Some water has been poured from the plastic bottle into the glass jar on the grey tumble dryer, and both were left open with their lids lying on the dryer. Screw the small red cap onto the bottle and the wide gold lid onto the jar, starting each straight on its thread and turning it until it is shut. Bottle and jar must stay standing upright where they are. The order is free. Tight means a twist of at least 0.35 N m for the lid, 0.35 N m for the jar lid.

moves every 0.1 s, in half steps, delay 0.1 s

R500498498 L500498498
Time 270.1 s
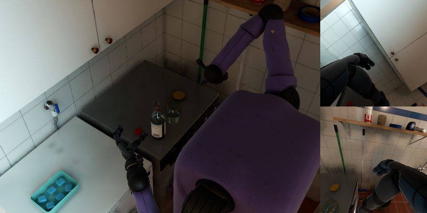C545 R553755540471586542584502555082t517489604i526592607m507592607e598675530 L472756462535489593594497465083t517511604i526408607m507408607e508795354

hold
R502498499500502502500
R506496499500504502500
R510496500497506503500e509496498
R512498501495508505500e511494497
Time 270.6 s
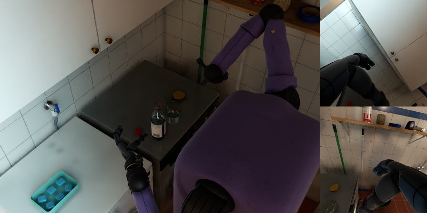C545 R554755540471586541585503553082t517489604i526592607m507592607e599674530 L472756462535489593594497465083t517511604i526408607m507408607e508795354

R514498501494512507500e515494496 L503498497
R516498504494514509500e518494494
R516498504493516511500e522494495
R517498504491518512500e526494496
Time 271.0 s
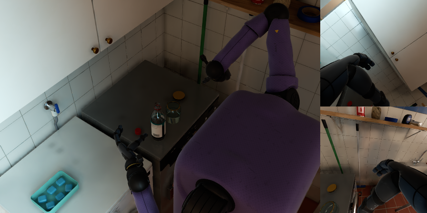C545 R557755541469586540589512544082t517489604i526592607m507592607e604673529 L472756462535489593594497465083t517511604i526408607m507408607e508795354

R520498503488522514500e530494495
R520498503488524516500e532494494
R520498503487526518500e535496492
R518498500487528521500e539496491
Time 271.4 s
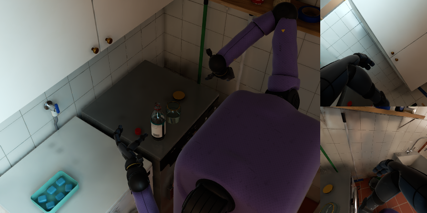C545 R561755542466586538593526525082t517489604i526592607m507592607e611672528 L472756462535489593594497465083t517511604i526408607m507408607e508795354

R517498498484530525500e542498490
R515498499483532527500e544500490
R513498499483534529500e546502491
R509498496480536530500e547506491
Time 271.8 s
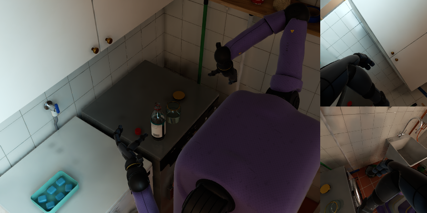C545 R563755543457583536588547499082t517489604i526592607m507592607e622672525 L472756462535489593594497465083t517511604i526408607m507408607e508795354

R503496495479538534500e548510489
R499494498478540538500e550512488
R494492499476540539500e552516490
R490490498475540541500e550520490
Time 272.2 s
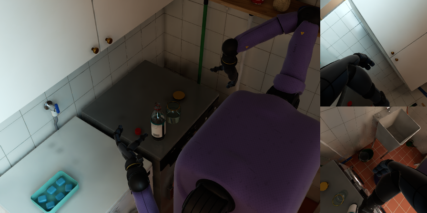C545 R563755543445575537566566465082t517489604i526592607m507592607e633674523 L472756462535489593594497465083t517511604i526408607m507408607e508795354

R485486501475542543500e550524490
R481482502473544545500e549530491
R478480505472544547500e547534493
R475476510472544549500e545536494
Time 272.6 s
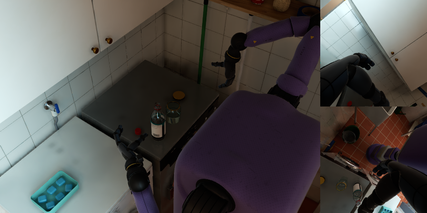C545 R558751544434562543525572435082t517489604i526592607m507592607e644681521 L472756462535489593594497465083t517511604i526408607m507408607e508795354

R472472514469544550500
R473468518467544550500
R474466522467544550500
R473464524466544547500
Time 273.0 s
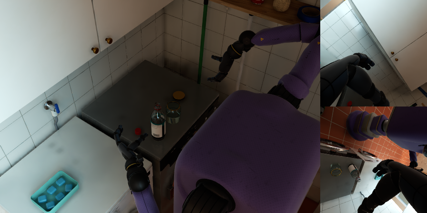C545 R552744549429547553475553419082t517489604i526592607m507592607e652690520 L472756462535489593594497465083t517511604i526408607m507408607e508795354

R474462529464544547500
R477464534464542547500e521554505
R480466538462540546500e517558508
R482468541460540544500e508552510
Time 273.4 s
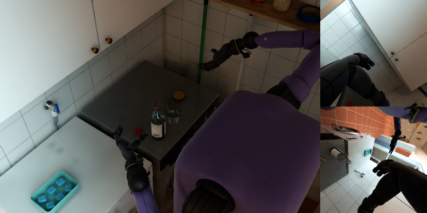C545 R547737557432539563437513424082t517489604i526592607m507592607e656701521 L472756462535489593594497465083t517511604i526408607m507408607e508795354

R484472541459540541500
R484476539459538540500
R486482540460536538500
R486486540461534534500
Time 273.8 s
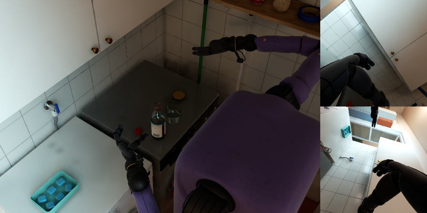C545 R544732568440540569420470448082t517489604i526592607m507592607e656710524 L472756462535489593594497465083t517511604i526408607m507408607e508795354

R486490540459532531500
R487496538460532527500
R485500535461530525500
R486504532462528522500e478524521
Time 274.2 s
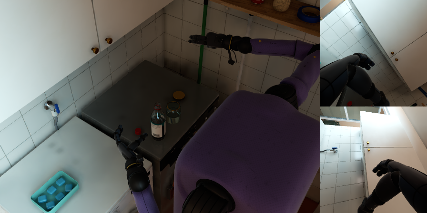C545 R541732577446549568422441481082t517489604i526592607m507592607e652717528 L472756462535489593594497465083t517511604i526408607m507408607e508795354

R485506527462528520500e475522519 Le500502502
R486508525463526516500e475514519
R488510524466524514500
R489512520469524511500
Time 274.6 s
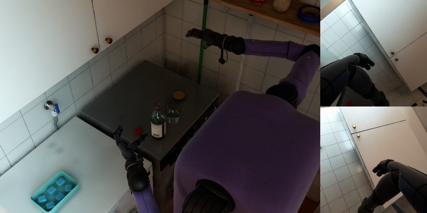C545 R538735583452561563430430515082t517489604i526592607m507592607e647720532 L472756462535489593594497465083t517511604i526408607m507408607e508796354

R490512516469524507500
R490512514472524505500
R493510511474522506500e475498517
R496508509476520504500e478496513
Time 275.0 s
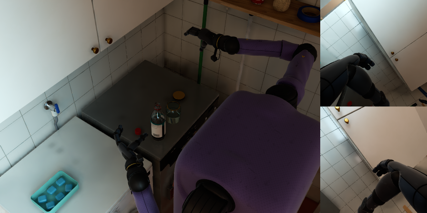C545 R536739587459572555439433542082t517489604i526592607m507592607e642721535 L472756462535489593594497465083t517511604i526408607m507408607e508795354

R498508508479520501500e476484513 Le499498498
R499510506480520499500e477484509
R502504509478524499500e477478511
R506504510478526499500e475474510 Le498498500
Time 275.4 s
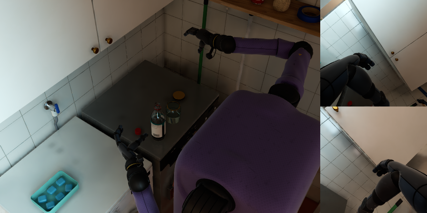C545 R536742589465580549446440560082t517489604i526592607m507592607e637718537 L472756462535489593594497465083t517511604i526408607m507408607e508795354

R507504506484520498500e482482506
R508504502486516497500e482488506
R508500502488516497500e489484503
R508498502490514498500e486486505
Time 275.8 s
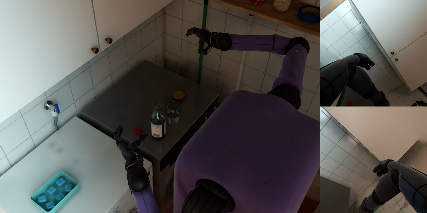C545 R537743591473586544455449573082t517489604i526592607m507592607e634715538 L472756462535489593594497465083t517511604i526408607m507408607e508795354

R508498500490512498500e487484503
R508500500492512498500
R508496500494510499500
R507498498496508499500
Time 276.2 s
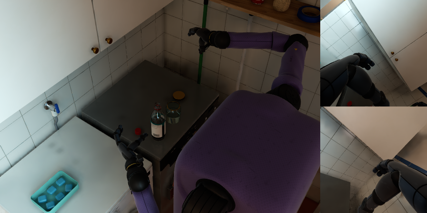C545 R539744592478589540461454580082t517489604i526592607m507592607e633713539 L472756462535489593594497465083t517511604i526408607m507408607e508795354

R506496499498506500500
R505496497498504500500
R503496497498502500500
hold
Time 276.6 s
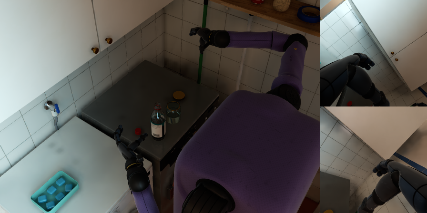C545 R540744592480590539464456582082t517489604i526592607m507592607e633712539 L472756462535489593594497465083t517511604i526408607m507408607e508795354

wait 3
R501494494
hold
R501494494
hold
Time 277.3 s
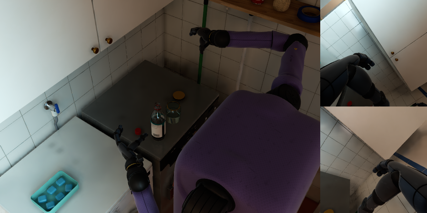C545 R540743591480590539463456582082t517489604i526592607m507592607e633712539 L472756462535489593594497465083t517511604i526408607m507408607e508795354

hold
hold
R501500496 L501500496
R501506496e498508501 L501506496e503510505
R501514496e498524501 L501516496e506522508
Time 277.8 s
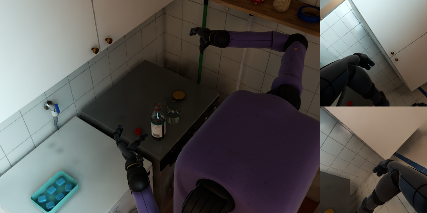C545 R540744591480590539463456582082t517489604i526592607m507592607e633713539 L472757462535489593594497465083t517511604i526408607m507408607e508796354

R501520496e498536501 L500522498e504528507
R500528498e497542503 L500526498e503532505
R502534499e497548503 L501534496e503538505
R503540497e498552501 L501542496e503542503
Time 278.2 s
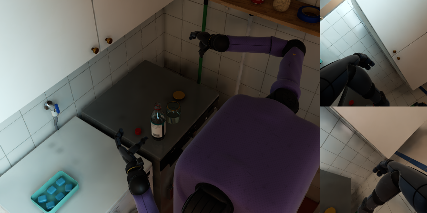C545 R540751592480590539463456582082t517489604i526592607m507592607e633722539 L472764462535489593594497465083t517511604i526408607m507408607e510803355

R501544496e497552503 L501548496e504542501
R499546496e495550503 L499548496e502542499
R501540496e495548503 L499542496e501542502
R501538496e497546503 L500540498e501542502
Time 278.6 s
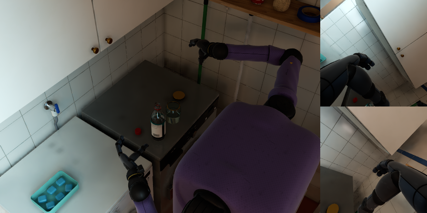C545 R540761591480590539463456582082t517489604i526592607m507592607e633734540 L472774462535489593594497465083t517511604i526408607m507408607e511813355

R501538496500500498500e497546503 L500538498e501542502
R501534496e495544503 L501536496e501542504
R501536496e497544503 L501536496e501542504
R500538498e498546501 L500540498e501542502
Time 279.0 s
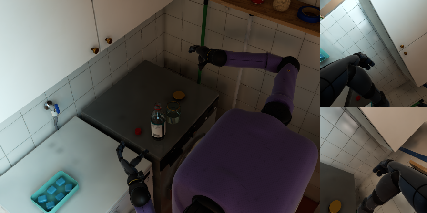C545 R540770591481590539463456582082t517489604i526592607m507592607e633744540 L472783462535489593594497465083t517511604i526408607m507408607e511822355

R500538498e497544503 L500538498e501542502
R501534496e497544503 L501536496e501542504
R499536496e497544503 L501538496e500542502
R501538496e497544503 L501538496e500542502
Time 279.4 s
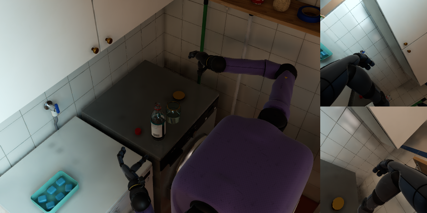C545 R540780591481590539463456582082t517489604i526592607m507592607e633753540 L472792463535489593594497465083t517511604i526408607m507408607e512831356

R500540498e497546503 L500542498e500542502
R500538498e497546503 L500540498e501542502
R501536496e497542503 L500538498e501542504
R501534496e497542503 L501536496e499542504
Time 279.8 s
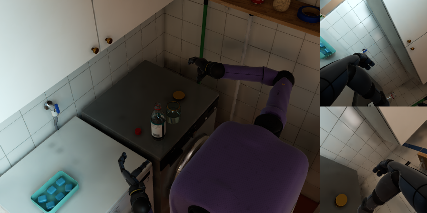C545 R540789592481590539463456582082t517489604i526592607m507592607e633763541 L472802463535489593594497465083t517511604i526408607m507408607e512840356

R500536498e497544503 L501538496e500542502
R501540496e497544503 L499538496e501542504
R501540496e497544503 L500540498e501542502
R500536498e497542503 L500538498e500542502
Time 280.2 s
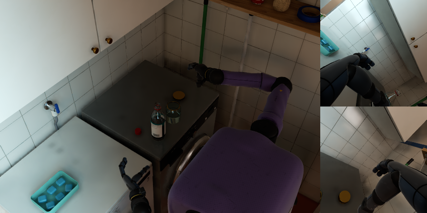C545 R540798591481590539463456582082t517489604i526592607m507592607e633773541 L472811463535489593594497465083t517511604i526408607m507408607e512850357

R500536498e497542503 L501538496e500542502
R501536496e497544503 L501540496e501542502
R501538496e497542503 L500540498e501542502
R500538498e497540503 L500538498e499542504
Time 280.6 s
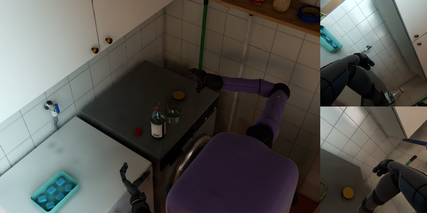C545 R540807592481590539463456582082t517489604i526592607m507592607e633782541 L472820463535489593594497465083t517511604i526408607m507408607e513859357

R500538498e497542503 L501538496e500542502
R501538496e497542503 L501540496e500542502
R501538496e497542503 L501538496e501542504
R501536496e497542503 L500538498e501542504
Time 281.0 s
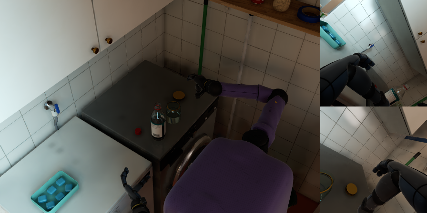C545 R540816592480590539463456582082t517489604i526592607m507592607e633791542 L472829462535489593594497465083t517511604i526408607m507408607e513868357

R501538496e497540503 L500538498e499542504
R501536496e497538503 L501538496e500542502
R501532496e497538503 L501534496e501542504
R501528496e497536503 L500528498e502542511
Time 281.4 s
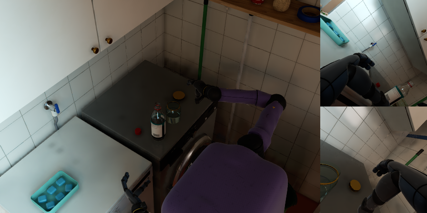C545 R540825591481590539463456582082t517489604i526592607m507592607e633800542 L472837462535489593594497465083t517511604i526408607m507408607e514878358

R501518496e498530501 L500522498e502536511
R503512497e498518501 L501514496e501524506
Le500510502
L503500497
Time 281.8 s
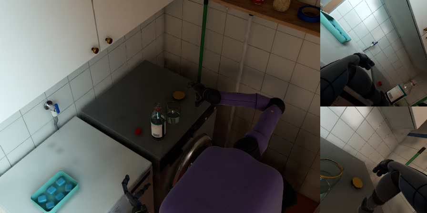C545 R541828591481590539463456582082t517489604i526592607m507592607e633804542 L472841462535489593594498465083t517511604i526408607m507408607e514883359

hold
hold
hold
hold
E501493
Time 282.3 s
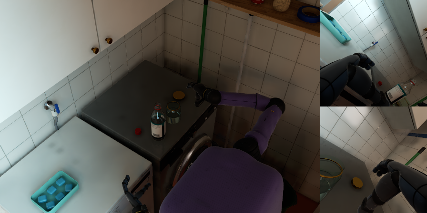C545 R541828591480590539463456582082t517489604i526592607m507592607e633804542 L472841462535489593594497465083t517511604i526408607m507408607e515883359

E504472
E507440
E511408
E514388
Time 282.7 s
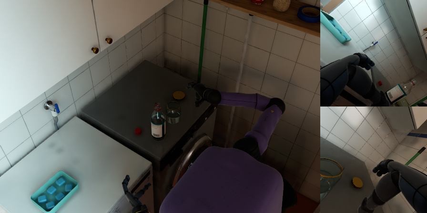C545 R540828591480590539463456582082t517489604i526592607m507592607e633804542 L472841462535489593594497465083t517511604i526408607m507408607e515883359

E514384
E512399
E509430
hold
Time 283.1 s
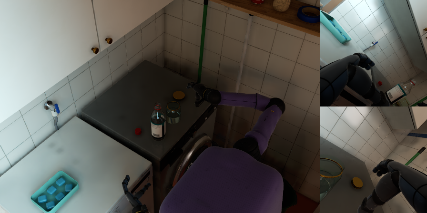C545 R540828591480590539463456582082t517489604i526592607m507592607e633804542 L472841462535489593594497465083t517511604i526408607m507408607e515883359

hold
hold
hold
hold
hold
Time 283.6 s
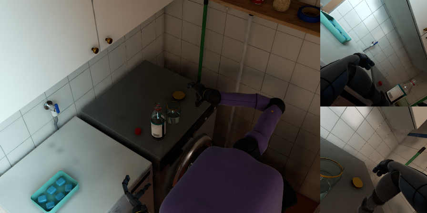C545 R540828591480590539463456582082t517489604i526592607m507592607e633804542 L472841462535489593594497465083t517511604i526408606m507408606e515883359

hold
Lt500502499i500498499m500498499
Lt500508497i500492496m500492496
Lt499514492i500485491m500485491
Lt498516489i500483489m500484489
Lt500514489i500486490
Li500492493m500492493
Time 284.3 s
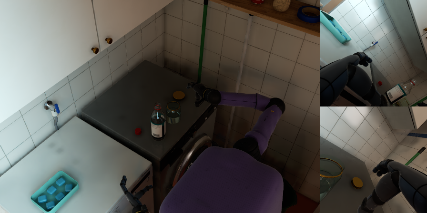C545 R540828591480590539463456582082t517489604i526592607m507592607e633804542 L472841462535489593594497465083t516527594i526391596m507391596e515883359

Lt501504496
hold
Li500499499m500499499
R491502514503494497500
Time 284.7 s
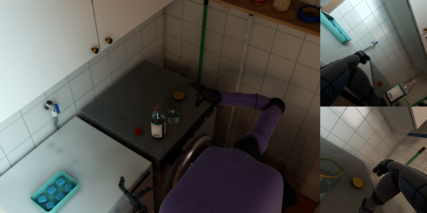C545 R540828591480590539463456582082t517489604i526592607m507592607e633804542 L472841462535489593594497465083t517531591i526388592m507388592e515883359

R478510539507482492500 Lt500500499
R466518562511470487500
R459520577512462483500
R457524583508462482500
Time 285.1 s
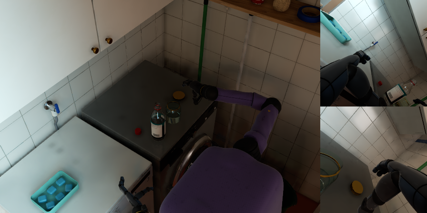C545 R534832604481589541443456569082t517489604i526592607m507592607e627807545 L472841462535489593594497465083t517531590i526387592m507387592e515883359

R457532583502464482500
R465538572490472480500
R474544559477482480500
R478548545469490481500
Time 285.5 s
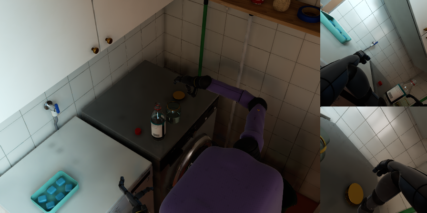C545 R526841620487595530424471558082t517489604i526592607m507592607e611813552 L472841462535489593594497465083t517531590i526387592m507387592e515883359

R483546532466494482500
R488542523467498485500
R492534518472500488500
R495524513480502491500
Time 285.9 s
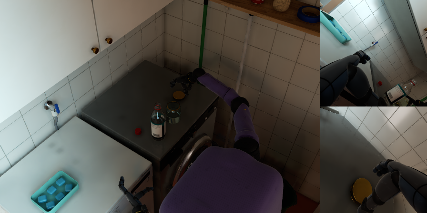C545 R523851626497600505420495560082t517489604i526592607m507592607e590815555 L472841462535489593594497465083t517531590i526387592m507387592e515883359

R498512506489502494500
R501502498497500497500
hold
hold
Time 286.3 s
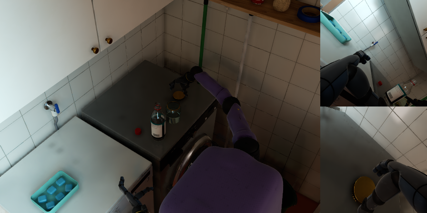C545 R522853627500600499420500560082t517489604i526592607m507592607e584814554 L472841462535489593594497465083t517531590i526387592m507387592e515883359

R501514498
R501532498
R499534496
R500526494
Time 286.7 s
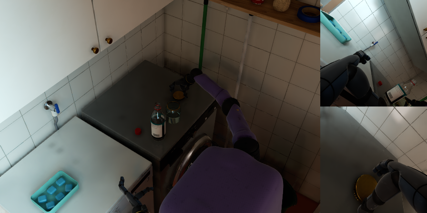C545 R522859627500600500420500560082t517489604i526592607m507592607e584817554 L472841462535489593594497465083t517531590i526387592m507387592e515883359

R502518494
R501512496
hold
hold
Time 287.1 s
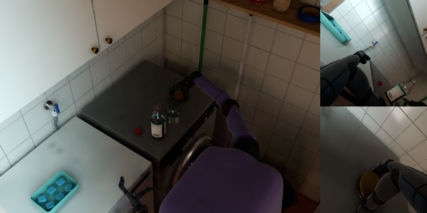C545 R522862627500600500420500560082t517489604i526592607m507592607e584818554 L472841462535489593594497465083t517531590i526387592m507387592e515883359

hold
R501498496t500511501i500488500m500488500
R501494496
Rt500512501i500488500m500488500
Rt500511500i500488500m500488500
Rt500508501i500496500m500498500
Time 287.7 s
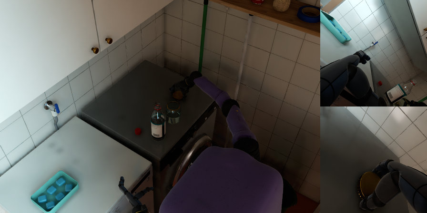C545 R522862627500600500420500560067t517499605i526582606m507582606e584818554 L472841462535489593594497465083t517531590i526387592m507387592e515883359

Rt501520501i500488500m500495501
Rt502533498i500480498m500491500
Rt502533498i500479498m500490500
R501492496t502533496i500476497m500487499
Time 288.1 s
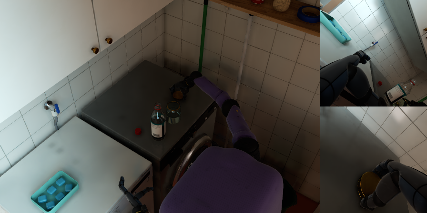C545 R522862627500600500420500560063t517502606i526581607m507581607e584818554 L472841462535489593594497465083t517531590i526387592m507387592e515883359

R500466494500496500500
R499438489500490500500
R499432478500480500500
R498440470500470500500
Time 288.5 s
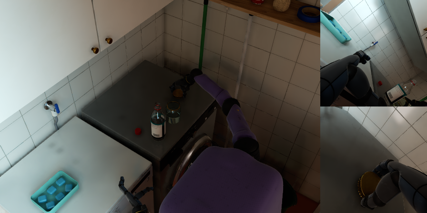C545 R522854626500600500417500556063t516502606i526581607m507581607e585815554 L472841462535489593594497465083t517531590i526387592m507387592e515883359

R498448468500466500500e501476503
R499448466499464502500
R499448466500464500500
R497450465500464500500
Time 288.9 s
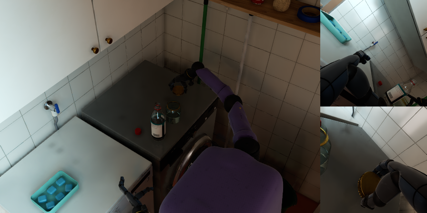C545 R522843619500600500405500532063t516502606i526581607m507581607e586810555 L472841462535489593594497465083t517531590i526387592m507387592e515883359

R497450465500464500500
R499450466500464500500
R497450465500464500500
R499450466500464500500
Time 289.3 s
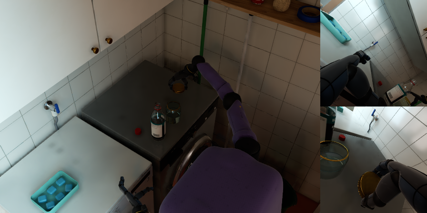C545 R521833612500600500400500505063t516502606i526581607m507581607e583806555 L472841462535489593594497465083t517531590i526387592m507387592e515883359

R497448465500462500500
R499450466498464499500
R497450465498464499500
R497452465500464500500
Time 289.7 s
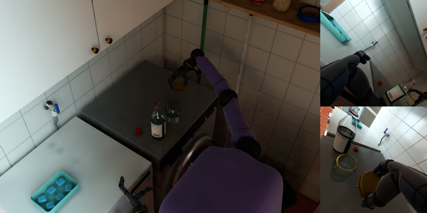C545 R521822606500600500403500477063t516502606i526581607m507581607e575798553 L472841462535489593594497465083t517531590i526387592m507387592e515883359

R496458463500464500500t504532496
R496468461500464500500
R493482458500464500500
R490498454500464500500
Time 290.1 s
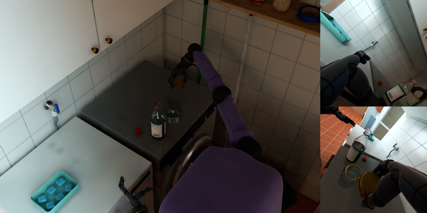C545 R519814599500600500413500451063t517502606i526581607m507581607e568793551 L472841462535489593594497465083t517531590i526387592m507387592e515883359

R485520451500464500500
R484536448500464500500
R484544448500466500500
R483544452498470499500e504532501
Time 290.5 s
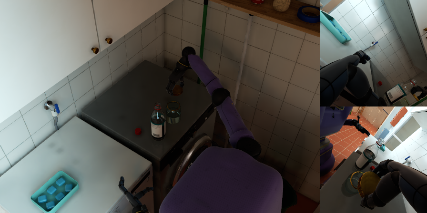C545 R516820589500600500429500429063t517502606i526581607m507581607e571802553 L472841462535489593594497465083t517531590i526387592m507387592e515883359

R486534461498476499500e496520499
R490522473499484502500
R495510484499492502500
hold
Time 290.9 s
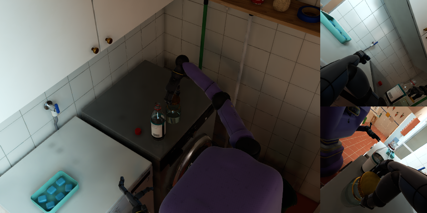C545 R513828582500600500442500419063t517502606i526581607m507581607e571805553 L472841462535489593594497465083t517531590i526387592m507387592e515883359

hold
R503508492
R502518488
R501514492
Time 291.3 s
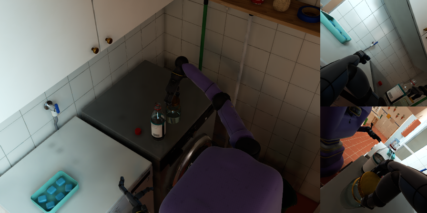C545 R513829581500600500442500419063t517502606i526581607m507581607e573807553 L472841462535489593594497465083t517531590i526387592m507387592e515883359

R499504496
hold
hold
hold
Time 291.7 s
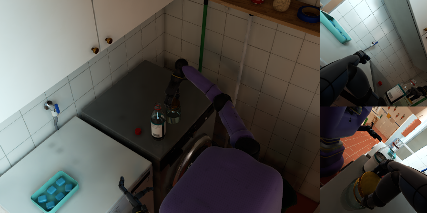C545 R512831581500600500442500419063t517502606i526581607m507581607e573808553 L472841462535489593594497465083t517531590i526387592m507387592e515883359

R503496499
R502494501
R502496501
hold
R503502497t502532496
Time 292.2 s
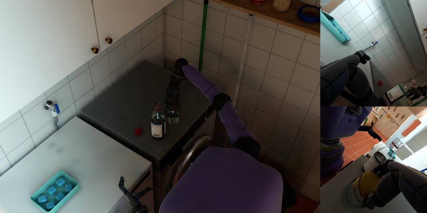C545 R513831582500600500442500419063t517502606i526581607m507581607e572807553 L472841462535489593594497465083t517531590i526387592m507387592e515883359

R501506496
R501508496
R501510496
R501496498
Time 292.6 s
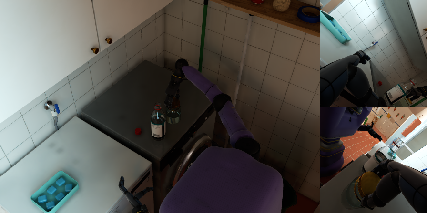C545 R513832581500600500442500419063t517502606i526581607m507581607e573808553 L472841462535489593594497465083t517531590i526387592m507387592e515883359

hold
hold
hold
hold
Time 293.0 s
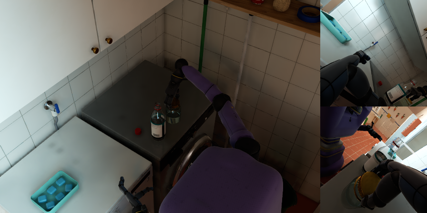C545 R512832582500600500442500419063t517502606i526581607m507581607e572808553 L472841462535489593594497465083t517531590i526387592m507387592e515883359

hold
R501496496
R501490496
R503488497
R504490495
R504496495
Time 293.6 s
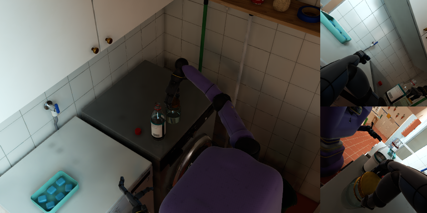C545 R513830582500600500442500419063t517502606i526581607m507581607e572807553 L472841462535489593594497465083t517531590i526387592m507387592e515883359

hold
R501502496
R501506496
R501508496
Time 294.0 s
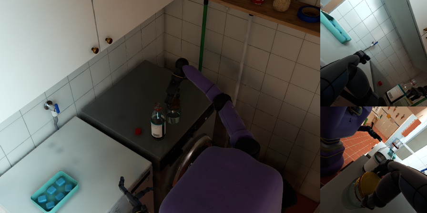C545 R513831581500600500442500419063t517502606i526581607m507581607e573808553 L472841462535489593594497465083t517531590i526387592m507387592e515883359

R501506496
R501506496
R501508496
R501510496
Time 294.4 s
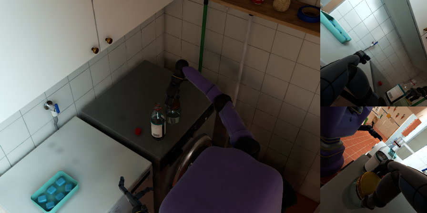C545 R513833581500600500442500419063t517502606i526581607m507581607e573809553 L472841462535489593594497465083t517531590i526387592m507387592e515883359

R501508496
R501496496
R501496498
hold
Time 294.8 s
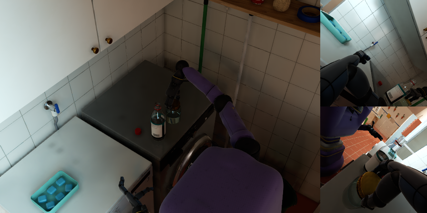C545 R513834581500600500442500419063t516502606i526581607m507581607e573809553 L472841462535489593594497465083t517531590i526387592m507387592e515883359

hold
hold
hold
R501500496500510500500
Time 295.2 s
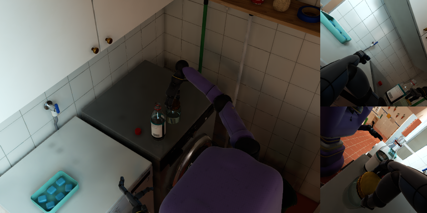C545 R513834581500600500442500419063t517502606i526581607m507581607e573809553 L472841462535489593594497465083t517531590i526387592m507387592e515883359

R501504496501532498500
R503510499503552499500
R503514499502566501500
R503516499501572498500
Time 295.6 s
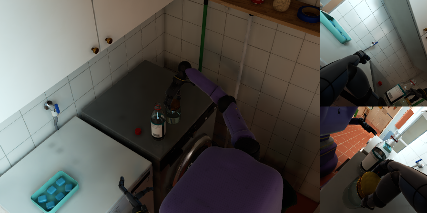C545 R513834581499600501422500438063t516502606i526580606m507580606e585813555 L472841462535489593594497465083t517531590i526387592m507387592e515883359

R503518499499574497500
R501518498499576497500
R503520499499576497500
R503520499499574497500
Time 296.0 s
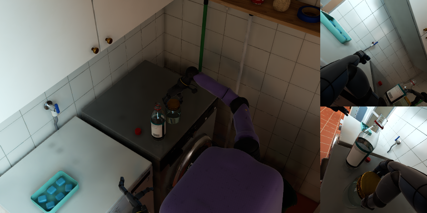C545 R513834581499600500401499489063t516501606i526580606m507580606e599814554 L472841462535489593594497465083t517531590i526387592m507387592e514883359

R503522499499574497500
R503522499499574497500
R503522499499574497500
R503524499499576497500
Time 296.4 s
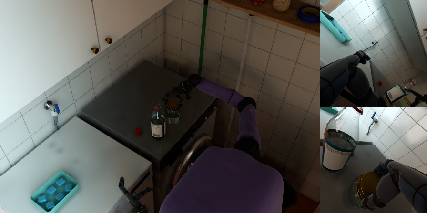C545 R513835581499600500410499543063t516501606i526580606m507580606e603814553 L472841462535489593594497465083t517531590i526387592m507387592e514883359

R503524499497576497500
R503524499498574495500
R503524499499574496500
R503524499499568497500
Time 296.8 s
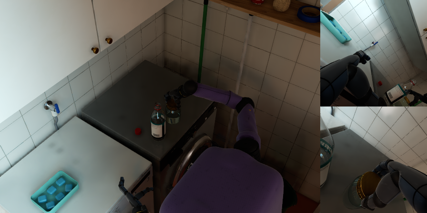C545 R513835581499600500446499584063t515501605i526580606m507580606e597815554 L472841462535489593594497465083t517531590i526387592m507387592e514883359

R503524499499554497500
R503524499497534497500
R503524499498516495500
hold
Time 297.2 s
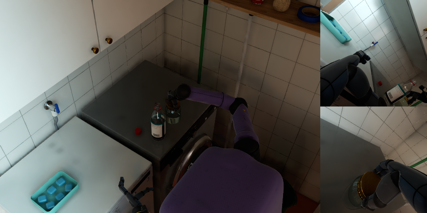C545 R513835581498600501477499597063t515501605i526579606m507579606e592815554 L472841462535489593594497465083t517531590i526387592m507387592e514883359

hold
R502494501499500497500t503527498i500482498m500491500
R503488499t501510501i500493500m500497500
Rt500499500i500501500m500501500
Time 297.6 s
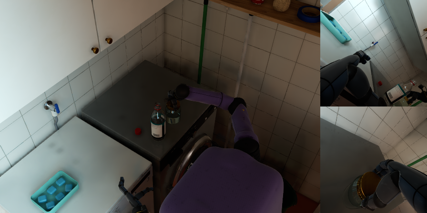C545 R513834581500600500478500597063t515501605i526580606m507580606e591815555 L472841462535489593594497465083t517531590i526387592m507387592e515883359

R504490495t499497500i500503500m500503500
Rt499496500i500505500m500505500
R501494496500496500500t501491499i500510500m500510500
R499498497500476500500i500510500m500508500
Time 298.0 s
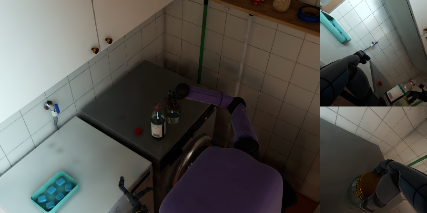C545 R513833581500600500478500597071t515497605i526584606m507584606e591815555 L472841462535489593594497465083t517531590i526387592m507387592e515883359

R501498498500452500500t502495499i500505500m500505500
R503498497500430500500t501499500
R501496496499414502500
R501496498499410502500
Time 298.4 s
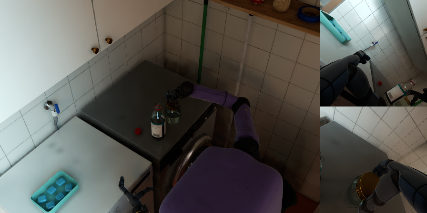C545 R513834581500600500440500580082t516490605i526590606m507590606e600815554 L472841462535489593594497465083t517531590i526387592m507387592e515883359

R501496498500414500500
R501498498500416500500
R501498498500414500500
R501498498500412500500
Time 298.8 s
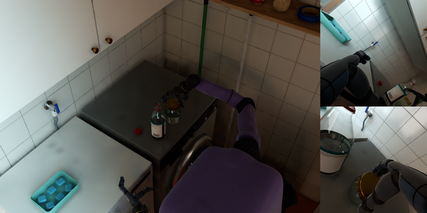C545 R513833581500600500404501526082t517491605i526590606m507590606e600815554 L472841462535489593594497465083t517531590i526387592m507387592e515883359

R501498498499412502500
R501498498499410502500e434498503
R501498496502408501500
R499498496502408501500
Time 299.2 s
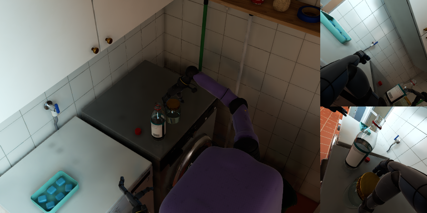C545 R513834581500600499408500460082t517491605i526590606m507590606e587815555 L472841462535489593594497465083t517531590i526387592m507387592e515883359

R499498496502412501500
R501498496502424501500
R501498496500440500500
R501496498500460500500
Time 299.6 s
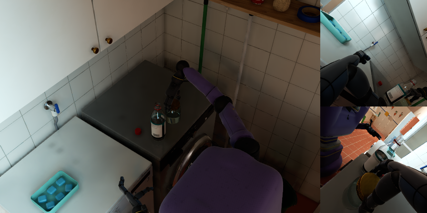C545 R513834581499600499448499414082t517491605i526590606m507590606e568809552 L472841462535489593594497465083t517531590i526387592m507387592e515883359

R501496496
hold
hold
hold
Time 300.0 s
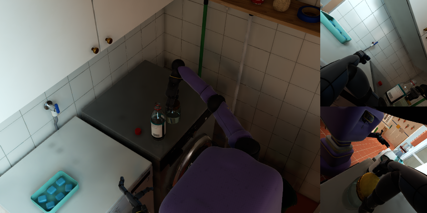C545 R513833581500600499459499409082t517491605i526590606m507590606e565808551 L472841462535489593594497465083t517531590i526387592m507387592e515883359

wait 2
R503500499
hold
R501498496
hold
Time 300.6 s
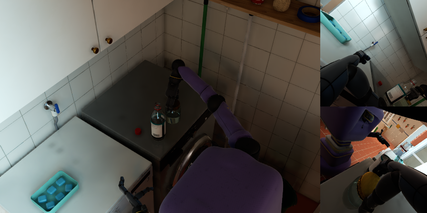C545 R513834581500600499459499409082t517491605i526590606m507590606e565808551 L472841462535489593594497465083t517531590i526387592m507387592e515883359

hold
Rt500505501i500494500m500494500
Rt500512501i500488500m500488500
Rt500513501i500488500m500488500
Rt500511500i500488500m500488500
Rt500503500i500498500m500499500
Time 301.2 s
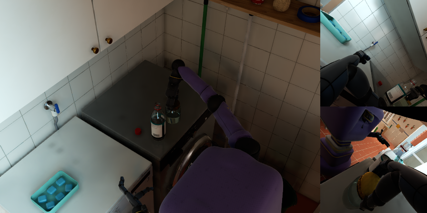C545 R513834581500600499459499409066t517500606i526581606m507581606e565808551 L472841462535489593594497465083t517531590i526387592m507387592e515883359

R501502496t500515501i500490500m500495500
R501508496t501528500i500482499m500492500
R501512496t501532499i500479498m500490500
R501514496t502534497i500476497m500487500
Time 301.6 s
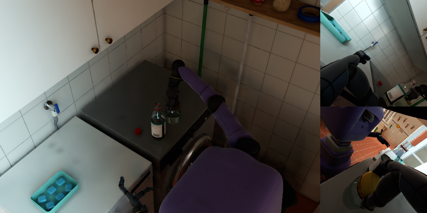C545 R513834581499600500459499409064t517500606i526580606m507580606e565808551 L472841462535489593594497465083t517531590i526387592m507387592e515883359

R501516496m500487499
R501518496
hold
R503518499501504498500
R503520499501522496500
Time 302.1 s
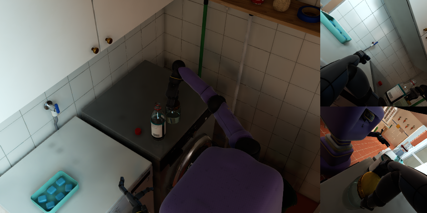C545 R513835581499600500459499409063t517500606i526578606m507578606e566809551 L472841462535489593594497465083t517531590i526387592m507387592e515883359

R503520499499544496500
R503518499499562497500
R503518499501574498500
R503518499499576497500
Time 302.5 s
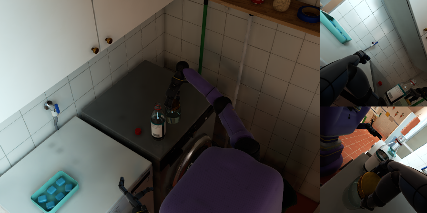C545 R513835581499600500429500429063t517500606i526578606m507578606e580815554 L472841462535489593594497465083t517531590i526387592m507387592e515883359

R504520499499576497500
R503520499499578497500
R503520499499578497500
R503522499499576497500
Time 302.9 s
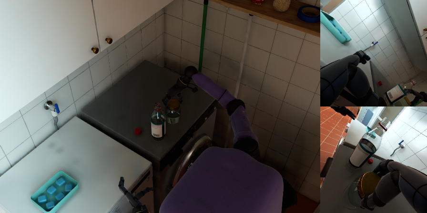C545 R513835581499600500402499479063t517500606i526579606m507579606e595818554 L472841462535489593594497465083t517531590i526387592m507387592e514883359

R503522497499576496500
R503522497499576496500
R505524498497572497500
R505524498496558499500
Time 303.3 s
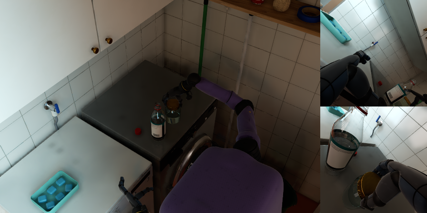C545 R512835581499600501406499535063t517500606i526579606m507579606e602818553 L472841462535489593594497465083t517531590i526387592m507387592e515883359

R503524497499542497500
R503524497499524496500
hold
hold
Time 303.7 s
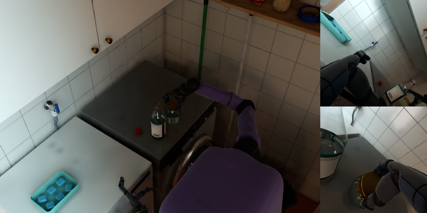C545 R512835581498600501419498558063t517500606i526579606m507579606e602818553 L472841462535489593594497465083t517531590i526387592m507387592e515883359

R503498499t501526499i500483499m500491500
R503496499t500509501i500494500m500497500
Rt500499500i500501500m500501500
R504496495t500497500i500503500m500503500
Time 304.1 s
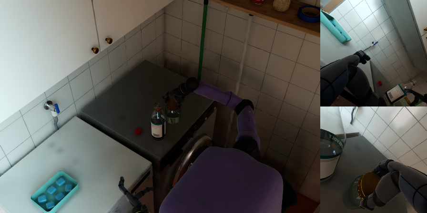C545 R512835581500600500419500558064t517499606i526579606m507579606e601817553 L472841462535489593594497465083t517531590i526387592m507387592e515883359

R503482497t500495500i500505500m500505500
R501468498t500494499i500508500m500508500
R501466496t500496500i500506500
R501476496t500499500i500503500m500503500
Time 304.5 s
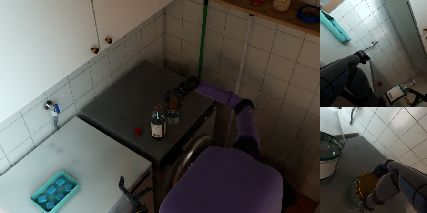C545 R513831581500600500419500558076t517494606i526586606m507586606e600816554 L472841462535489593594497465083t517531590i526387592m507387592e515883359

R499486497
Ri500499500m500499500
hold
hold
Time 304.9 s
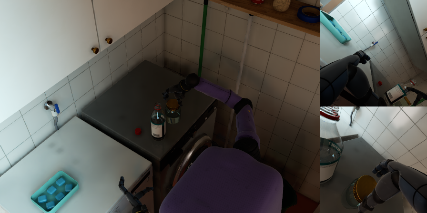C545 R513829581500600500419500558078t517494606i526587606m507587606e599816554 L472841462535489593594497465083t517531590i526387592m507387592e515883359

R501498498500480500500t500511500i500488500m500488500
R501498498500460500500i500487500m500487500
R503498497500440500500t500510500i500488500m500488500
R501498496500424500500t500508499i500488500m500488500
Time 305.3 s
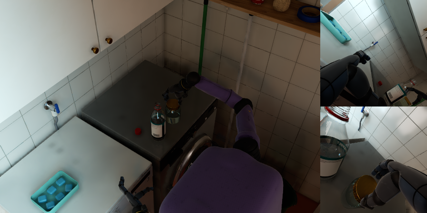C545 R513829581501600500406500534056t517504606i526576606m507576606e599816554 L472841462535489593594497465083t517531590i526387592m507387592e515883359

R501498498499420502500t500509499i500495500m500495500
R501496498499426502500t500505500i500495500m500495500
R501496498500444500500t500505500i500497500m500497500
R501498496502462501500m500498500
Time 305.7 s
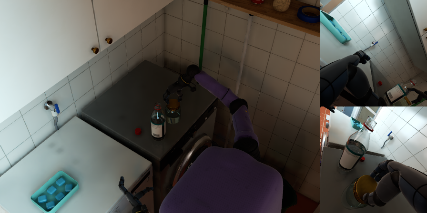C545 R513829581500600499402500481042t517511606i526569607m507569607e592817554 L472841462535489593594497465083t517531590i526387592m507387592e515883359

R501496496502480501500t500512498i500491498m500495499
Rt500504500i500497500m500498500
Rt501511498i500491498m500495499
R501500498t500495501i500502501m500502501
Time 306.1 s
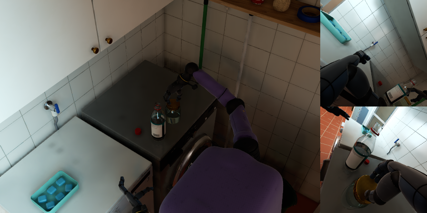C545 R513829581500600500404500472030t517518605i526564606m507564606e590816554 L472841462535489593594497465083t517531590i526387592m507387592e515883359

R501510498
R501518496i500504501m500504501
R501518496
R501522498m500502500
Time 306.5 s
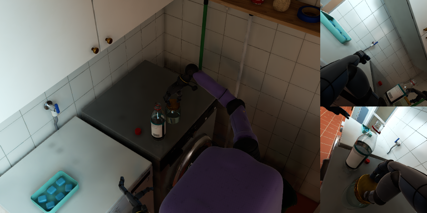C545 R513830581499600500404499473035t517515605i526566607m507566607e591817554 L472841462535489593594497465083t517531590i526387592m507387592e515883359

R501524498499510497500m500502500
R501526498499520497500t500497500
R503530499499514497500i500502500
R502536501499506497500t502498500m500503500
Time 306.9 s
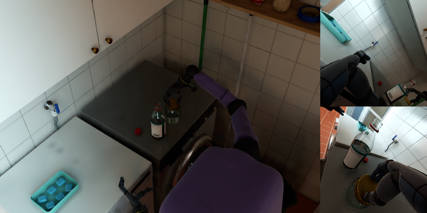C545 R513831581499600501402500481036t515514605i526566606m507566606e592818554 L472841462535489593594497465083t517531590i526387592m507387592e515883359

R502538501
Rt503498501i500503501
Rm500504501
hold
R504538501499502497500t503498502i500504502
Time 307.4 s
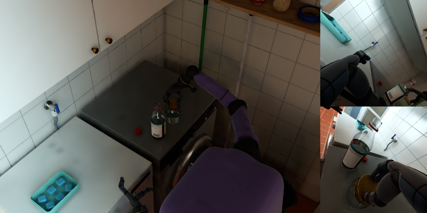C545 R512831581500600501402500482036t516514605i526566606m507566606e592818554 L472841462535489593594497465083t517531590i526387592m507387592e514883359

R504542499499512496500m500505502
R504548499499524496500t503497502e528510497
R504550499499530496500e533510496
R504550499499530496500i500504501e527514496
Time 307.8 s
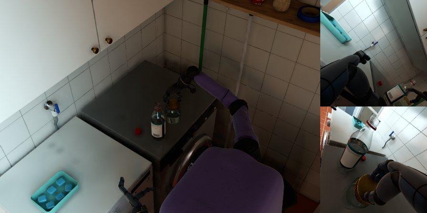C545 R513831581500600502400500494036t516515606i526566606m507566606e595817554 L472841462535489593594497465083t517531590i526387592m507387592e514883359

R504550499497530497500t504496501i500504501m500505501e527512496
R504550499497530497500
R504550501498530495500t504495500i500505501
R504550499497530497500t505495500
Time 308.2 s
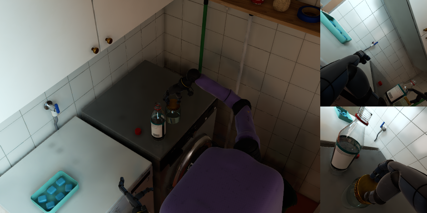C545 R512831581501600501401500516036t515515606i526567606m507567606e598817554 L472841462535489593594497465083t517531590i526387592m507387592e514883359

R504550499499532497500t506495500
R504550499499532496500
R504550499498524495500t509495501
R506550500496516494500t510496501
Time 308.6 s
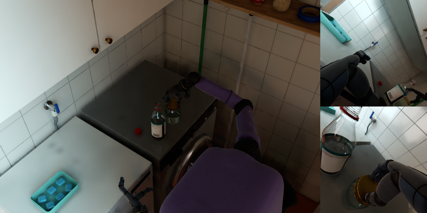C545 R512831581500600502407499537038t513513605i526567606m507567606e599817554 L472841462535489593594497465083t517531590i526387592m507387592e514883359

R506550500498514495500t511496501
R505550498498512495500t512496501
R505550498496512494500i500503502
R505550498496512494500t507501501i500499501m500500501
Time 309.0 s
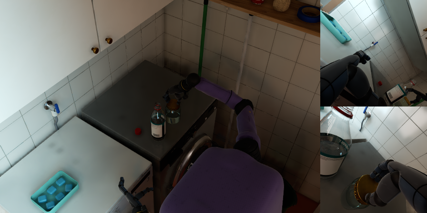C545 R512831581500600501410499544039t513513605i526568606m507568606e600817554 L472841462535489593594497465083t517531590i526387592m507387592e514883359

R505550498498514495500t505506500i500495500m500498500
R505550498498514495500t504510500i500493499m500496500
R505550498496512494500
R505550498496512494500t506509500i500494499
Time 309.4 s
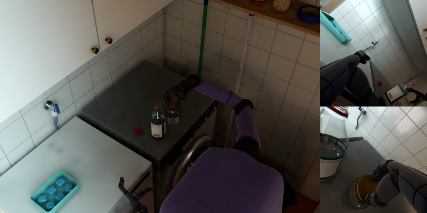C545 R512831581500600501414499551038t511513605i526567606m507567606e600817554 L472841462535489593594497465083t517531590i526387592m507387592e514883359

R505548498498512495500t506508500
R504548499498512495500t507505500i500497500m500499500
R504548499t507504500i500499500
Rt507503501m500501501
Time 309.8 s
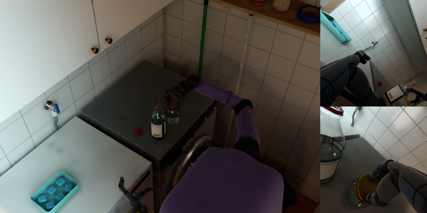C545 R512831581500600501418499557035t509514605i526565606m507565606e599817554 L472841462535489593594497465083t517531590i526387592m507387592e514883359

R505548498t507502501i500501501
Rm500502501
R505548498498504495500t507501501
R504550499496514494500
R504554499496524494500i500502501
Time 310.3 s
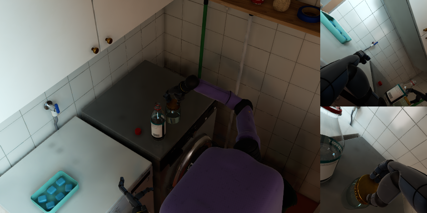C545 R512831581500600501420500560035t508514604i526564605m507564605e599817554 L472841462535489593594497465083t517531590i526387592m507387592e514883359

R506554500496528494500
R506554500496528494500
R506554500496524494500
R507554498494518494500t511500502
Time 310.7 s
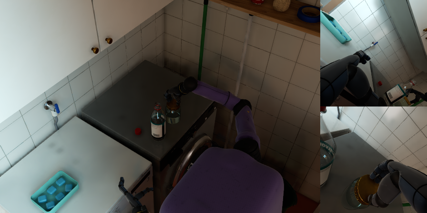C545 R512831581500600501432499573034t506514604i526564605m507564605e597817554 L472841462535489593594497465083t517531590i526387592m507387592e514883359

R507554498494514494500
R505554498496512494500
R505554498496512494500
R505554498494512494500
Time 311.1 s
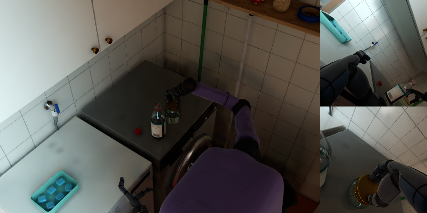C545 R512831581500600501438499578034t506515604i526564605m507564605e596818554 L472841462535489593594497465083t517531590i526387592m507387592e514883359

R505554498494512494500
R505554498496512494500
R507554498495512496500
R507554498493512496500
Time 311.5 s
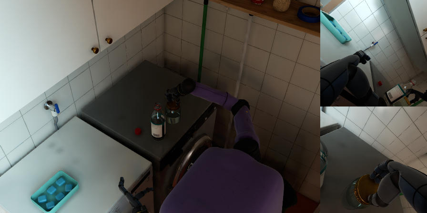C545 R512831581500600501443499582034t505515604i526564605m507564605e595818554 L472841462535489593594497465083t517531590i526387592m507387592e514883359

R505554498494512494500
R505554498496512494500
hold
hold
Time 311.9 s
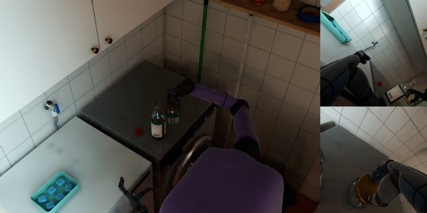C545 R512831581500600501448499585034t506515604i526564605m507564605e594818554 L472841462535489593594497465083t517531590i526387592m507387592e514883359

R504554499493516496500
R504554499493528496500
R505554498494532494500
R507554498494532494500e490510499
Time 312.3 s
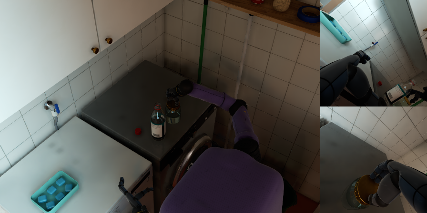C545 R512831581500600500461500592034t506515604i526564605m507564605e591818554 L472841462535489593594497465083t517531590i526387592m507387592e514883359

R507554498495524496500
R507554498495518496500
R507554498493514496500
R505554498494512494500
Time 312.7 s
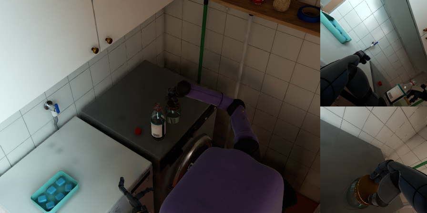C545 R512831582500600500473500596034t506515604i526565605m507565605e589817554 L472841462535489593594497465083t517531590i526387592m507387592e514883359

R505554498493512496500
R505554498495512496500
R506554496495510496500
hold
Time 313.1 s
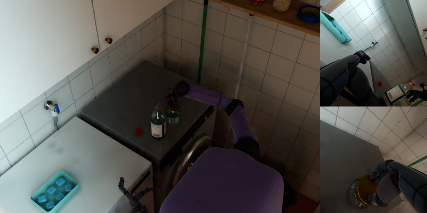C545 R512831582500600500479500598034t506515604i526565605m507565605e588818554 L472841462535489593594497465083t517531590i526387592m507387592e514883359

R505554498
hold
R505550498t509499501
R503526497497502497500t509497502i500504502m500504502
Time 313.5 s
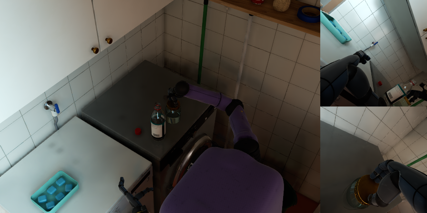C545 R512831582500600500479500598034t506515604i526565605m507565605e588818554 L472841462535489593594497465083t517531590i526387592m507387592e514883359

R501498498501500498500t508493502i500508502m500508502
R501464498t507491501i500511501m500511501
R501430498501504504500t505492500i500511500
R500404494501510509500t503495500i500505500e474460502
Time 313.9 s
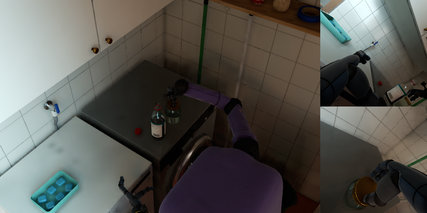C545 R512824582500600500480500598051t515507606i526574606m507574606e585815555 L472841463535489593594497465083t517531590i526387592m507387592e515883359

R496394492502516511500e472440501
R492392491502518511500e477424499
R487394487502518511500e477418494
R471402473502520511500e462424487
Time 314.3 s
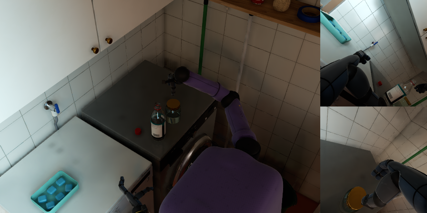C545 R510800580491600502492497600056t517504606i526576606m507576606e580799554 L472841462535489593594497465083t517531590i526387592m507387592e515883359

R452416460504522512500e450418479
R434440446504524512500e442424472 Le496498499
R425462436503524510500e432434464 Le495500502
R417478434502522507500e422444456
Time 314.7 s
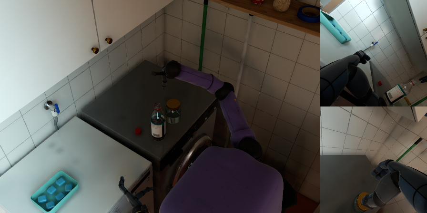C545 R497787570484598507511495599056t517504606i526576606m507576606e568783548 L472841462535489593594497465083t517531590i526387592m507387592e515883359

R417480434503520510500e422448450
R418480432503520510500e418460442
R418482432503520510500e415464433
R416490429503522510500e416468423
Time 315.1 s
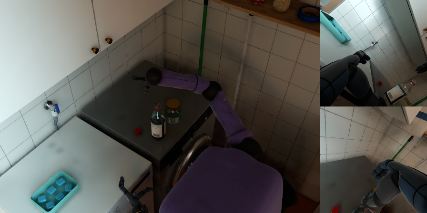C545 R478782556479597512527494596056t517504606i526576606m507576606e551772536 L472841462535489593594497465083t517531590i526387592m507387592e515883359

R422504431503524510500e423472417
R436534440504528512500e433486429
R455564451506532513500e449508451
R477590467506532513500e468518476
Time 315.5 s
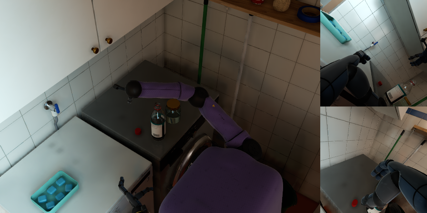C545 R463789543474594521547493588056t517504606i526576606m507576606e537769521 L472841462535489593594497465083t517531590i526387592m507387592e515883359

R493604478504528512500e477532499
R501606484502528511500e479542506
R503606486501526509500
R503604497499516502500
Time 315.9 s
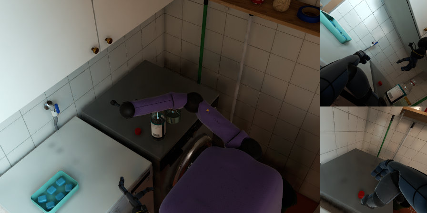C545 R462813540472591529565496576056t517504606i526576606m507576606e532777521 L472841462535489593594497465083t517531590i526387592m507387592e515883359

R504604512494508494500
R507596530486498487500
R510584539481488481500
R512572544480482478500e501538515
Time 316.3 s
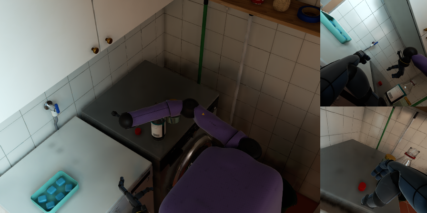C545 R463834545481596521564496577056t517504606i526576606m507576606e530789525 L472841462535489593594497465083t517531590i526387592m507387592e515883359

R510566544481480476500e498534506
R509560541480480478500
R509554537481482481500
R507542528486486485500
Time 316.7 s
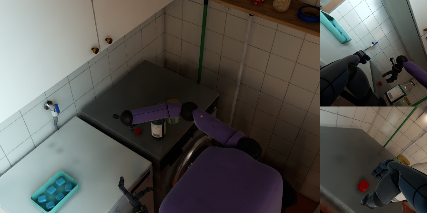C545 R465848554495600504552499585056t517504606i526576606m507576606e530797527 L472841462535489593594497465083t517531590i526387592m507387592e515883359

R507528517492492491500
R504512508498496495500
R503500503
hold
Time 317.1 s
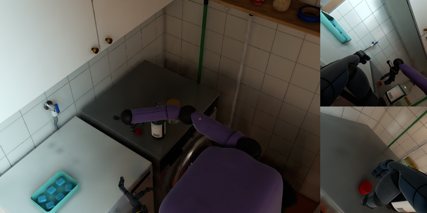C545 R465852557500600500548500588056t517504606i526576606m507576606e529800526 L472841462535489593594497465083t517531590i526387592m507387592e515883359

hold
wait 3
R504496499
hold
hold
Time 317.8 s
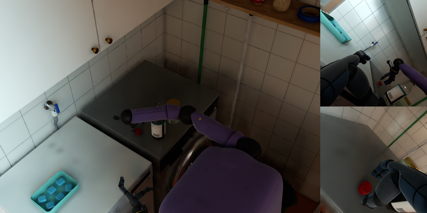C545 R465852557500600500548499588056t517504606i526576606m507576606e529800526 L472841462535489593594497465083t517531590i526387592m507387592e515883359

hold
R506520502
R507540504
R508544503
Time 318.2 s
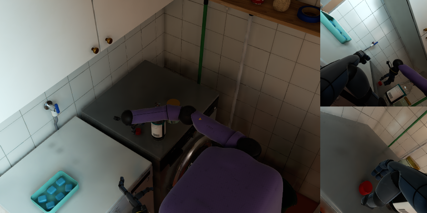C545 R466857558500600500548499588056t517504606i526576606m507576606e529802526 L472841462535489593594497465083t517531590i526387592m507387592e515883359

R504532499
R503516497
hold
R503500497497500501500
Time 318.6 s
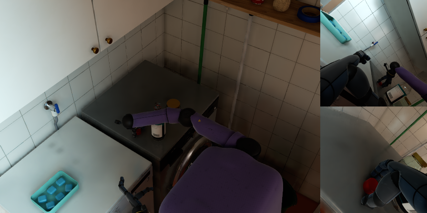C545 R466861558500600501548499587056t517504606i526576606m507576606e529805526 L472841462535489593594497465083t517531590i526387592m507387592e515883359

hold
hold
R503494499t500506500i500494500m500494500
R503488499t500512500i500488500m500488500
R503488499500500500500i500488500m500488500
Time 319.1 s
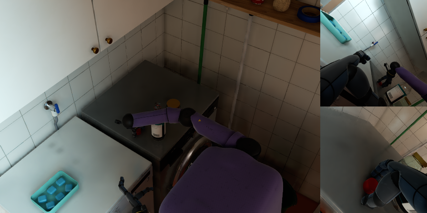C545 R466861558500600500548500588051t517507606i526574606m507574606e529804527 L472841462535489593594497465083t517531590i526387592m507387592e515883359

Rt500511500i500488500m500488500
Rt500510500i500488500m500488500
Rt500509500i500490500m500490500
Rt500497500i500501500m500494500
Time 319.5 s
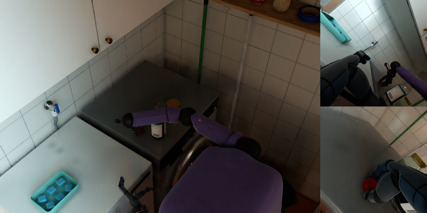C545 R466860558500600500548500587028t516516606i526561607m507561607e529804527 L472841462535489593594497465083t517531590i526387592m507387592e515883359

Rt501503499i500498499m500498499
R503494497t502515497i500491497m500495498 Lt500498503i500506505m500506505
R502468494500496500500t503528492i500484493m500490496 Lt500491508i500511508m500511508
R499440489500490500500t504534488i500479490m500487495e505462504 Lt500493507i500504502m500502501e487500495
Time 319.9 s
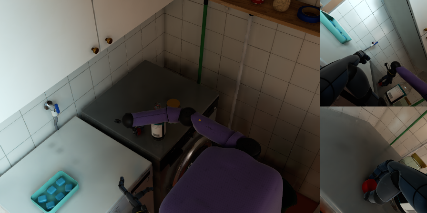C545 R466859558500600500548500588027t516516606i526559607m507559607e530802527 L472841462535489593594497465083t517530591i526390594m507390594e515883359

R500436477500480500500t505532489 Lt500499501i500504503m500504503
R498446463500470500500i500478491 Lt500501500i500503503m500503503e485498495
R497452459499464502500t508531489 Lt500501499i500504503m500504503
R495452458499462502500t509531489 Lt500497501i500503502m500503502
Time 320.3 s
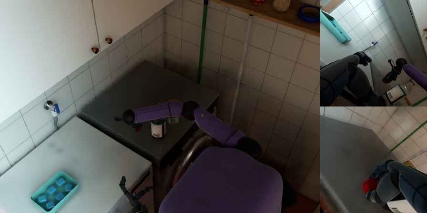C545 R465847552500600500532500595025t513518605i526558607m507558606e534793531 L472841462535489593594497465083t517526595i526396599m507396599e512883357

R495454458500464500500 Lt500496503
R495454458500464500500 Lt500495503i500504502m500502501
R495454458500462500500 Lt500488506i500512503m500506502
R496454461500462500500 Lt500499500i500500501m500500501
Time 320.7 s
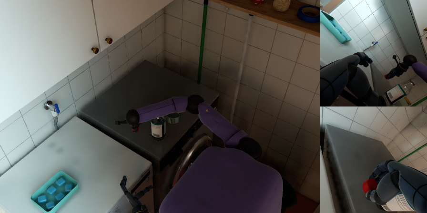C545 R464837543500600500504500600025t513518605i526559607m507559607e539786533 L472841462535489593594497465083t517521598i526399601m507399601e512883357

R495454458499464502500e513470500 Lt500496502i500505502m500502501
R495454458497464501500 L501496504t500505498i500495499m500495499
R497454459498464499500t510531488m500487495 L500492530497506503500e462506529
R496456461500464500500 L500486563494514506500e424506550
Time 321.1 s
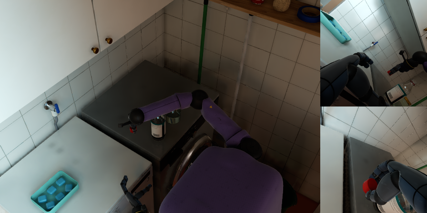C545 R462828534500600500476500597025t513518605i526559607m507559607e542780533 L472841463535489593593497464083t517519600i526400602m507400602e509883360

R495456460499464502500 L497484588491518508500e408496572
R495454458499464502500 L498480599491520508500e399482580
R497454459500464500500 L499478601491522508500e392470581
R495454458500462500500 L497478602489522509500e398458583
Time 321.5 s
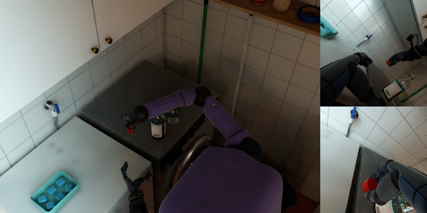C545 R461818525500600500450500587025t515518605i526559607m507559607e544776533 L472838483548497587587500452083t517521599i526398601m507398601e488880376

R495454458499462502500 L498478605489522509500e396442581
R497454459499464502500 L500478606489522509500e401428580
R497456459500464500500 L497480602489522509500e406414578
R495454458500464500500 L497478602490522509500e421406583
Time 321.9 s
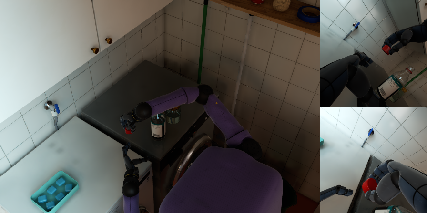C545 R460809516500600500428500569025t515518605i526559607m507559607e546773532 L471834506563508578578501437083t517521599i526398601m507398601e467865394

R495452458499464502500 L497480602490522509500e444402589
R497454459498462499500 L501482602491520508500e470404593
R497454459500462500500t509532489 L515490594492516506500e499424590
R497456459499464502500 L526502579494510504500e521452581
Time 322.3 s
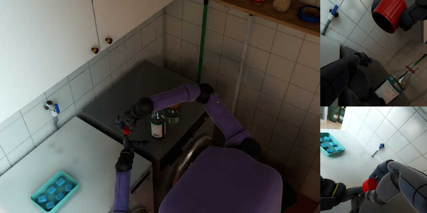C545 R458799507500600500411500546025t515518605i526559607m507559607e546770531 L471831529573517566567500426083t517521599i526398601m507398601e460846413

R498458463499464502500 L532510555497506503500e527476556
R500460470500464500500 L530512531e517486531
R506466481500464500500 L518508510
R516474497499464502500
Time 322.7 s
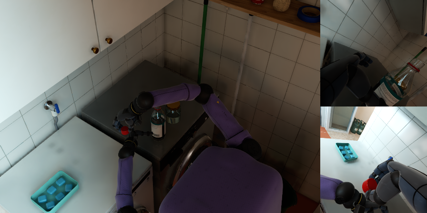C545 R458791500500600500402500519025t516518605i526559607m507558607e545770530 L477834539576520562563500423083t517521599i526398601m507398601e464842421

R525484521499464502500
R533492539500462500500
R544500557500462500500
R549508572500464500500e544534545
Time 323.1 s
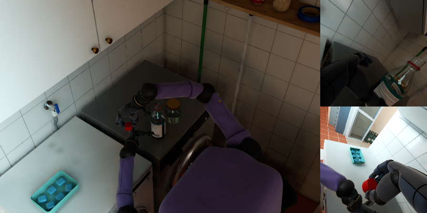C545 R464788506500600500400500491025t516518605i526559607m507558607e551776538 L477834539576520562564500423083t517521599i526398601m507398601e464842421

R552510577500464500500e543534540
R552508577500464500500e537536534 L503496497
R552510577500464500500e533534528
R551512579500464500500e528530522
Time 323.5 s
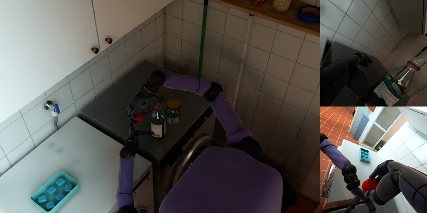C545 R475791523500600500407500464025t516518605i526559607m507558607e561783546 L477834539576520562564500423083t517521599i526398601m507398601e464842421

R552510577500462500500
R552510577502462501500
R549510572502464501500
R547510567502468501500t509532488
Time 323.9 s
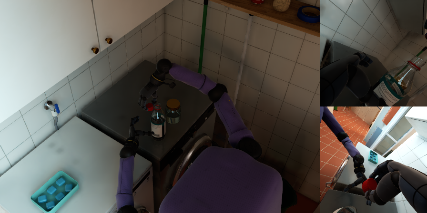C545 R486794541500600500420499440025t516518605i526559607m507558607e565788549 L477834540576520562564500423083t517521599i526398601m507398601e464842421

R536506550500476500500
R523502533500482500500
R510500514
hold
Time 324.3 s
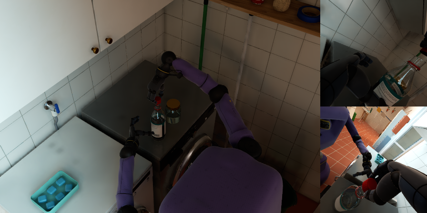C545 R493796552499600499432499427026t517517605i526559607m507558607e565789549 L477834540576520562564500423083t517521599i526398601m507398601e463842421

R501498496503500499500
hold
hold
hold
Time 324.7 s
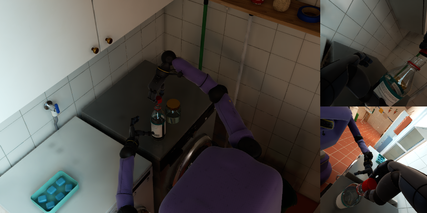C545 R493796552500600500432500427026t517517605i526559607m507558607e565789549 L477834539576520562564500423083t517521599i526398601m507398601e464842421

hold
R500496494 L503494492
hold
hold
L503496497
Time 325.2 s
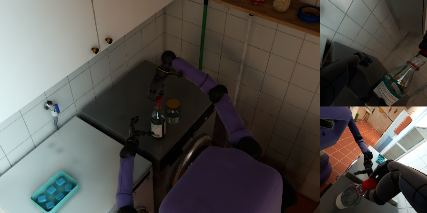C545 R493796551500600500432500427026t517517605i526559607m507558607e565789549 L477834539576520562564500423083t517521599i526398601m507398601e463842421

hold
L506496500
L520500509e504488512
L534504518e506480519
L538504524e511478525
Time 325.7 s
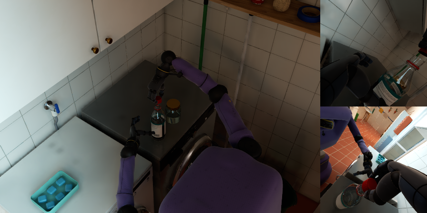C545 R493796551500600500432500427026t517517605i526559607m507558607e565789549 L480835541576520562564500423083t517521599i526398601m507398601e464840423

L540506524e512478525
L541506522e514478526
L537504521e514480526
Rt507532489 L532502517e513480523
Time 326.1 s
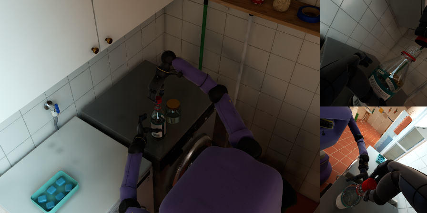C545 R493796552500600500432500427026t517517605i526559607m507558607e565789549 L489837547576520562564500423083t517521599i526398601m507398601e467836428

L523502512e511482518
Le506488508
L506498496
hold
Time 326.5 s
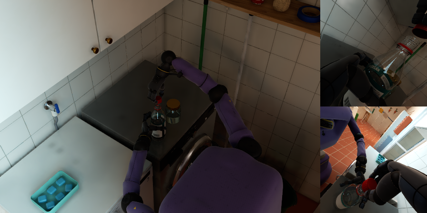C545 R493796551500600500432500427026t517517606i526559607m507558607e565789549 L492838550576520562564500423083t517521599i526398601m507398601e468833431

hold
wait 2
L504494493
hold
hold
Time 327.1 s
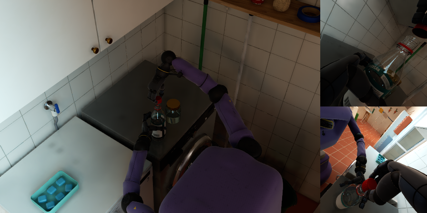C545 R493796552500600500432500427026t517517606i526559607m507558607e565789549 L492838550576520562564500423083t517521599i526398601m507398601e468833430

Lt500499501i500504502m500504502
Lt500495503i500506504m500506504
Rt506532489 Li500506503m500506503
Li500506503m500506503
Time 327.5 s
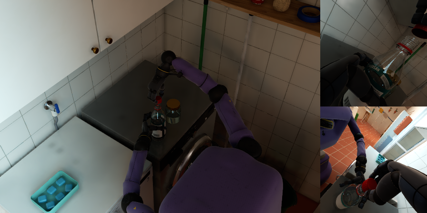C545 R493796552500600500432500427026t517517605i526558607m507558607e565789549 L492838550576520562564500423083t517518601i526403604m507403604e468833430

Li500506503m500506503
Lt500499500i500505502m500505502
Lt500494503i500505501m500505501
Li500505500m500505500
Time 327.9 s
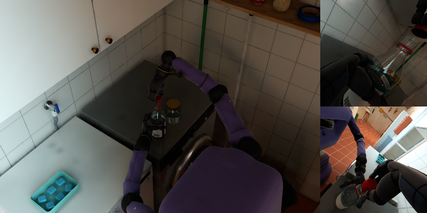C545 R493796552500600500432500427025t516517605i526558607m507558607e565789549 L492838550576520562564500423083t517516602i526409606m507409606e468833430

L504496493i500505500m500505500
Lt500495502i500505500m500505500
Lt500495501i500506500m500506500
L502496494t500496501i500505500m500505500
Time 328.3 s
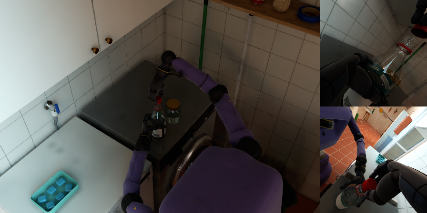C545 R493796551500600500432500427025t516517605i526558607m507558607e565789549 L493838550576520562564500423080t516510605i526415606m507415606e468834430

Lt500501500i500505500m500505500
Lt500496501i500502500m500501500
Lt500483504i500510501m500505501
Lt501469504i500517499m500509500
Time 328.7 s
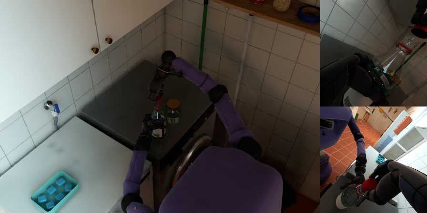C545 R493796551500600500432500427025t516517605i526558607m507558607e565789549 L493838550576520562564500423077t517509604i526417606m507417606e468834430

Lt501463503i500523498m500513500
Lt500468502i500524498m500514500
Li500526497m500515500
hold
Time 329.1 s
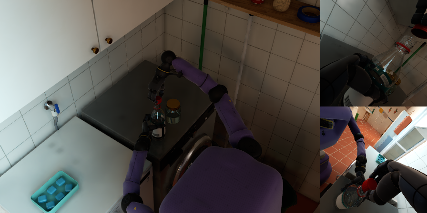C545 R493796551500600500432500427025t516517605i526558607m507558607e565789549 L492838550576520562564500423069t518502607i526417607m507417607e468834430

Lt499471501
hold
R497504497
R492514499
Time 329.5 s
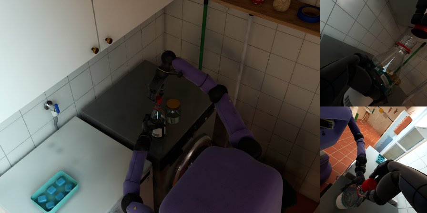C545 R493796552500600500432500427025t516517605i526558607m507558607e565789549 L492838550576520562564500423069t517502607i526418607m507418607e468834430

R492514499
hold
hold
hold
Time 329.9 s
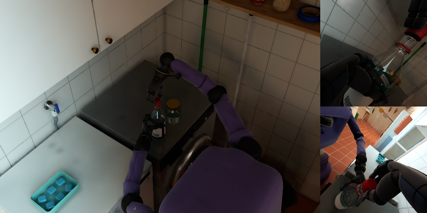C545 R491798552500600500432500427025t516517605i526558607m507558607e564790549 L492838550576520562564500423069t517502607i526418607m507418607e468834430

hold
hold
R501498496
R501500496 Lt498472501
R501502496
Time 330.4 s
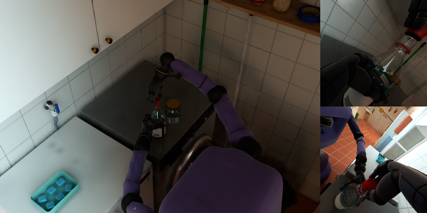C545 R491798552500600500432500427025t516517605i526558607m507558607e565790549 L492838550576520562564500423069t517502607i526418607m507418607e468834430

R501504496
R501506496
R501508496e502498501
R501508496e502498501
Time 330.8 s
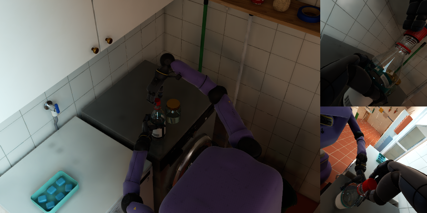C545 R491800552500600500432500427025t516517605i526558607m507558607e566791550 L492838550576520562564500423069t517503606i526418607m507418607e468834430

R501510496e497506501
R501498498e494498498
R501492498e491498497
Re491502497
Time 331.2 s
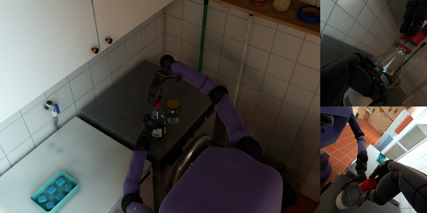C545 R491801552500600500432500427025t516517605i526558607m507558607e566790550 L492838550576520562564500423069t517503606i526418607m507418607e468834430

hold
hold
hold
hold
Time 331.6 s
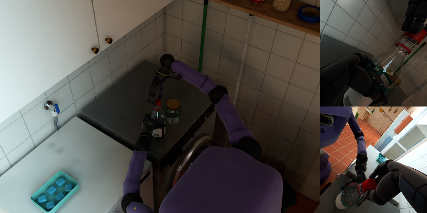C545 R491801552500600500432500427025t516517605i526558607m507558607e566791550 L492838550576520562564500423069t516503606i526418607m507418607e468834430

R501494496
R501490496
R501488496
R499490496t508532489m500486494
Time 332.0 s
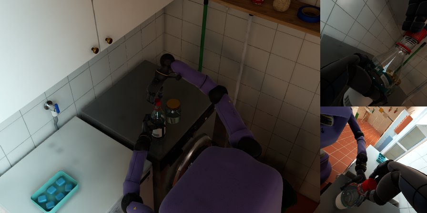C545 R491800552500600500432500427025t516517605i526558607m507558607e565790549 L493838550576520562564500423069t516503606i526418607m507418607e468834430

R500494494
R502498494
R501502496
R501506496
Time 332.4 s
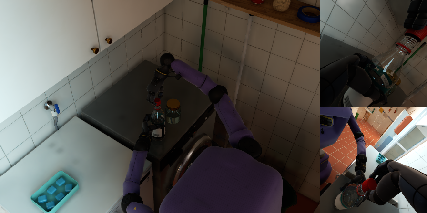C545 R491799551500600500432500427025t516517605i526558607m507558607e565790549 L493838550576520562564500423069t516503606i526418607m507418607e468834430

R501508496
R501508496
R501508496
R501508496
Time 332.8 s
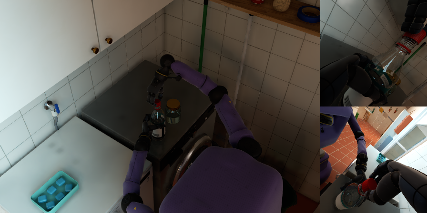C545 R491801551500600500432500427025t516517605i526558607m507558607e566792550 L492838550576520562564500423069t516503606i526418607m507418607e468834430

R501508498
R501508498
R501508496
R501508496 Lt500473501
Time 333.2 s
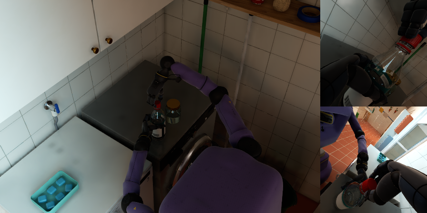C545 R491804552500600500432500427026t517517606i526558607m507558607e567793550 L492838550576520562564500423069t516503606i526418607m507418607e468834430

R501510496
R501496498
hold
L502496494
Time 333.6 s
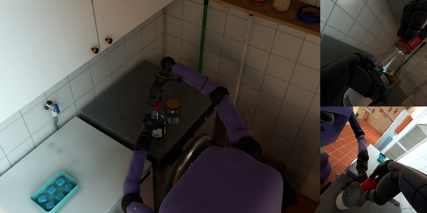C545 R492804552500600500432500427025t517517606i526558606m507558606e567793550 L492838550576520562564500423069t517502606i526418607m507418607e468834430

R501498496
R501498496
hold
R501498496500506500500
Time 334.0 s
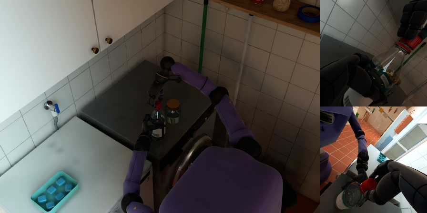C545 R492804551500600500432500427025t517517606i526558606m507558606e567793550 L492838550576520562564500423069t517502606i526418607m507418607e468834430

R501500496500526500500
R501502498501546498500
R501502498501564498500
R499502497501574498500
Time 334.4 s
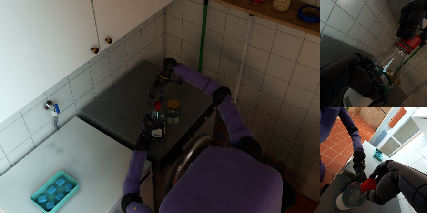C545 R492804552500600500416500445025t516517606i526558606m507558606e574794553 L492838550576520562564500423069t516503606i526418607m507418607e468834430

R501502496501578498500
R499502496501580498500
R499502496500580500500
R499502496502580501500
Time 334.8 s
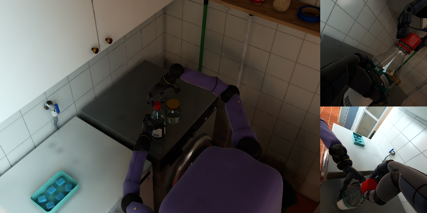C545 R492804552500600500400500502025t516517606i526558606m507558606e582792553 L492838550576520562564500423069t516503606i526418607m507418607e468834430

R499502496501578498500
R498502495501578498500
R498504495501580498500
R499504496501580498500
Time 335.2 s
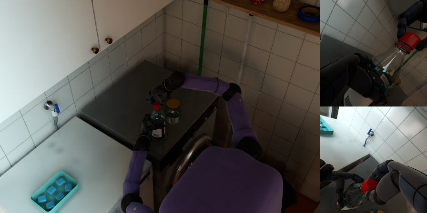C545 R492804552500600500418500557025t515517605i526558606m507558606e579789552 L492838550576520562564500423069t516503606i526418607m507418607e468834430

R499504496501580498500
R499502497501578498500
R499502497501574498500
R499502496501560498500
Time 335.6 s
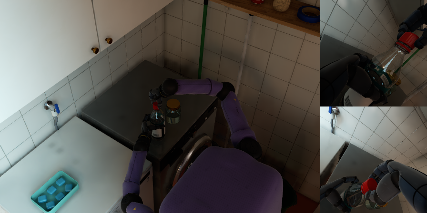C545 R492804552500600500464500593025t515517605i526557606m507557606e569785549 L492838550576519562564500423069t517502606i526418607m507418607e468834430

R499502496501544498500
R499502496501526498500
hold
hold
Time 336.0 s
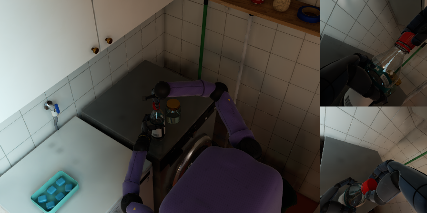C545 R492804551500600500491500600025t514517605i526557606m507557606e564784547 L492838550576519562564500423069t517502606i526418607m507418607e468833430

R499498497500500500500t510529491i500482492m500488495
Rt505514497i500492497m500495498e498492495
Rt500499500i500501500m500501500
R499498496500496500500t500498500i500503500m500503500e501488496
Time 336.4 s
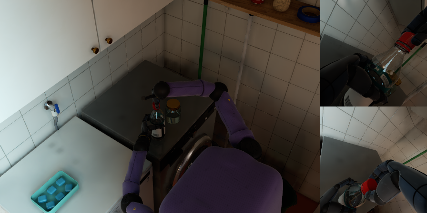C545 R492804552500600500491500600026t514516605i526558606m507558606e565783547 L492838550576519562564499423069t517502606i526418607m507418607e468834430

R499498496500474500500t500496500i500505500m500505500e521482501 Lt499475501i500525497
R499498496500448500500t502493500i500511500m500511500
R501496496500424500500t503494500m500511500e553512518
R501496496498406499500t503497500i500506500m500507500
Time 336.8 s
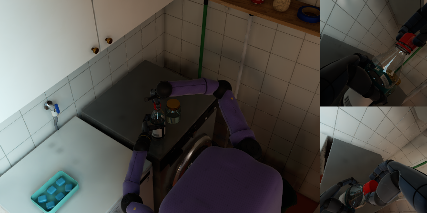C545 R491804551500600500464500593039t514511606i526565606m507565606e573782549 L493838550576520562564500423069t516503606i526419607m507419607e468834430

R503494497499402502500t502501500m500502500
R503496497499404502500
R501496498500406500500t500502500
R499498497500410500500
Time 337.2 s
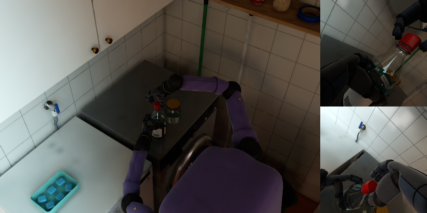C545 R492804551501600500411501545044t517510605i526569606m507569606e582789553 L493838550576520562564500423069t516504606i526419607m507419607e468834430

R501498498499412502500t500501500
R503498499501412503500t500502500e478516501
R501498498501410503500
R499498496500406500500t500501500 L502496494
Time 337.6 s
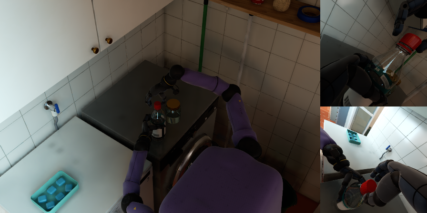C545 R492804552500600500402500479043t517511605i526569606m507569606e578793553 L492838550576520562564500423069t516504606i526420607m507419607e468833430

R499498496500404500500e427500484
R501498496501406503500
R501496496501414503500
R501500496500430500500
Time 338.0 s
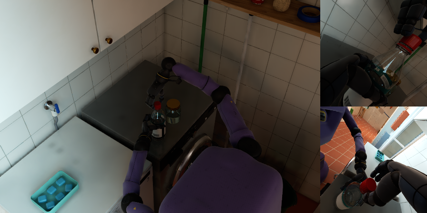C545 R491804552500600500439500421042t517511605i526569606m507569606e562792549 L492838550576520562564500423069t516504606i526420607m507420607e468834430

R501498496500450500500
R501498496502474501500 Lt501473502m500512500
hold
hold
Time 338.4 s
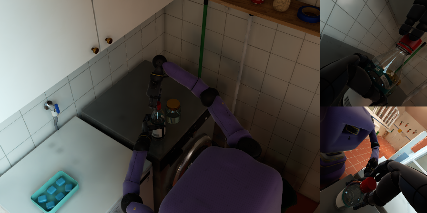C545 R491804551500600500467499406042t517511605i526569606m507569606e555791545 L492838550576520562564500423069t516504606i526420607m507420607e468834430

hold
Rt500508500i500492500m500492500
Rt500512500i500488500m500488500
Ri500488500m500488500
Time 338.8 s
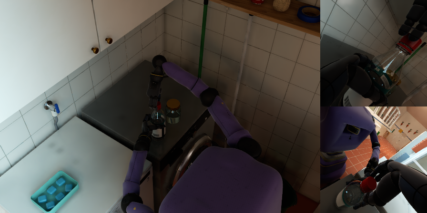C545 R491804551500600500466500406036t517514606i526566606m507566606e555791545 L492838550576520562564500423069t516504606i526420607m507420607e468834430

Rt500508500i500497500
Rt501511497i500493497m500497498
R503502497t502523493i500486494m500493497
Rt503529489i500481491m500490496
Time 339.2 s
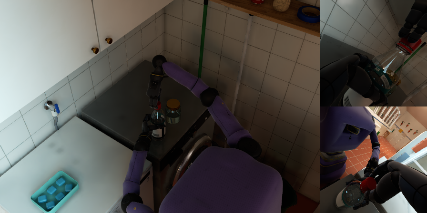C545 R491804551500600500466500406028t516518606i526562607m507562607e555791546 L492838550576520562564500423069t516504606i526420607m507420607e468834430

R501502496
Rt505529489i500478491m500487496
R501502496t507528490
hold
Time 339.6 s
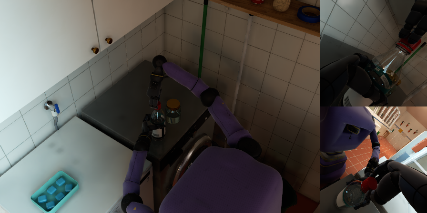C545 R491805551500600500466500406025t513521605i526561606m507561606e556791546 L492838550576520562564500423069t516504606i526419607m507419607e468834430

hold
R499504496500506500500 Lt502474502
R499504496501526498500
R501502498501548498500t509529490i500479492
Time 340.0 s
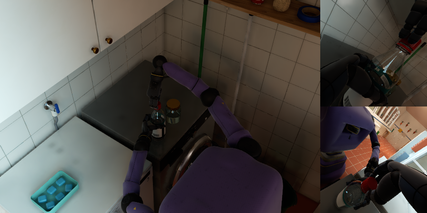C545 R491805551500600500462500408025t513520605i526561606m507560606e558792547 L492838550576520562564500423069t516504606i526420607m507419607e468834430

R503502499502564501500
R501502496500574500500
R501502496500578500500
R499502496501580498500
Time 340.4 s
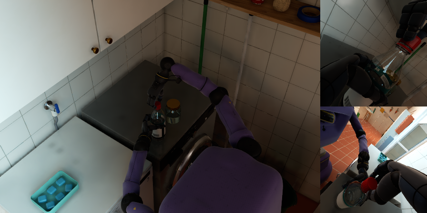C545 R492805552500600500423500437024t513520605i526560606m507560606e572795552 L492838550576520562564500423069t516504606i526420607m507419607e468834430

R499502496501580498500t510530489m500489497
R499502496500578500500
R499502496500578500500
R500504494500578500500
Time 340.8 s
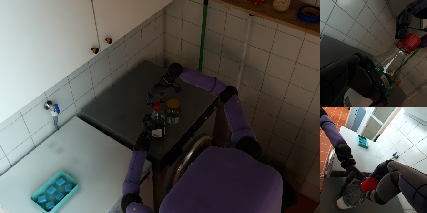C545 R492805552501600500400501491024t513520605i526560606m507560606e581794554 L492838550576520562564500423069t516504606i526420607m507419607e468834430

R498502493500578500500t511530489
R498502495500568500500
R498502495500556500500
R499504496500544500500t512531489i500481492
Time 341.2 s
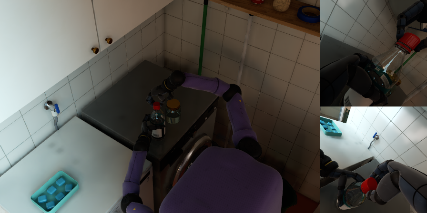C545 R492805552500600500410500543025t513519605i526559606m507559606e581791553 L492838550576520562564500423069t517504606i526419607m507419607e468834430

R499504496500536500500
R498502495501532498500
R498502495501532498500
R498504495500532500500
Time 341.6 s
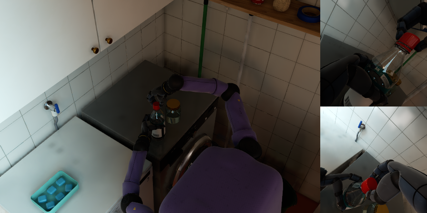C545 R492805552500600500424501566025t513519605i526560606m507559606e578789552 L492838550576520563564500423069t517504606i526419607m507419607e468834430

R499504496502530501500
R499502496500530500500t512531488
R498502495500532500500
R498504495500532500500
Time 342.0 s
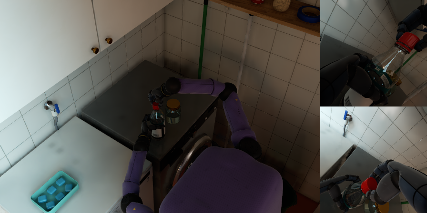C545 R492805552500600499441500581025t513519605i526559606m507559606e575787551 L492838550576519563564500423069t517504606i526419607m507419607e468834430

R498502495501532498500
R499502497501532498500t515531488
R499502497502530501500
R499502497502526501500
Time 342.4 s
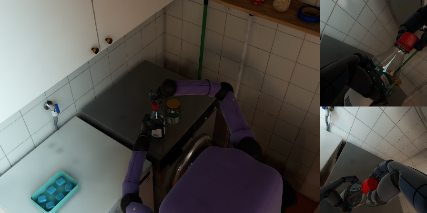C545 R492805551500600500461500592024t511520605i526559606m507559606e570786550 L492838549576519562564500423069t517503606i526419607m507419607e467834430

R499502497500518500500
R499502497500514500500t518531488
R499502497500512500500
R498502495500512500500
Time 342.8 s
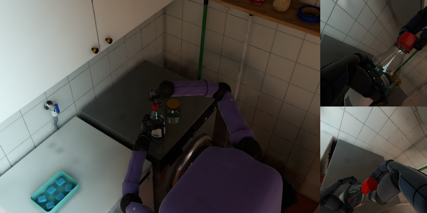C545 R492805552500600500473500596023t510520605i526559606m507559606e568786549 L492838549576520562563499423069t517503606i526419607m507419607e467833430

R498504495500512500500t520532488
R499504497501512498500
R499502497501514498500
R499502497500514500500
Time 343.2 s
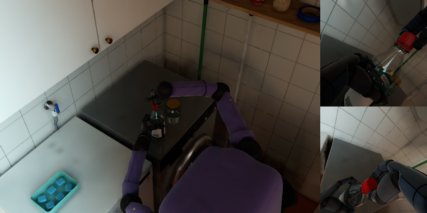C545 R492805551500600500479500598023t510520605i526558606m507558606e566785548 L492837549576519562563499423069t517503606i526419607m507419607e467833430

R499504497500514500500
R499502497500514500500 Lt500475501i500525497m500514499
R497502497500514500500
hold
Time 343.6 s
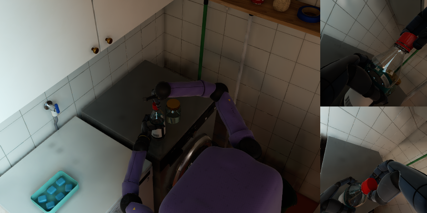C545 R492805551500600500487500599023t509520605i526558606m507558606e564785548 L492837549576519562563499422069t517503606i526419607m507419607e467833430

hold
hold
L504496495500500500500
hold
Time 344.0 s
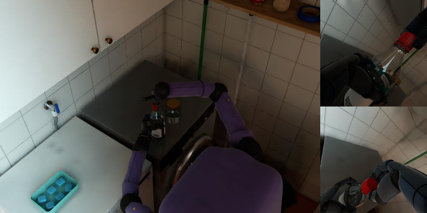C545 R492805551500600500489500599022t509520605i526558606m507558606e564785548 L492837549576519562563499422069t517503606i526419607m507419607e467833430

hold
hold
R501500498502502501500t515523494i500487495m500494498 L504496499501496503500t499482502i500518499m500510500
R501498498502500501500t505507500i500496499m500498500e501492498 L508496503t500495501i500505500m500503500e504496506
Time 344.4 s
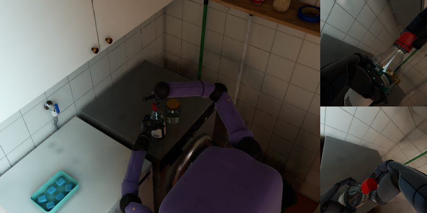C545 R492805551500600499489501599022t509520605i526558606m507558606e564785548 L492837549577519561562499422069t517503606i526419607m507419607e467833430

R499496497t500499500i500501500m500501500e501486496 Lt500501500i500499500m500499500e502490507
R499492496t501497500i500504500m500504500e498486495 L503496499t500502500i500496500m500496500
R499466496t503494500i500506500m500506500e498466487 L481490481t500504499i500493500m500493500
R500436494501500503500t507482500i500519500m500517500e503442478 L459484460t500513494i500479493m500479493
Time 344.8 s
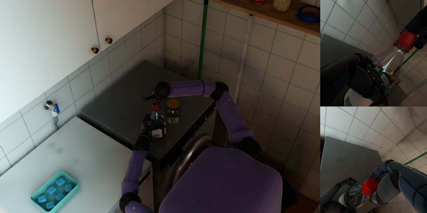C545 R492804551500600500488500599028t507517605i526561606m507561606e565780546 L492837549576520562563499422075t517507605i526416607m507416607e465832429

R506420489509496510500t508471499i500529500m500526500e518438479 L445480445t502524485i500475488m500477489
R510420489515494518500t507475499i500527500m500523500e532442481 L445476439t501520488i500481489m500484491
R515424488519494524500m500516500e543450485 L449470434t498510493i500491494m500491494
R515430486521492526500t502495499m500508500e544464490 L455464428t498503497i500498498m500498498
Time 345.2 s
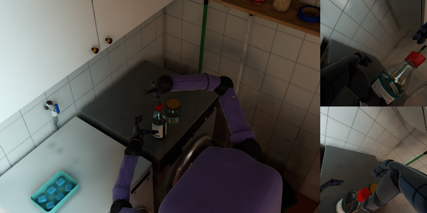C545 R493788550490599508486491599080t515491604i526587607m507587607e573767542 L480833538576520562564499423083t518526596i526393597m507393597e454831417

R515436486521492524500 L463460422
R515442488520492522500 L472460427
R511454491515494518500 L481464443
R508470494510496514500t500501500 L490476461
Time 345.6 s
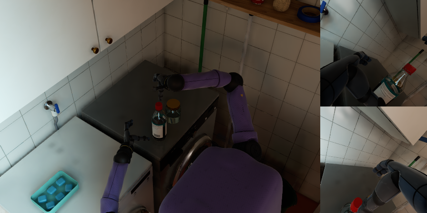C545 R495774548472594522483473595082t516488604i526592607m507592607e580764542 L471826523575520563564499423083t516527594i526392596m507392596e446829403

R503484497 L496488480
R501494496 L501494492
hold
hold
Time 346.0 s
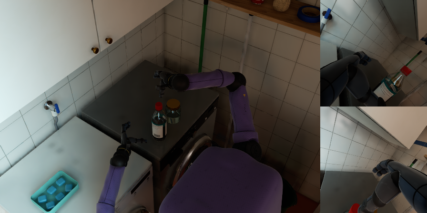C545 R496772548468592524483470594082t516489604i526592607m507592607e581764542 L470824519576520562564499423083t516527594i526392596m507392596e445829401

hold
hold
R503498499 L503498499
L504500501
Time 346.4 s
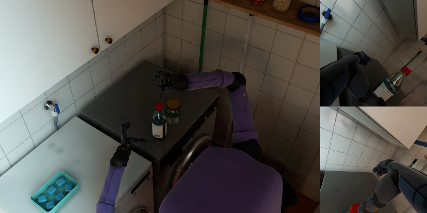C545 R496772548468592524483470594082t516489604i526592607m507592607e581764542 L470824519576520562564499423083t516527594i526392596m507392596e445829401

hold
hold
hold
hold
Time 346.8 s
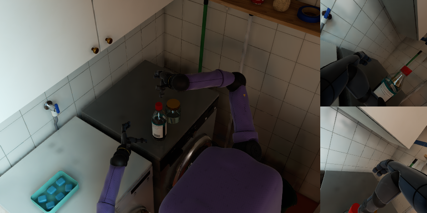C545 R496772548468592524483470594082t516489604i526592607m507592607e581764542 L470824520576520562564499423083t516527594i526392596m507392596e445829401

hold
hold
hold
hold
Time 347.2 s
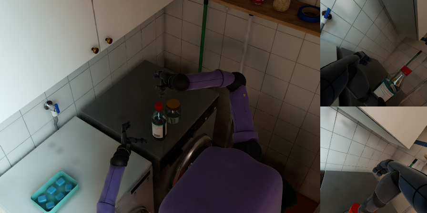C545 R496772548468592524483470594082t516489604i526592607m507592607e581764542 L470824520576520562564499423083t516527594i526392596m507392596e445829401

hold
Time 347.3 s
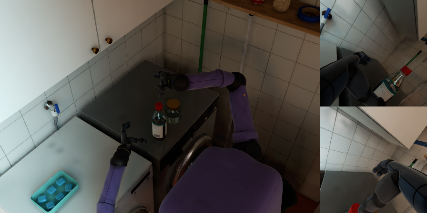C545 R496772548468592524483470594082t516489604i526592607m507592607e581764542 L470824520576520562564499423083t516527594i526392596m507392596e445829401

hold
hold
hold
hold
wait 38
done
